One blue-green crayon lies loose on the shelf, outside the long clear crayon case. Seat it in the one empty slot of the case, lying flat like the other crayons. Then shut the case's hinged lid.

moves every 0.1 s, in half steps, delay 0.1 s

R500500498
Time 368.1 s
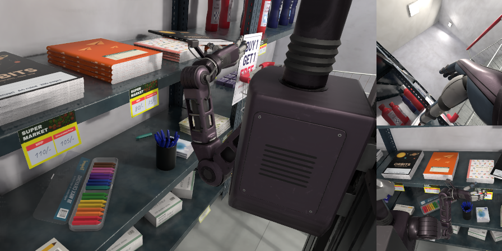C528 R531541466501483598597476494081t513490603i518589604m503590605r489590602l476588586e527619410

Rm500499500
Ri498500500m500484499r500491501l500498501
Ri496500500m500463488r500464495l502480506
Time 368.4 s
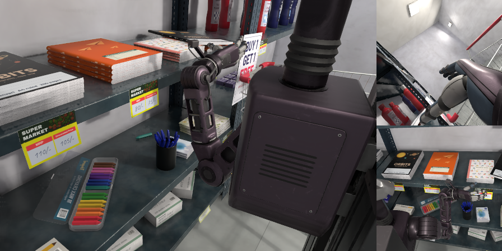C528 R531542466501483598597476494081t513490603i518589604m503588605r489590602l476588586e527619410

Ri496500500m501453468r502447473l505455497
Ri497500500m502465463r502458456l506449473
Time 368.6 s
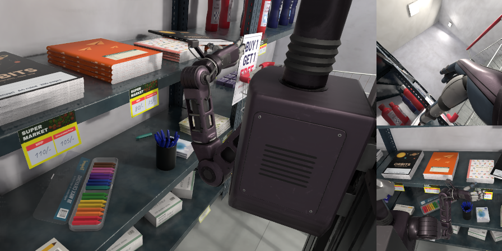C528 R531542466501483598597476494073t513490603i515589604m503561599r489564601l478575591e527619410

Rm501485474r502481463l503469461
Rl501491471
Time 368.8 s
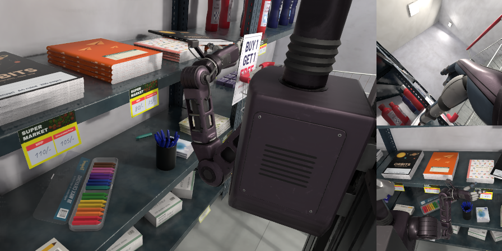C528 R531542466501483598597476494061t513490603i513589604m505538571r491534568l482535573e527619410

Rm500499495l500500487
Rt500501500i500499500m500500496r500501496l501500495
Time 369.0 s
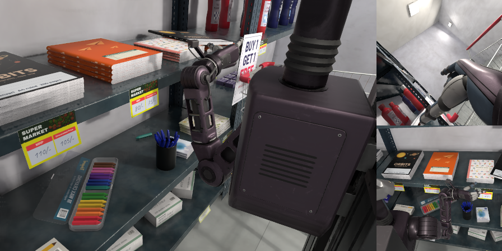C528 R531542466501483599597476494060t513489603i513589604m505536566r491533559l482533554e527619410

Rt500508501i500491500
Rt500512496i500486493
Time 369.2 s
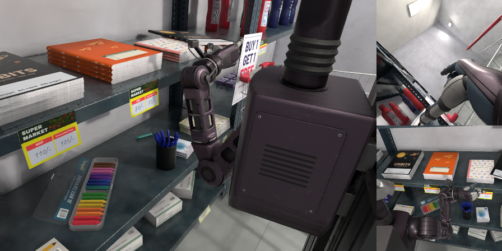C528 R531542466501483599597476494059t513491603i513587604m505536563r491534557l482532551e527619410

Rt500513491i500491495
Rt500505494i500496494
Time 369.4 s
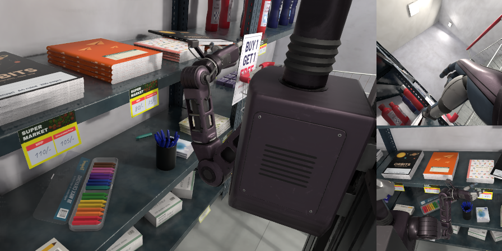C528 R531542466501483599597476494044t513500602i513576601m505536563r491534556l482533550e527619410

Rt500503494i500498496
Rt500505500i500494498m500500499r500500499l500500499
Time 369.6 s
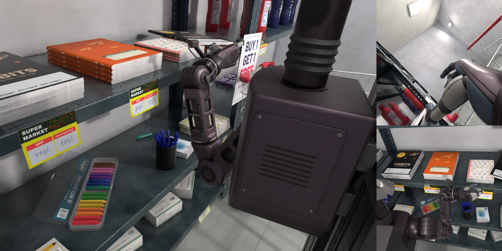C528 R531542466501483599597476494039t513504597i513575598m505536563r491534556l482533550e527619410

Rt500502498i500499498m501500500r500499500l500501500
Rl500501500
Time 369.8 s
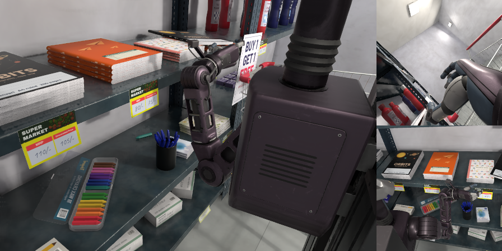C528 R531542466501483598597476494035t513506596i513571596m505536562r492534555l482533550e527619410

Rl500500501
hold
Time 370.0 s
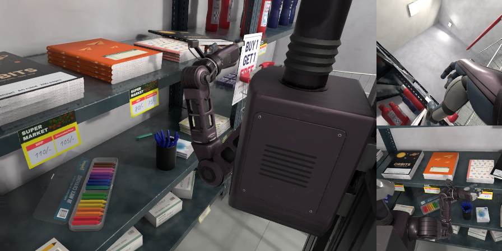C528 R531542466501483598597476494036t513506595i513573595m506536562r492533556l482533550e527619410

Rr500501500
hold
hold
R498498496
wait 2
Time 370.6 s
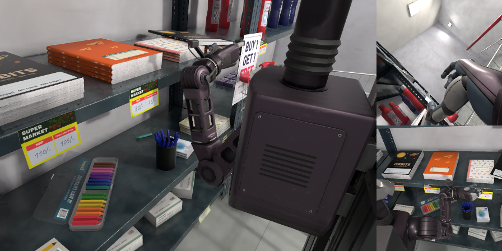C528 R531542466501483598597476494036t513506595i513573595m506536562r492534556l482533551e527619410

R500498498
hold
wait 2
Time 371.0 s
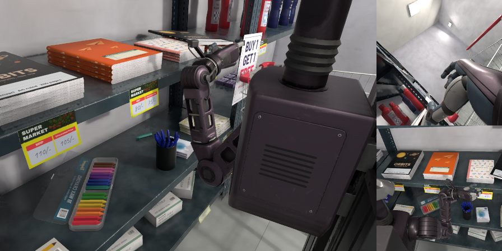C528 R531541466501483599597476494036t513506595i513573595m506536562r492534556l482533551e527619410

R500504498
R500514498e502514500
R500526498e500528502
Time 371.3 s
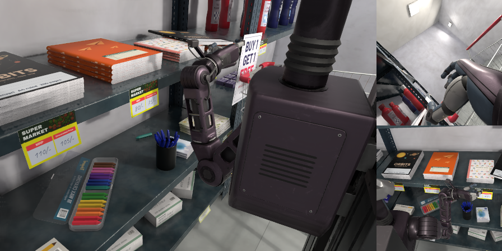C528 R531542466501483598597476494036t513506595i513573595m506536562r492534556l482533551e527619410

R498536498e496538504
R498542498e498544500
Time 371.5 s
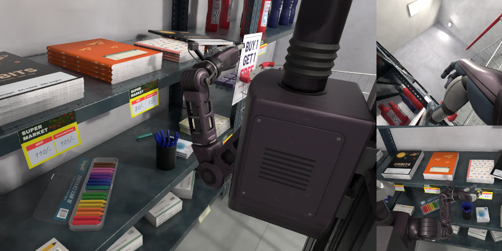C528 R531544466501483599597476494036t513506595i513573595m506536562r492534556l482533551e527621409

R500552498e506550494
R500556498e509552493
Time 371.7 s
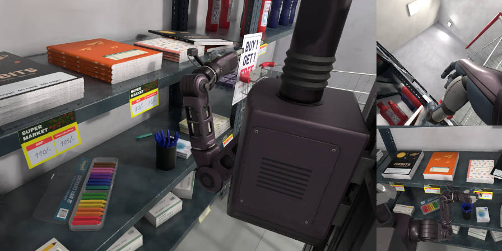C528 R531548466501483598597476494036t513506595i513573595m506536562r492534556l482533551e527625410

R500554498e506552494
R500548498e502548500
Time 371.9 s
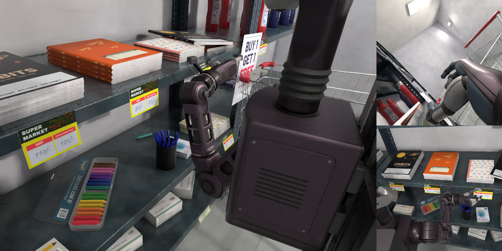C528 R531554466501483598597476495036t513506595i513573595m506536562r492534556l482533551e528630409

R500544498e500546502
R500546498e500546500
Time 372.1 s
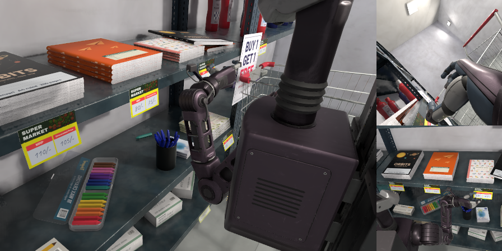C528 R531559466501483598597476495036t513506595i513573595m506536562r492534556l482533551e528635408

R498544498e498546502
R498546498e500548500
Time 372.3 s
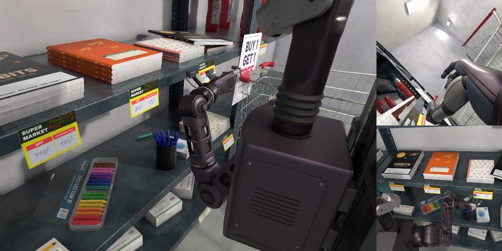C528 R531563466501483598597476494036t513506595i513573595m506536562r492534556l482533551e528640409

R500544500e498546502
R500546500e500548500
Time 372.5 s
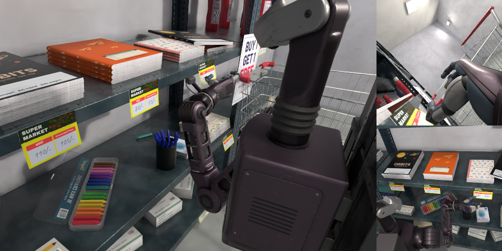C528 R531568466501483598597476494036t513506595i513573595m506536562r492534556l482533551e528644409

R500548498e502548500
R500546498e502548500
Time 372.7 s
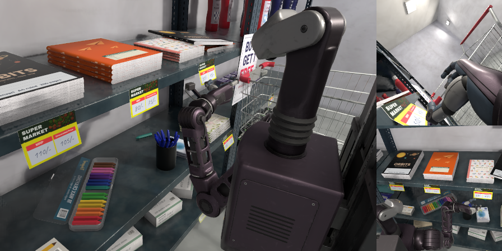C528 R531572466501483598597476494036t513506595i513573595m506536562r492534556l482533551e528649409

R500542498e500544502
R500544498e500544500
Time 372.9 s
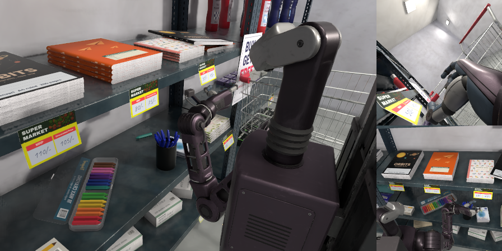C528 R531577466501483598597476494036t513506595i513573595m506536562r492534556l482533551e529653408

R498546498e500546498
R500544498e498546500
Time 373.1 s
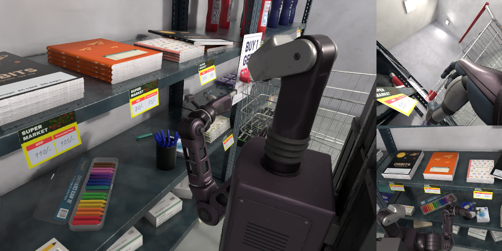C528 R531581466501483598597476494036t513506595i513573595m506536562r492534556l482533551e529658409

R500544498e500546502
R500544498e500546502
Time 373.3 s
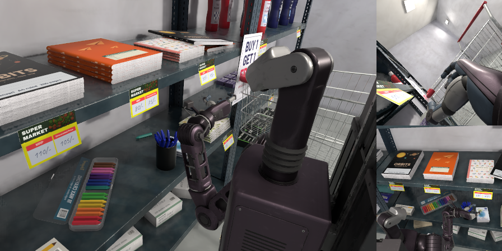C528 R531586466501483598597476494036t513506595i513573595m506536562r492534556l482533551e528662408

R498544498e500546500
R498544500e500546500
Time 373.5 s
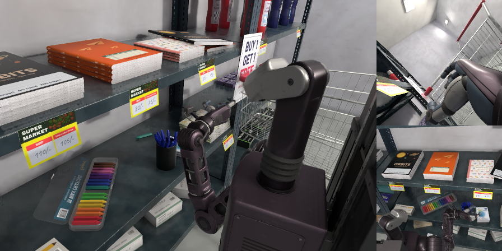C528 R531590466501483598597476494036t513506595i513573595m506536562r492534556l482533551e529666409

R500544500e500546500
R500544498e500546500
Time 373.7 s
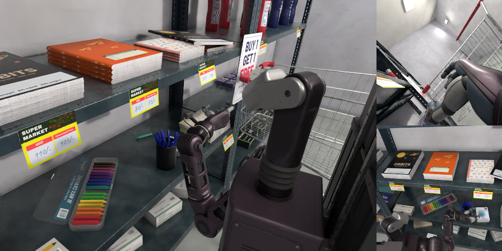C528 R530594466501483598597476494036t513506595i513573595m506536562r492534556l482533551e528671409

R500540498e496544504
R500532498e489540509
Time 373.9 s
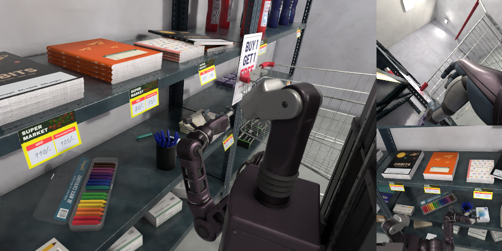C528 R531599466501483598597476494036t513506595i513573595m506536562r492534556l482533551e528675409

R500522500e491528507
R500510498e496514504
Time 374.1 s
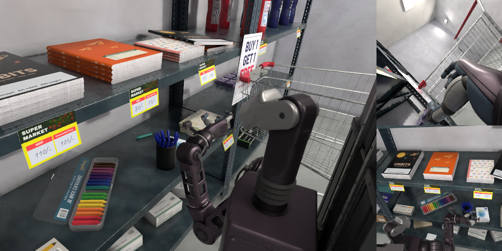C528 R531602466501483599597476494036t513506595i513573595m506536562r492534556l482533551e528679409

hold
hold
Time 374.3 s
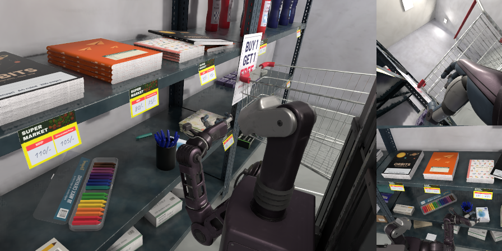C528 R531603466501483598597476494036t513506595i513573595m506536562r492534556l482533551e527681410

hold
R498500500
R492498503500496500500
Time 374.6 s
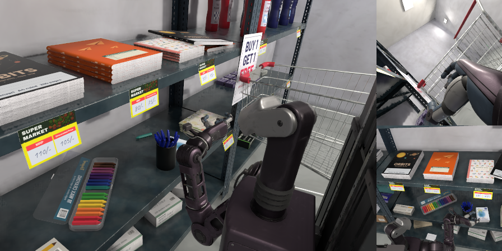C528 R531603466501483598597476494036t513506595i513573595m506536562r492534556l482533551e527681410

R477492510502488498500e501496514
R456482519504478496500e504492528
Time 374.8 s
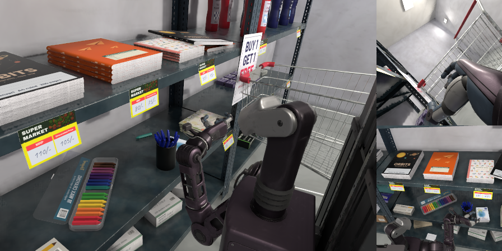C528 R530603466501483599597476495036t513506595i513573595m506536562r492534556l482533551e527681410

R434474527507470492500e505486542
R411466531507460489500e504478552
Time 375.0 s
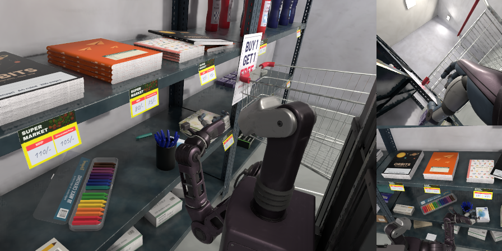C528 R526602468494482598597475501036t513506595i513573595m506536562r492534556l482533551e527680412

R391464534505452484500e507472563
R373460532504444478500e510462573
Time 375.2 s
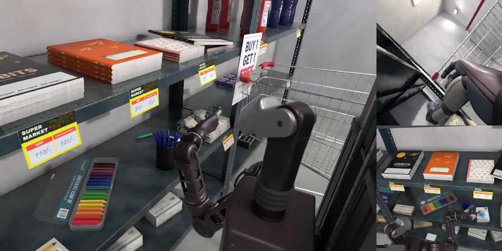C528 R518599471482480596595472512036t513506595i513573595m506536562r492534556l482533551e527678417

R361464529504440472500e516454579
R354472525501440466500e519448584
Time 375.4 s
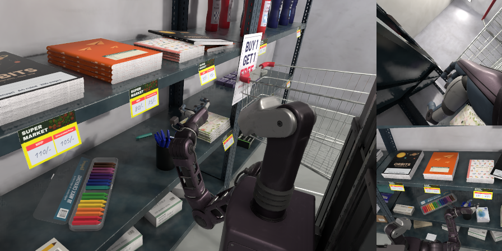C528 R506595475464480591590465528036t513506595i513573595m506536562r492534556l482533551e528675424

R352484522497440460500e525438586
R356498521494440453500e531430587
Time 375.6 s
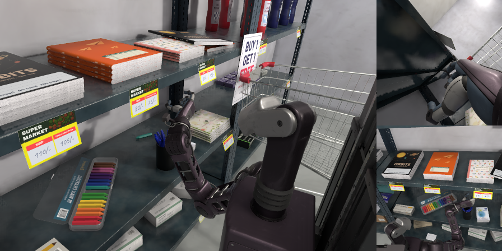C528 R491592477446484582579457543036t513506595i513573595m506536562r492534556l482533551e529670431

R370518522488444449500e541424586
R390536525482452446500e546418582
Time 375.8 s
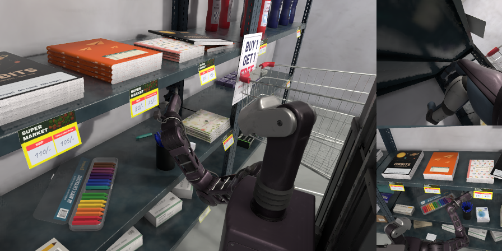C528 R476592479429495571562447558036t513506595i513573595m506536562r492534556l482533551e531663440

R415550533478460446500e552414574
R443560542472468446500e557412565
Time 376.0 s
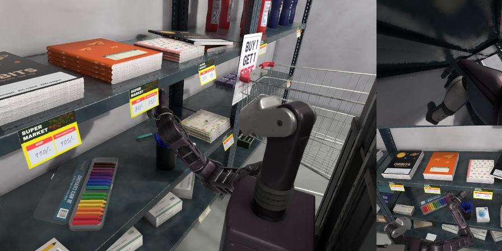C528 R465596481419511558542441569036t513506595i513573595m506536562r492534556l482533551e535656447

R472566548468476447500e562412555
R498568554466484451500e564414547
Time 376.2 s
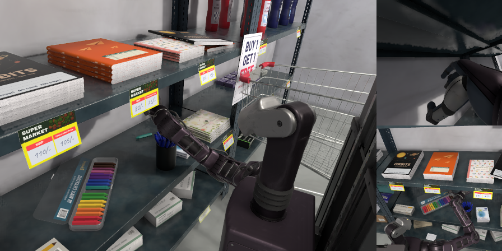C528 R458602485417530548524442578036t513506595i513573595m506536562r492534556l482533551e540648453

R522566556463490457500e567420537
R540558555461496463500e562430527
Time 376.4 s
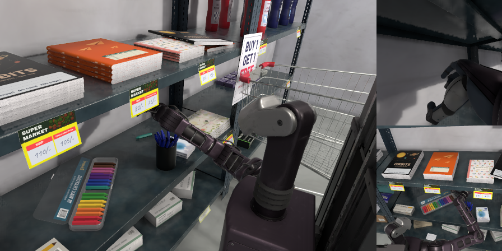C528 R457609489421548539510448585036t513506595i513573595m506536562r492534556l482533551e545640458

R550546550462500471500e557436519
R553538542466502477500e549446512
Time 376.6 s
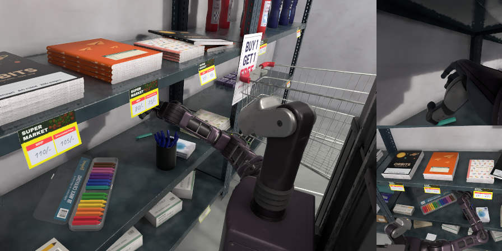C528 R461616495427562530503458591036t513506595i513573595m506536562r492534556l482533551e551633461

R551530534471504482500e544454507
R544520526477504486500e538468503
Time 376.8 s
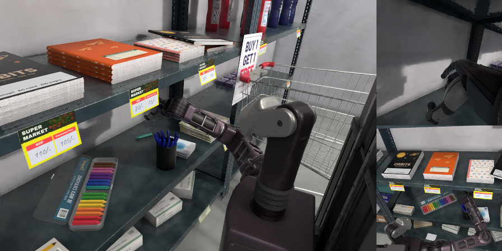C528 R466620499433570523500469595036t513506595i513573595m506536562r492534556l482533551e556627462

R535514517483504493500e526474502
R521508510488504495500
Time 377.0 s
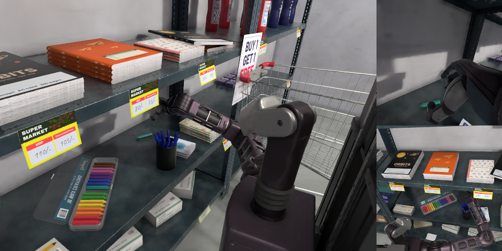C528 R471623502437575518500477597036t513506595i513573595m506536562r492534556l482533551e560624463

hold
R502500500
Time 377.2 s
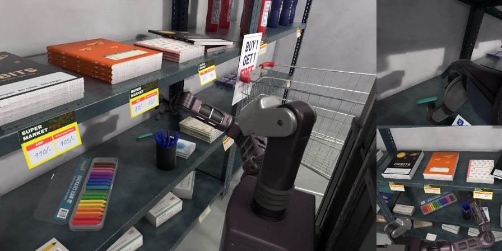C528 R473624503438577516501481598036t513506595i513573595m506536562r492534556l482533551e562622463

hold
hold
R490504495504494496500t500509496i500490496
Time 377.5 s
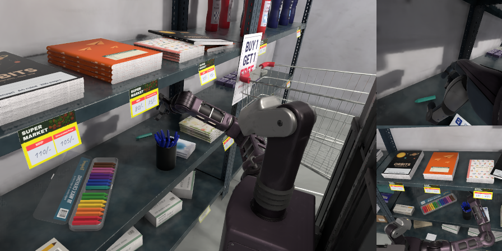C528 R474624503439577515502482598036t513506595i513573595m506536562r492534556l482533551e562622463

R478512496506488494500t501511495i501488496
R467532507505478492500t501510496i501490497
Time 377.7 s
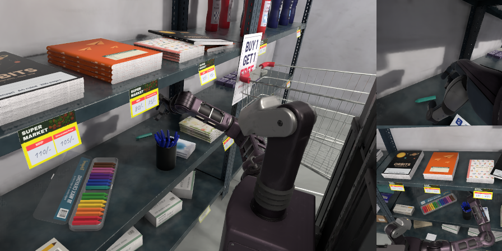C528 R473624503439578515499481598029t513510593i513567593m506536562r492534556l482533551e562622463

R464554523499472492500t500503499i500498499l500500499
R469578542491470487500t500507498i501494497m500500498r500500498l500500498
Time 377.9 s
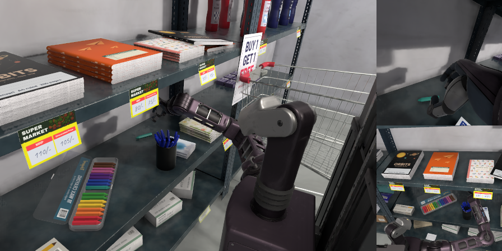C528 R469628504440579511491480597020t514516590i514561591m506536562r492534556l482533551e560624463

R476590552485474483500t500501500i500499500m499500500r500499500l501500500
R484592555482480478500t500501500
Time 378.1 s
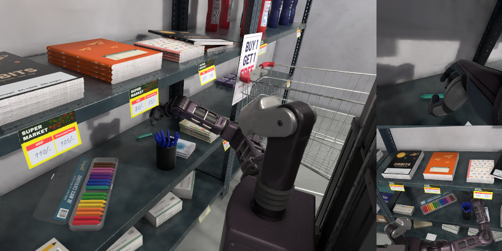C528 R466636508443582502481484597016t514519590i514559590m506536562r492534555l482533549e558626463

R488586547482484476500t500502500i500496500m499500500r500501500l501500500
R491568533486488479500t500500501i500500501m500500501r500501500
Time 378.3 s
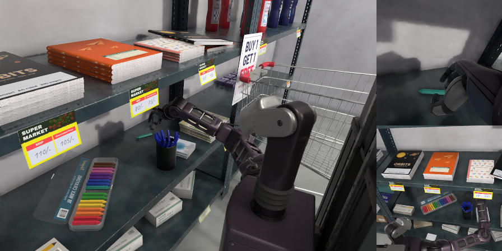C528 R465645513450586494474492596017t514519590i514560591m505536562r492533555l483533550e553628462

R494548520491492485500
R499524508497498492500t500499500
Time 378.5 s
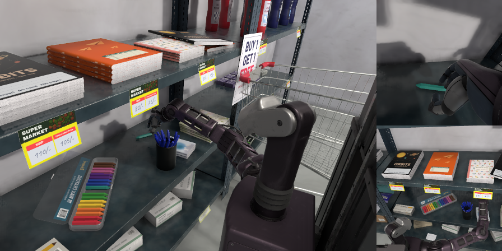C528 R464652516456589487469498595015t514520591i514558591m505536562r492534555l483533550e547629462

R500508502498500496500i500501500l500500501
hold
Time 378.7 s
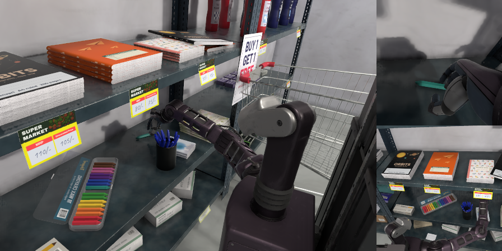C528 R464654516458590486469500595016t514519591i514559592m505536563r492534555l483533550e544629461

Rm500500499
hold
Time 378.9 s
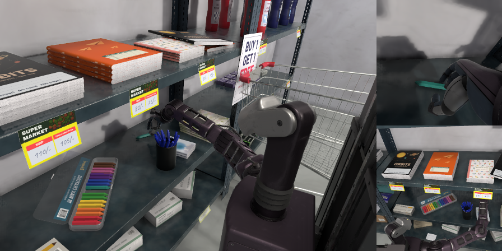C528 R464654516459590486469500595016t514519590i514560592m505536562r492534555l482533550e544629461

hold
hold
R502498500
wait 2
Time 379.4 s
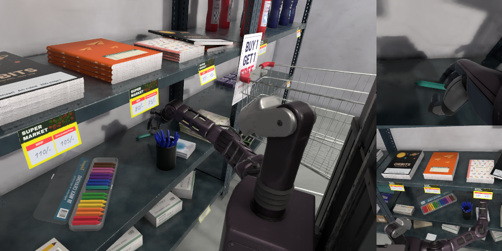C528 R464654517459590486469500595016t514519590i514560592m505536562r492534555l482533550e544629461

hold
R489508509
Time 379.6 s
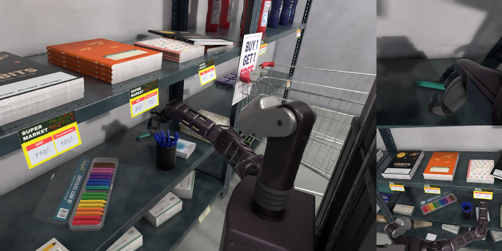C528 R465654517459590486469500595016t514519590i514560592m505536562r492534555l482533550e544629461

R478520520
R472528522
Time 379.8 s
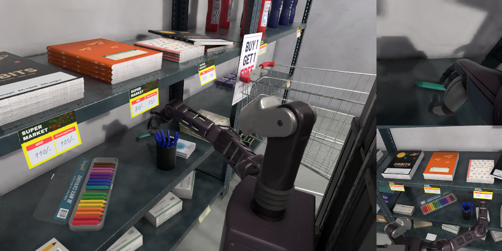C528 R464655518459590486469500595016t514519590i514560592m505536562r492534555l482533550e543629461

R476528518
R485526511
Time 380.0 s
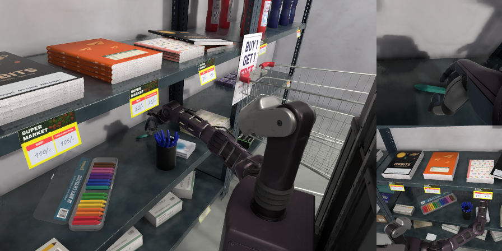C528 R461658520459590486469501595016t514519590i514560592m505536562r492534555l482533550e538629460

R494524506
R500522502
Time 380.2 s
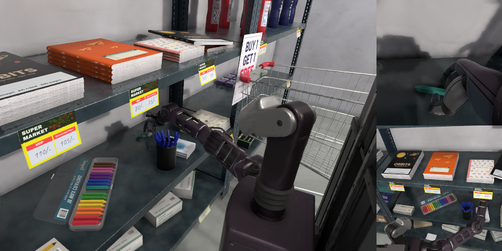C528 R459660521459590486468501595016t514519590i514560592m505536562r492534555l482533550e534629459

R500520500
R500514498
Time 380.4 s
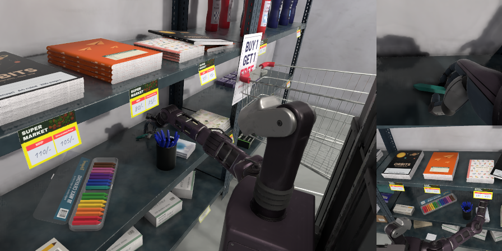C528 R459663522459590486469500595016t514519590i514560592m505536562r492534555l482533550e534630459

hold
Rm500500502r500499501
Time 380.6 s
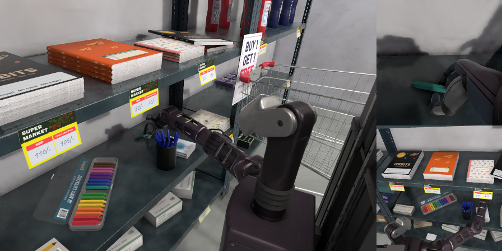C528 R459663522458590486469500595016t514519590i514560592m505536561r492534555l482533550e534631458

Rt501505500i501495500
hold
Ri501495500
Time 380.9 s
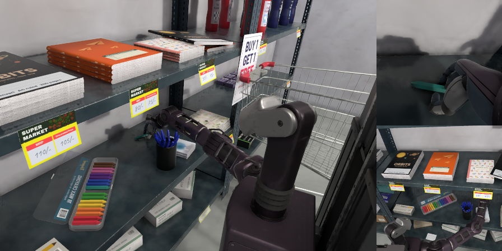C528 R459663522459590486469500595012t514522590i515557592m505536561r492534556l482533550e534631459

Ri500495500m500501501
Rt500501500i500495500
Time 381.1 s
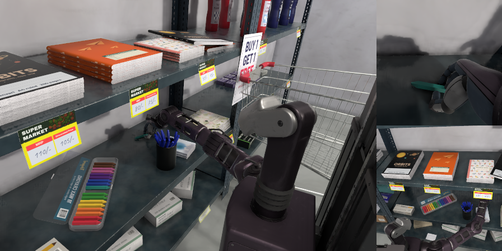C528 R459663522459590486469500595009t515524590i515554592m505536561r492534556l482533550e534631459

Rt500502500i500495500
Rt500503500i501495500
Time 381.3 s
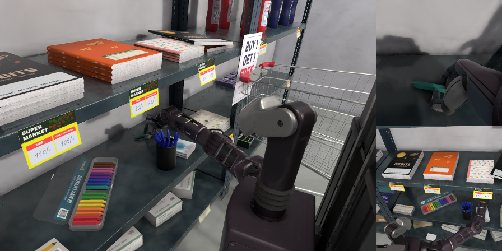C528 R459663522459590486469500595006t515525590i515551592m505536561r492533556l482533550e534631459

Rt500503500i500500499
Rt500499500i500499499
Rt500501499i500496498m500500501r500500499l500500499
Rt500504497i501493497m500500498r500500498l500500498
Rt500503498i501495498r500500497
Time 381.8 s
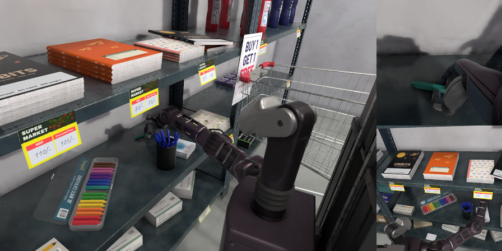C528 R459663522459590486469500595005t514526590i515550592m505536561r492533555l482533550e534631458

Rt501505498i501495498m500500497l500500498
Ri501495498r500500498l500500498
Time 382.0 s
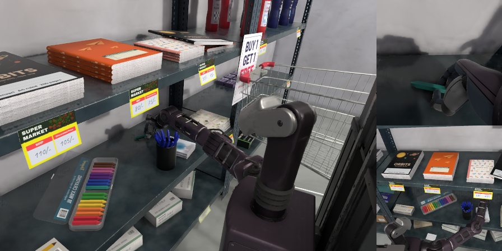C528 R459663522459590486469500595004t514526590i515549591m505537558r492533553l482533548e533631458

Rt501506498i501494498m500500497r500500498
Rt501507498r500500498l501501498
hold
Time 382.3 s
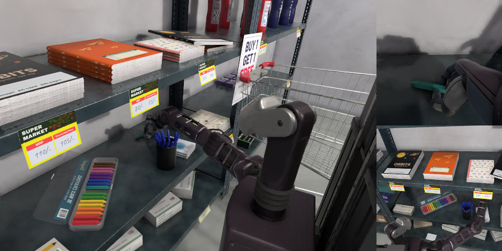C528 R459663522458590486469500595004t514526590i516549591m505537556r492533551l482534546e534631458

Rt501507497m500500498r500500498l501501498
R500500498
R500492498
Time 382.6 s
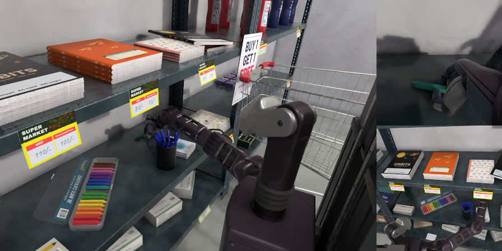C528 R459663522458590486469500595004t514526590i516549591m505537555r492533550l483534545e534631458

R500484498m500501499r500501498l500500498
R500478498t501505498m500501499
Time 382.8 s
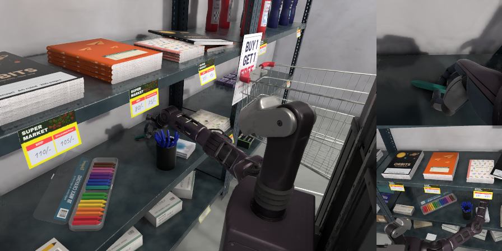C528 R459663522459590486469500595004t515526590i516548592m505537554r492533549l483534545e534631459

R500472498t500503499i500497499
R500466498t500502499m500500501r499502500
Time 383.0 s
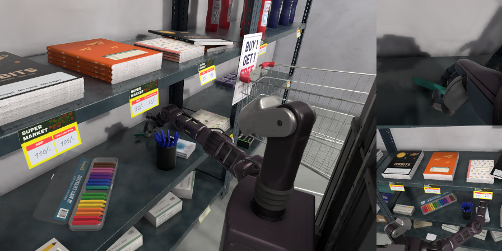C528 R459661522459590486469500595004t515526590i516548592m505538553r492534548l482534543e534630459

R500470498r499501501l500500501
R500482498m500499502l500500502
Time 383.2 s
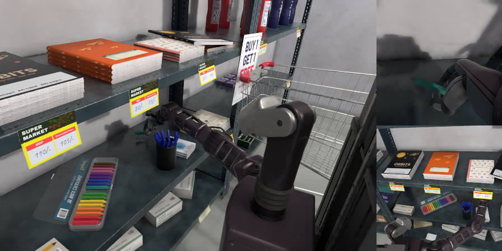C528 R459657522459590486469500595004t515526590i515548592m505538554r491535548l482534543e534628459

R500494500t500504499i501496499r500500501
hold
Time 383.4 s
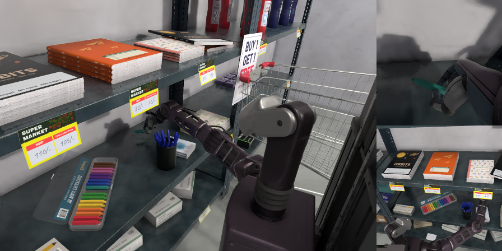C528 R459657522459590486469500595004t515526590i515548592m505537555r491535549l482534544e534628459

hold
R501490492504494502500
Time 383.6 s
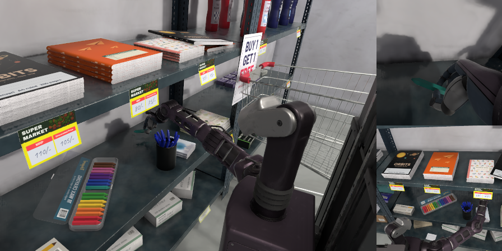C528 R459657522459590486469500595004t515526591i516548592m505537555r491535549l482534545e533628459

R499482486510486503500
R498470480514478505500
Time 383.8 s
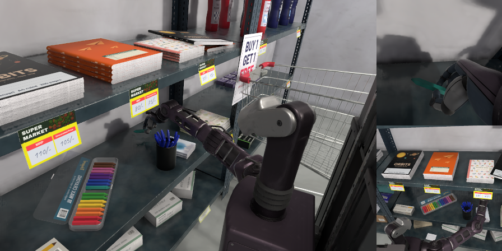C528 R459656521458590486467499594004t515526591i516548592m505537555r491535549l482534545e534628459

R494464473518470505500
R494460471519466508500
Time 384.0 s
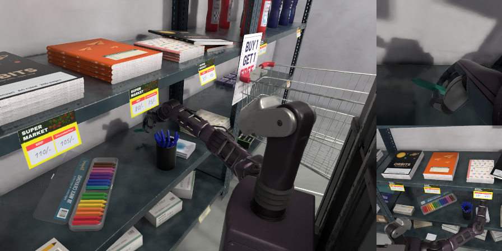C528 R459653519458590487459494591004t515526591i516548592m505537555r491535549l482534545e536629460

R496460470521464508500e536498507
R496462470521464508500e534494507
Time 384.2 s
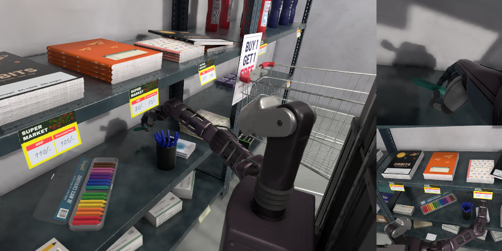C528 R458649517457590489449487585004t515526591i516548592m505537555r491535549l482534545e539629460

R497464468522464506500t500505498i500496498m500500501r500500501
R497464468520464506500t500504498
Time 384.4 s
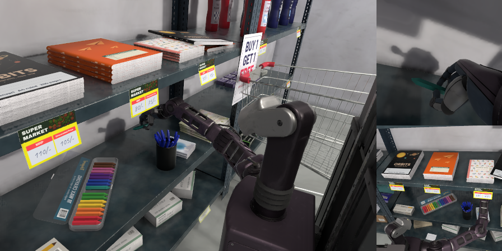C528 R458646514457590490440479577004t515526591i516548592m505537555r491535549l482534545e543628461

R497464468522464506500
R497468468522466506500
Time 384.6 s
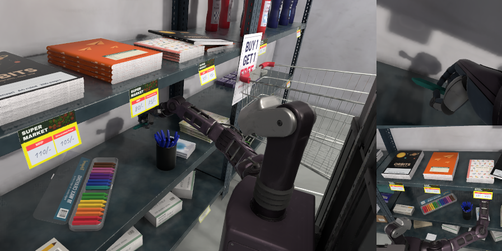C528 R458642511456589491432473568003t515526591i515548592m505537556r492535550l482534545e545628462

R497470466522466506500
R499472466522464506500
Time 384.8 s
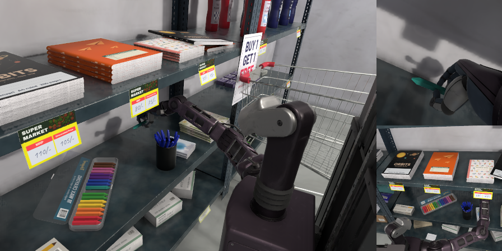C528 R457640508455589493425467557004t515526591i515548592m505537556r492535550l482534545e547628462

R499474464522464504500
R499476464522464504500
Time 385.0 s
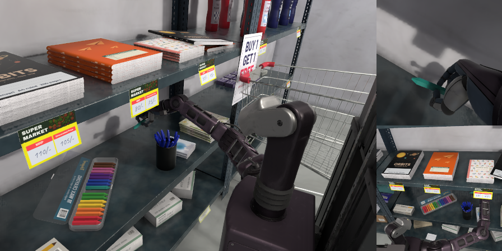C528 R457637505455589494420462546004t515526591i515548592m505537556r492535550l482534545e548628462

R497476464522466502500
R497480464522466502500
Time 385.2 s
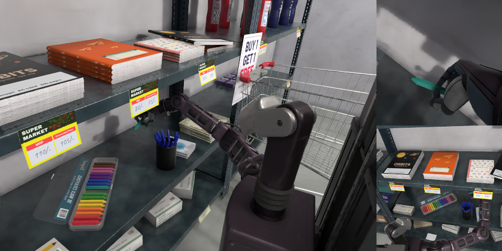C528 R457635501454589496415458533004t515526591i515548592m505537556r492535550l482534545e549628462

R497482462524464502500
R497484460524464500500
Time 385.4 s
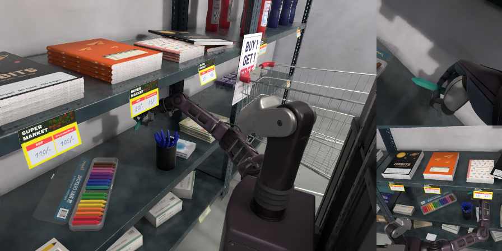C528 R456633498454589497412456520004t515526591i515548592m505537556r492535550l482534545e549628462

R495484459522466500500
R495486458522466498500
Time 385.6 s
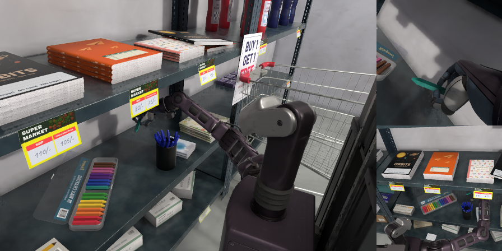C528 R456632494455589499411455505004t515526591i515548592m505537556r492535550l482534545e548628462

R495490458522466498500
R495492456522464496500
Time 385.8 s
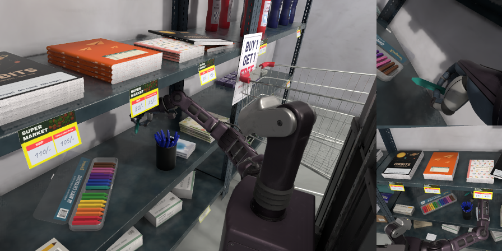C528 R456631490455589501411455492004t515526591i515548592m505537556r492535550l482534545e547628462

R493494455522464496500
R492496453523466494500
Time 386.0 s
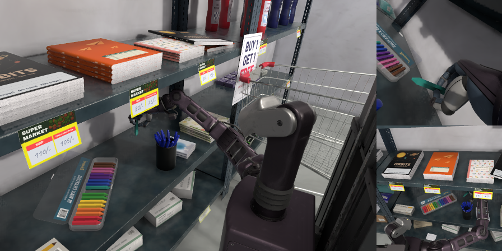C528 R455630486456590502412458478004t515526591i515548592m505537556r492535550l482534545e546628462

R492500451523466494500
R490502449523466492500e482492499
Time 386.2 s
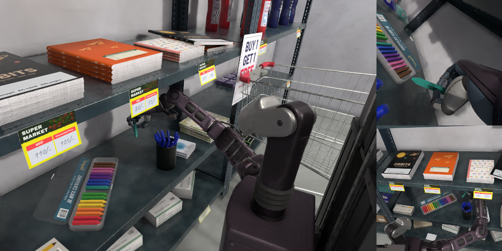C528 R454630482457590504414461465004t515526591i515548592m505537556r492535550l482534545e544627462

R488502447521464490500e484482499
R486506445521466488500e482476501
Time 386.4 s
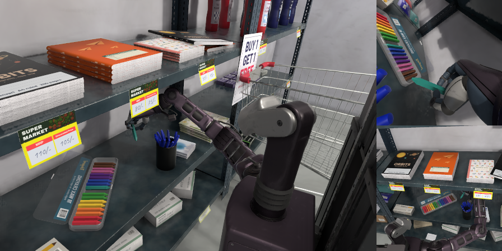C528 R453630477459591507418467453004t515526591i515548592m505537556r492535550l482534545e543627461

R485508441521466488500e478476500
R483512438519466485500e474476498
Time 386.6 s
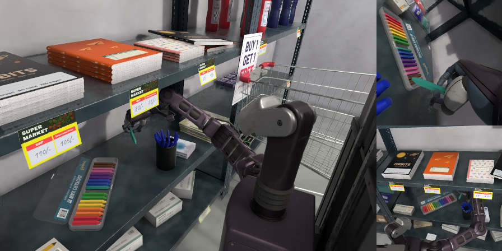C528 R452631472462592509423474442004t515526591i515548592m505537556r492535550l482534545e541624461

R481514436517466485500e468472497
R477518436517466483500e466472493
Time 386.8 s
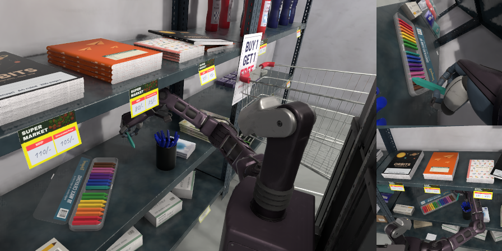C528 R450632466466593510429482432004t515526591i515548592m505537556r492535550l482534545e538622461

R475520436515466483500e457472491
R471524432516466481500e449466488
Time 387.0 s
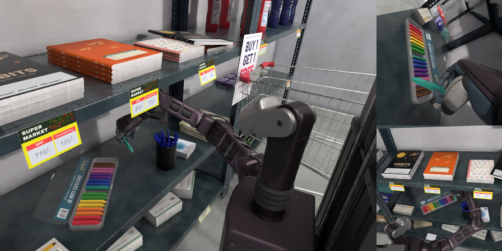C528 R448634460469594512437489423004t515526591i515548592m505537556r492535550l482534545e535619461

R469526429514466479500e445470482
R466530425514466479500e436470477
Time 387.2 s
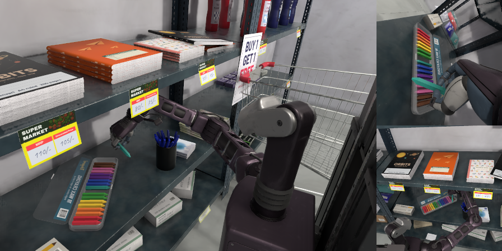C528 R446637454474596514446497416004t515526591i515548592m505537556r492535550l482534545e530616460

R460532423512466477500
R456538418510468477500
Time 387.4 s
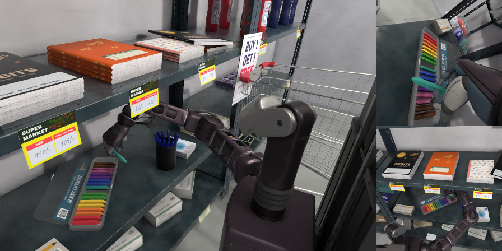C528 R442640447479597515456504411004t515526591i515548592m505537556r492535550l482534545e524614458

R451540414508468475500
R449540414506470476500e409450433
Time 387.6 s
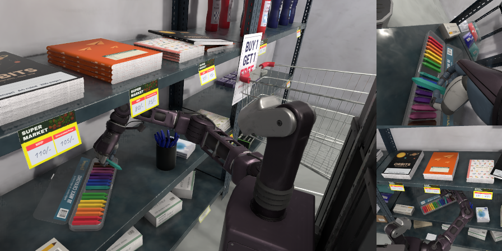C528 R438644439486598516466511407004t515526591i515548592m505537556r492535550l482534545e516612453

R448540418506472478500e408450421
R459530437503480484500t500505498i501495496r500500499e427470428
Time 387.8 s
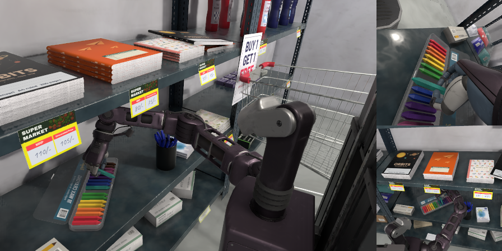C528 R433648431492598517477515404003t515526591i515548592m505537556r492535550l482534545e507608447

R473522456503486488500i501494496m500501499l500500499e446482442
R486510477t500506497m500501498r500501498e472492468
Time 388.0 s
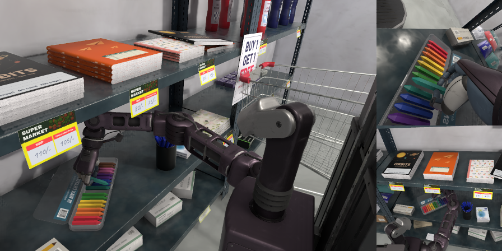C528 R430651425496598517484517403003t515526591i515547592m505537556r492535550l482534545e499605439

Rt500504498i501496498l500501499e489496487
R500500498t500504499
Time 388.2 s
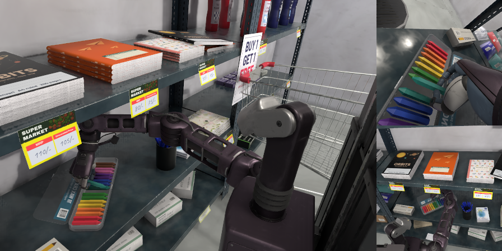C528 R428652423498598518486518402004t515526591i515547592m505538555r492536549l482534544e495603435

Rm500500501r500499501l501500501
hold
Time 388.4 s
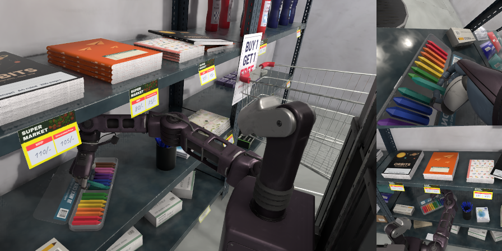C528 R428652423498598518486517402004t515526591i516547592m505538554r492536548l482535544e495603435

R504502500500498498500
R510510503502494496500e500496498
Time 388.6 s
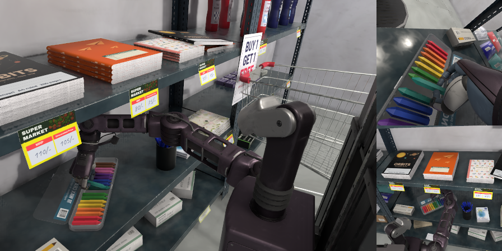C528 R428652423498598518486517402004t515526591i516547592m505538555r492535549l482534545e495603435

R514516503502492496500e498494500
R510516501502494496500
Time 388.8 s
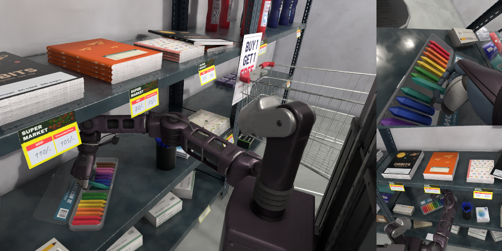C528 R429654424499598519489518402004t515526591i516547592m505538555r492535549l482534545e495603435

R506518500
R502518498
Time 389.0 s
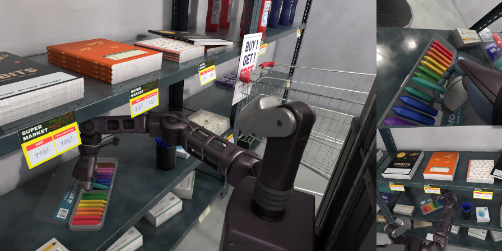C528 R430655424499598519491519402004t515526591i516547592m505538555r492535549l482534545e495603435

R502514500
hold
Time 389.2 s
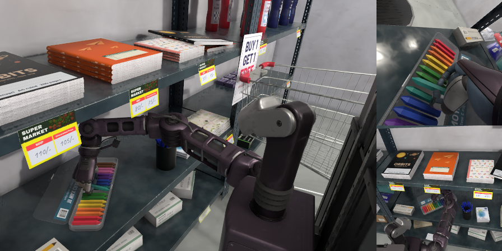C528 R430657424500598519491519402004t515526591i516547592m505538555r492535549l482534545e495604435

hold
hold
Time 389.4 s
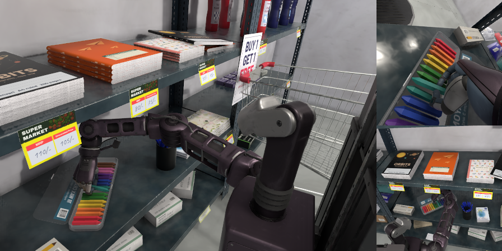C528 R431658424500598519491519402004t515526591i516547592m505538555r492535549l482534545e495604435

Rt500503498i500498499m500500501
Rt500501500i500499500
Rt500499500i500501500m500500499
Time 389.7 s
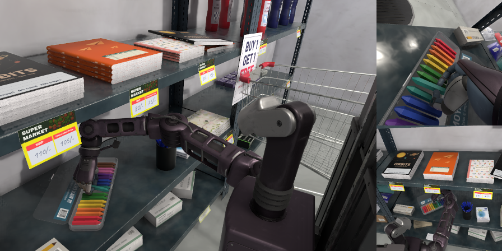C528 R431658424500598519491519402004t515526591i516547592m505538555r492535549l482534545e495604435

Rt500496500i500503500m500500499
Rt500494501i500505500
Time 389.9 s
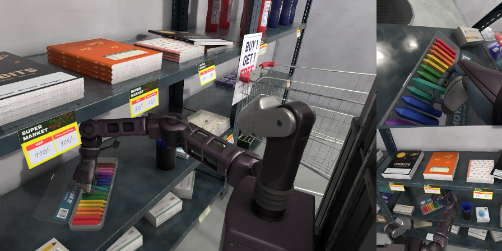C528 R431658424500598519491519402004t515526591i516548592m505538556r492535549l482534545e495604435

Rt500498500i499506500m500500502r500500502l500500501
Rm500499504r500499504l500499502
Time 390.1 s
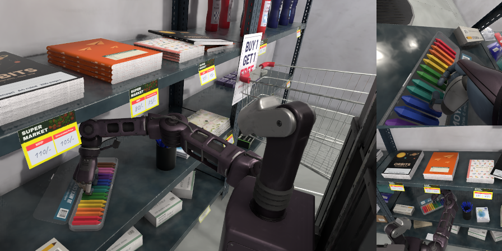C528 R431658424500598519491519402009t515523591i516550592m505537555r492535549l482534545e495604435

Rt499502499m500500505r500499504l500499503
R500496498m500500505r500499503l500499503
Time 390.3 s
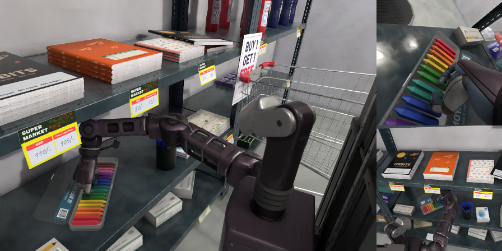C528 R431658424500598519491519402011t515522591i515554592m505537557r492535551l482534546e495604435

R500480498
R500462498t500501500r500500502e500472494
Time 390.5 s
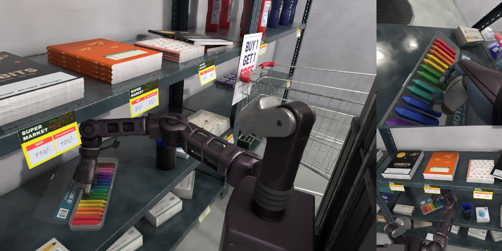C528 R431658424500598519491519402010t514523591i515555592m505537560r492534554l482533548e495604435

R500452498l500500501e501460490
R500458498e499462488
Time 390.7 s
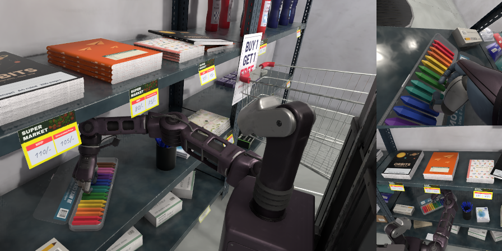C528 R430655424500598519491519402010t514523591i515555592m505537562r492534555l482533549e495602435

R502474500
R502488500
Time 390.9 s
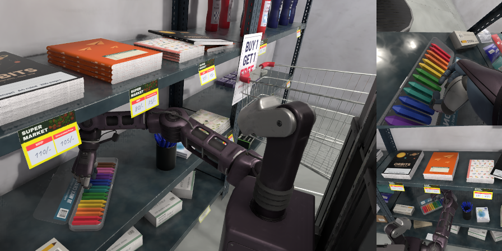C528 R430650424500598519491519402009t514524591i515555592m505537562r492534555l482533549e495598434

hold
hold
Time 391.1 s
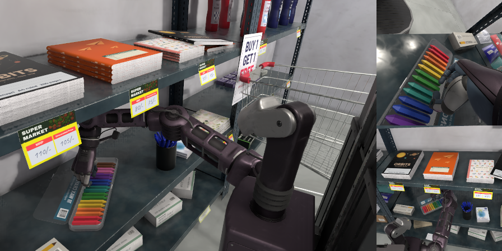C528 R431649424500598519491519402009t514524591i515555592m505537562r492534556l482533550e495597434

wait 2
R500500498
hold
R500500496
hold
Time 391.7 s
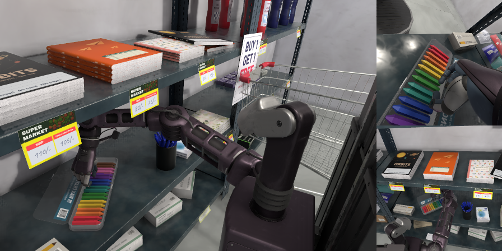C528 R431649424500598519491519402009t514524591i515555592m505537562r492534556l482533550e495597434

R500500498
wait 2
Rt503501501i500503501m500500501
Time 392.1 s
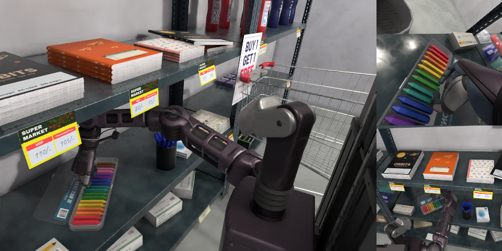C528 R430649424500598519491519402009t514524591i515555592m505537562r492534556l482533550e495597434

Rt521511502i498517506m499501515r500499504l500500501
Rt536526495i500538506m498522538r498507529l500499511
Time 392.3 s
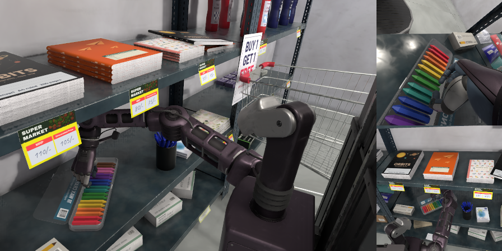C528 R430649424500598519491519402009t516525592i515557593m505537563r492534556l482533550e495597434

Rt536540484i503551495m498566537r495543545l494518534
Rt518547474i508546484m499583512r492580526l486555531
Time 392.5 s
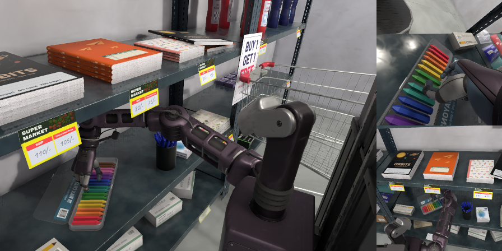C528 R430649424500598519491519402012t543540591i513583600m504547592r492535575l482532557e495597434

Rt496541474m500568484r495578496l485566510
Rt490524484i505510491r499546480l489550488
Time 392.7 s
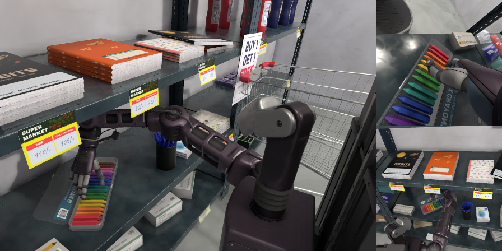C528 R430649424500598519491519402029t559570574i519614588m503609601r485593601l472567589e495597434

Rt494509492i502500500m501510490r501515488l497520487
Rt498501501i500485509m500494504r501501499l499506495
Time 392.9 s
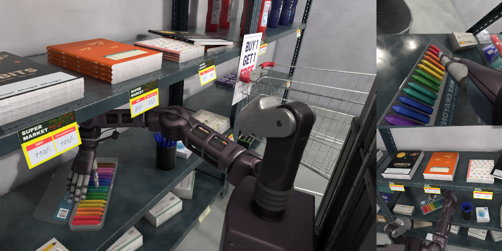C528 R430649424500598519491519402025t550585563i521619583m503627587r485618585l467598576e495597434

Rt502497502i499466511m500472514r502484510l501494504
Rt502496504i498457503m500458509r503462511l504477510
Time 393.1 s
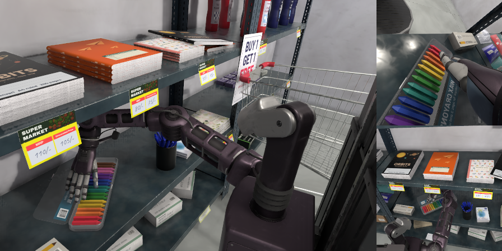C528 R430649424500598519491519402018t550585563i521609591m504622591r485618586l466601574e495597434

Rt503496503i499467495m501460500r503454502l506465505
Rt504497502i499484495m500471494r502466494l505467497
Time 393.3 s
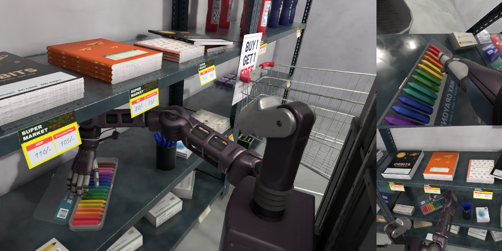C528 R430649424500598519491519402000t551583566i520578593m504591599r488591596l469585583e495597434

Ri500494497r501484494
Rm500494498
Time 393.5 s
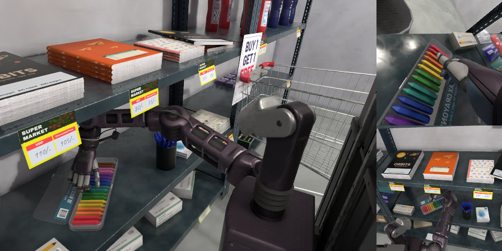C528 R430649424500598519491519402000t553581567i519569589m504574595r489569590l472562579e495597434

Rl501498498
R498498498500502504500l501499499
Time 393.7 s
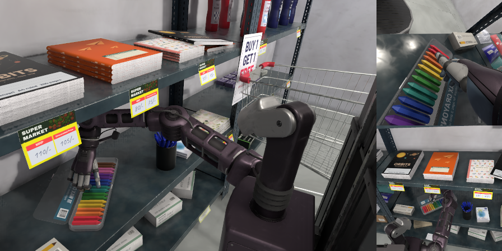C528 R430649424500598519491519402000t554581567i520568588m504571594r489567589l473559577e495597434

R494494498497508508500
R490490495497514516500
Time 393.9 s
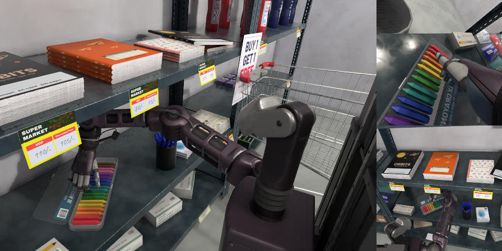C528 R430649424499598519490519402000t554581567i520568588m504571593r489566589l474558576e495597434

R485488493494520522500
R481486492492524525500
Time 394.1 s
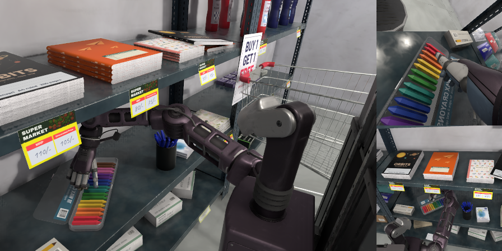C528 R429648424494598518484517403000t554581567i520568588m504571593r489566589l474558576e497596436

R477484492490526527500
R477484492488528527500
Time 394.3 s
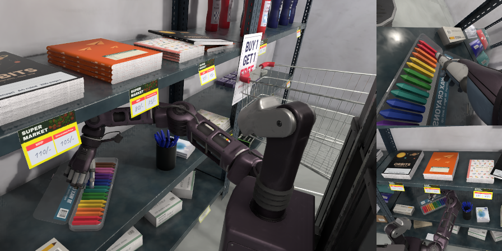C528 R426647423487598516474512404000t554581567i520568588m504571593r489566589l474558576e500596439

R477486490486528527500e532494527
R477490492484528527500e528496524
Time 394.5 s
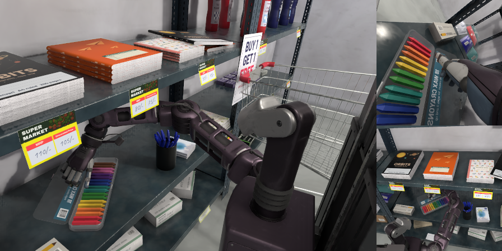C528 R424646422480597513464505407000t554581567i520568588m504571593r489566589l474558576e503595442

R477490492482528525500
R475492492480528523500
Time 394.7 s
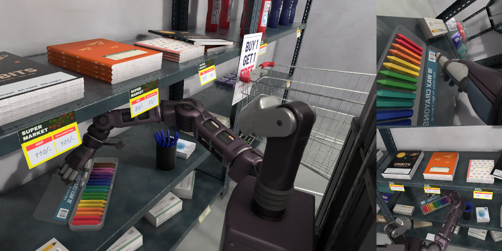C528 R421645421472596510456497410000t554581567i520568588m504571593r489566589l474558576e506594444

R475492492478528520500
R473494492477528516500
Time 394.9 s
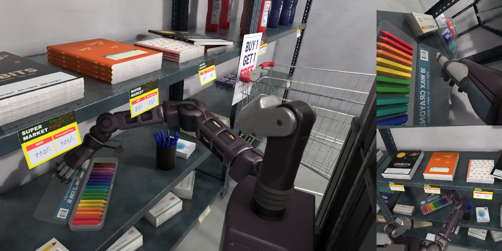C528 R418644421467594507448487416000t554581567i520568588m504571593r489566589l474558576e508595446

R473496492475528514500
R473498492473528512500e503528508
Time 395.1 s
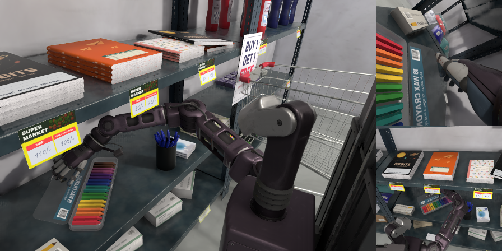C528 R416643420462593502441478422000t554581567i520568588m504571593r489566589l474558576e509596447

R473498492473528510500
R473500492471528506500
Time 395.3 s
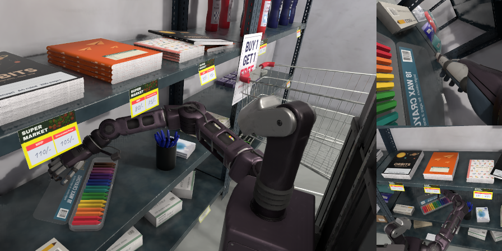C528 R413643419459591498435469431000t554581567i520568588m504571593r489566589l474558576e509599447

R473500492470526504500
R473502492468526501500
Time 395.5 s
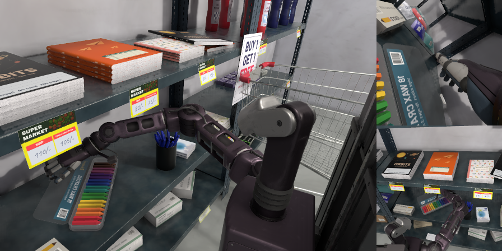C528 R410643418457590493430462440000t554581567i520568588m504571593r489566589l474558576e509601447

R470502494468524499500
R473504492468524495500
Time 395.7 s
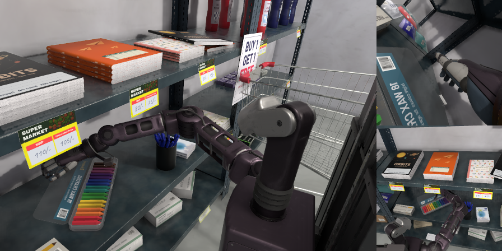C528 R407643417456589487425456451000t554581567i520568588m504571593r489566589l474558576e508602447

R472506494468524493500e485526491
R475514492470522494500e483526489
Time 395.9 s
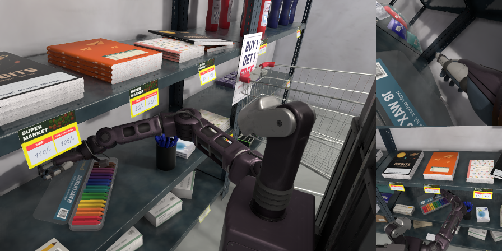C528 R405644417456588481421452462000t554581567i520568588m504571593r489566589l474558576e506604446

R476522494472520494500
R482534495478514494500
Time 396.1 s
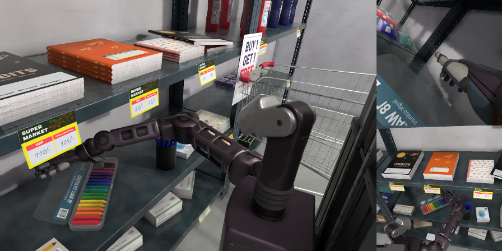C528 R402645416457587475417451473000t554581567i520568588m504571593r489566589l474558576e504606445

R490544497488508497500
R500550498494504500500
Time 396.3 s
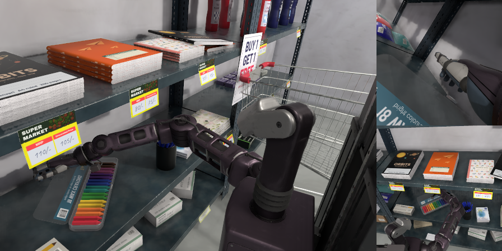C528 R400649415457586471415451480000t554581567i520568588m504571593r489566589l474558576e503609444

R506546498
R516534499
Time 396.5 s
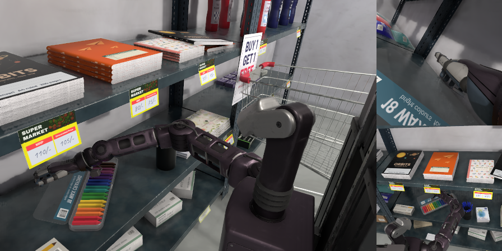C528 R400654415457585470415451482000t554581567i520568588m504571593r489566589l474558576e502613443

R522520500
R522508502
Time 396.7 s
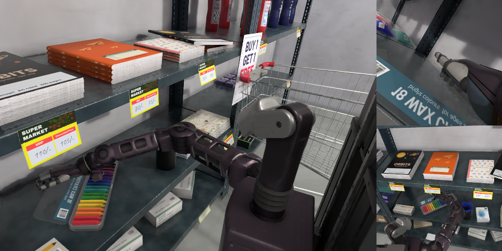C528 R402657415457585470415450482000t554581567i520568588m504571593r489566589l474558576e503616444

R514502499
hold
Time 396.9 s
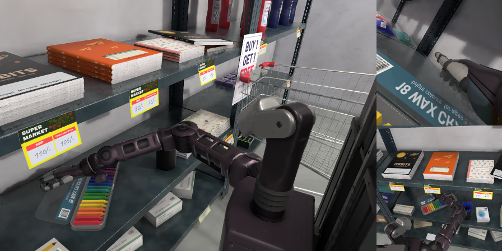C528 R404658416457585470415450482000t554581567i520568588m504571593r489566589l474558576e505616446

hold
hold
R504486498
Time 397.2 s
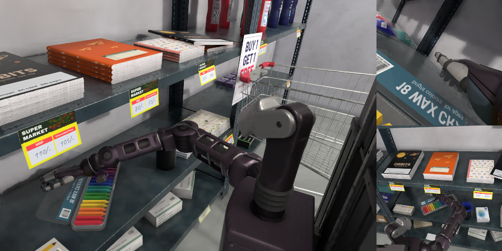C528 R404658416457585470415450482000t554581567i520568588m504571593r489566589l473558576e505615446

R510472499
R514460501
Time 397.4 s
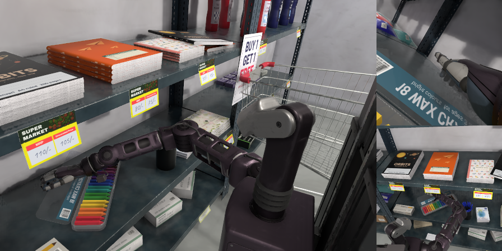C528 R404657416457585470415450482000t554581567i520568588m504571593r489566589l473558576e505615446

R518458501
R526456502
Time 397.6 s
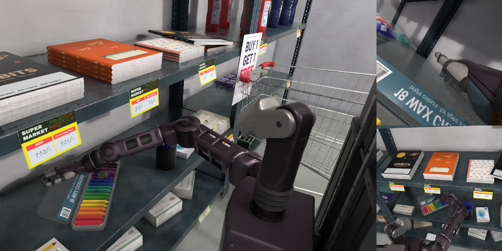C528 R406653416457585470415450482000t554581567i520568588m504571593r489566589l473558576e507611447

R534454501500502500500
R544456501500504504500
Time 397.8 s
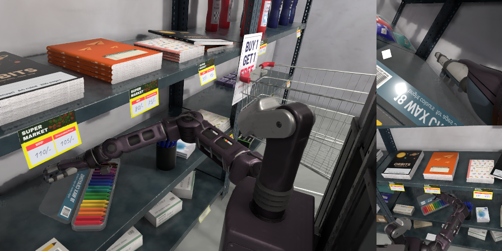C528 R408649416457585470415450482000t554581567i520568588m504571593r489566589l474558576e508607448

R552460500500506506500
R560468501500508506500
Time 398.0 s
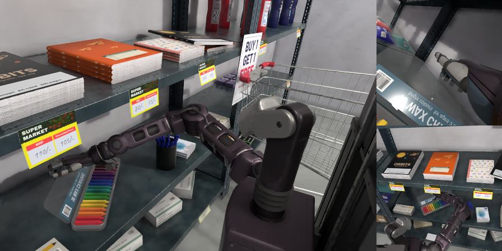C528 R413645416455584471416449483000t554581567i520568588m504571593r489566589l474558576e512601450

R564474501500508506500
R568484501501508508500
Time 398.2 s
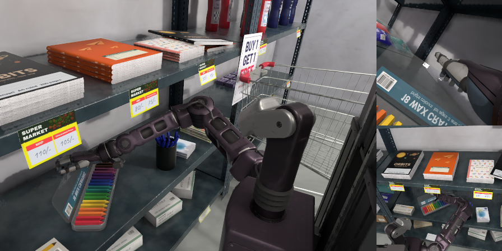C528 R419642417452583472416447486000t554581567i520568588m504571593r489566589l474558576e516595451

R570496504503508510500
R570510506507508511500
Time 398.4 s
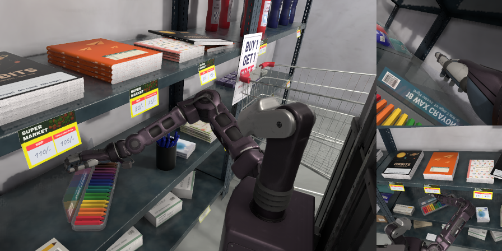C528 R425640417449582474418444488000t554581567i520568588m504571593r489566589l474558576e521589452

R571524510509510509500
R571540516511510507500
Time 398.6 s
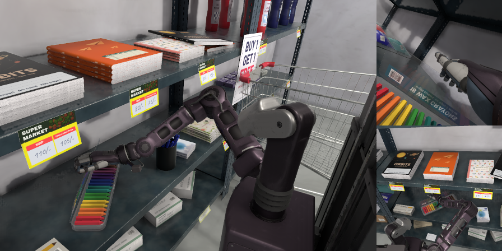C528 R432642418445580477420442489000t554581567i520568588m504571593r489566589l474558576e526586453

R569552517512508505500
R557558517508504503500e547560536
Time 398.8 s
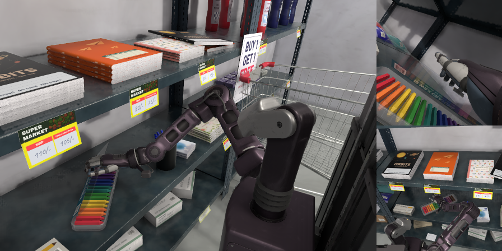C528 R438646420442580482421440490000t554581567i520568588m504571593r489566589l474558576e530586455

R543552511504502500500e544564532
R529542508e534556523
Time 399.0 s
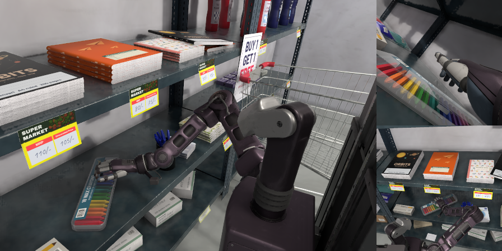C528 R444651422441579485421440490000t554581567i520568588m504571593r489566589l474558576e534591458

R521536508e529550516
R512526505e517538509
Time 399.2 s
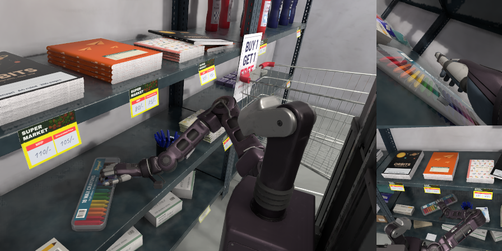C528 R446655422441580485421440490000t554581567i520568588m504571593r489566589l474558576e538597460

R506522502e511530507
R502518500e506524504
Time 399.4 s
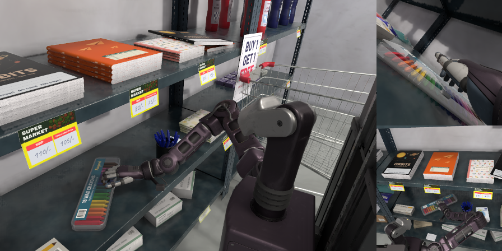C528 R447658423441580485421440490000t554581567i520568588m504571593r489566589l474558576e540601461

R500516498e500522502
R500514498e502520502
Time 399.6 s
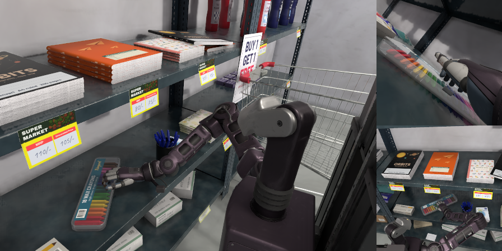C528 R448659423441580485421440489000t554581567i520568588m504571593r489567589l474558576e540604462

R500518498r500499500e502522502
R500516498500500498500
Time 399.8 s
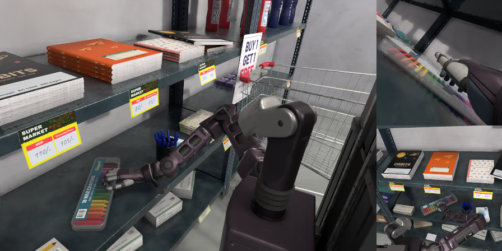C528 R448660423441579485421439489000t554581567i520568588m504572593r489568589l474558576e541605462

Rm500498501
Rm500497501r500496501
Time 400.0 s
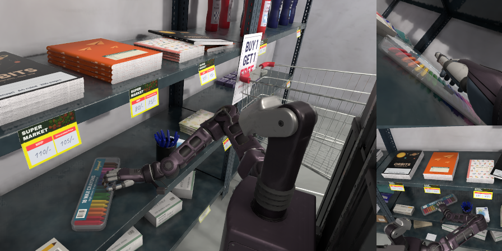C528 R448660423440579486422439489000t554581567i520568588m504573592r489568588l474558576e541606462

hold
Rm500496501r500495501
R498516498
R498520498m500496501r500495501
R498524498m500496501r500495501
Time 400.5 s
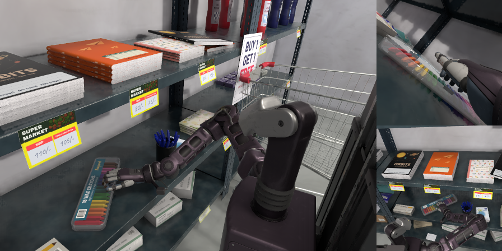C528 R448660423440579486422438489000t554581567i520568588m504572593r489568588l474558576e541606462

Rm500495501r500494501
Rm500495502
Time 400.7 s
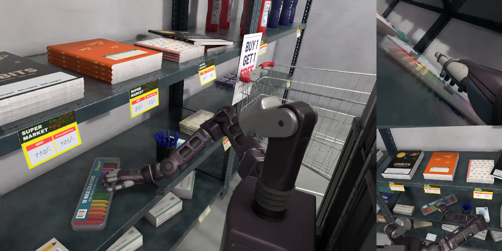C528 R448661423440579486422438489000t554581567i520568588m504572593r489567588l474558576e541607462

hold
hold
R500504500r500494501
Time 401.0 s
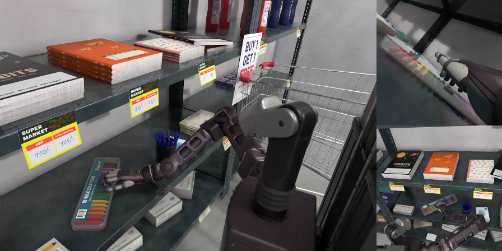C528 R448661423439578487422438489000t554581567i520568588m504572593r489567589l474558576e541607462

R500484500m500495502
R504456500498498496500r500494500
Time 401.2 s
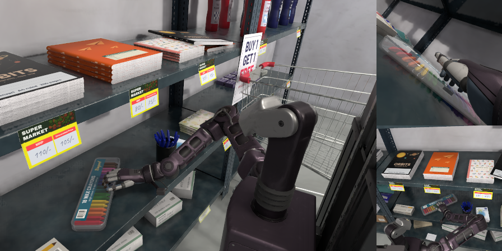C528 R448660423440579486422439489000t554581567i520568588m504571594r489566590l474558576e541607462

R512432501498494498500m500497500
R528426502498488498500m500502499r500503499
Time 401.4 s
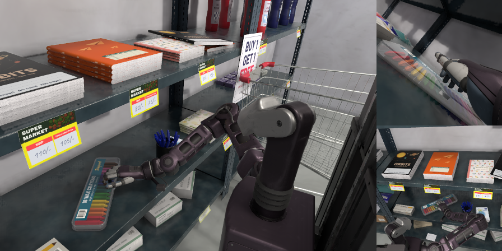C528 R448656423441579485421439488000t554581567i520568588m504567595r489561590l474558576e542604462

R540438507500484498500m500503499r500504499
R540456507500484500500m500503499
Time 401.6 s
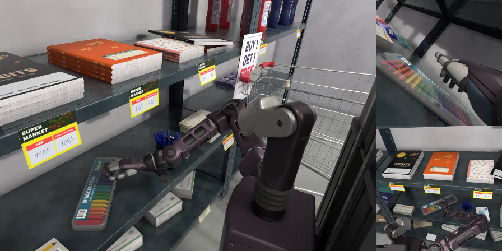C528 R451649424442580482421440485000t554581567i520568588m504568594r489563589l474558576e547600462

R530470504500488500500m500502499r500502500
R514484501
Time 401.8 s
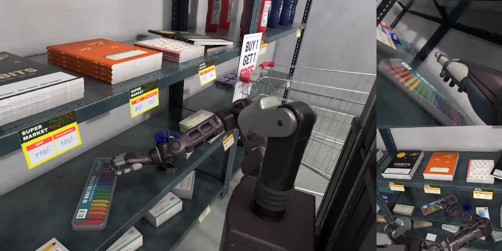C528 R455645425443580480422440481000t554581567i520568588m504570594r489565589l474558576e553599463

hold
hold
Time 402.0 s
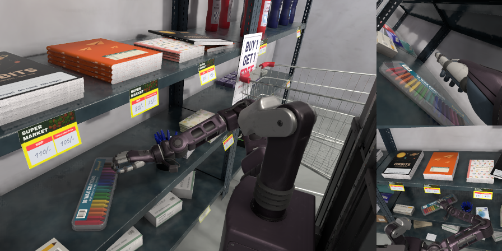C528 R456643425444580479423440480000t554581567i520568588m504571593r489566589l474558576e556599463

hold
hold
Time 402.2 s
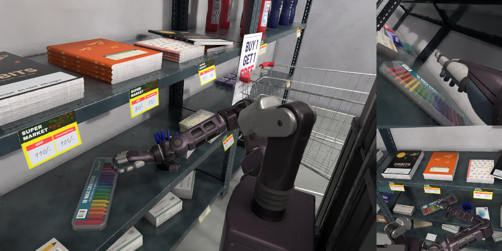C528 R456644425444580479423440480000t554581567i520568588m504571593r489566589l474558576e556599463

hold
hold
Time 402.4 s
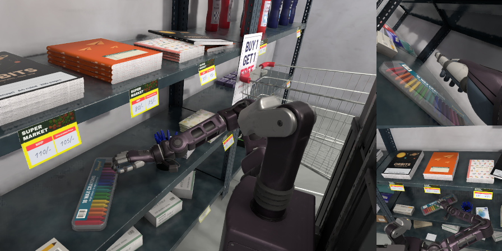C528 R456644425444580479423440480000t554581567i520568588m504571593r489566589l474558576e556599463

hold
hold
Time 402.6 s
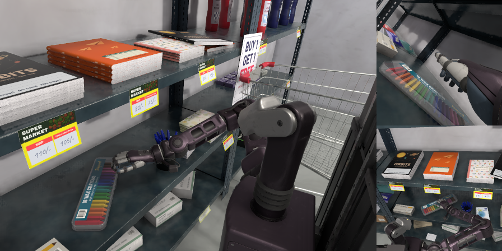C528 R456644425444580479423440480000t554581567i520568588m504571593r489566589l474558576e556599463

hold
hold
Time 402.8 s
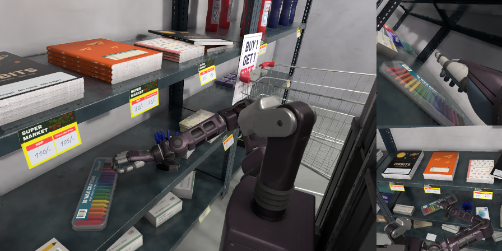C528 R456644425444580479423440480000t554581567i520568588m504571593r489566589l474558576e556599463

done
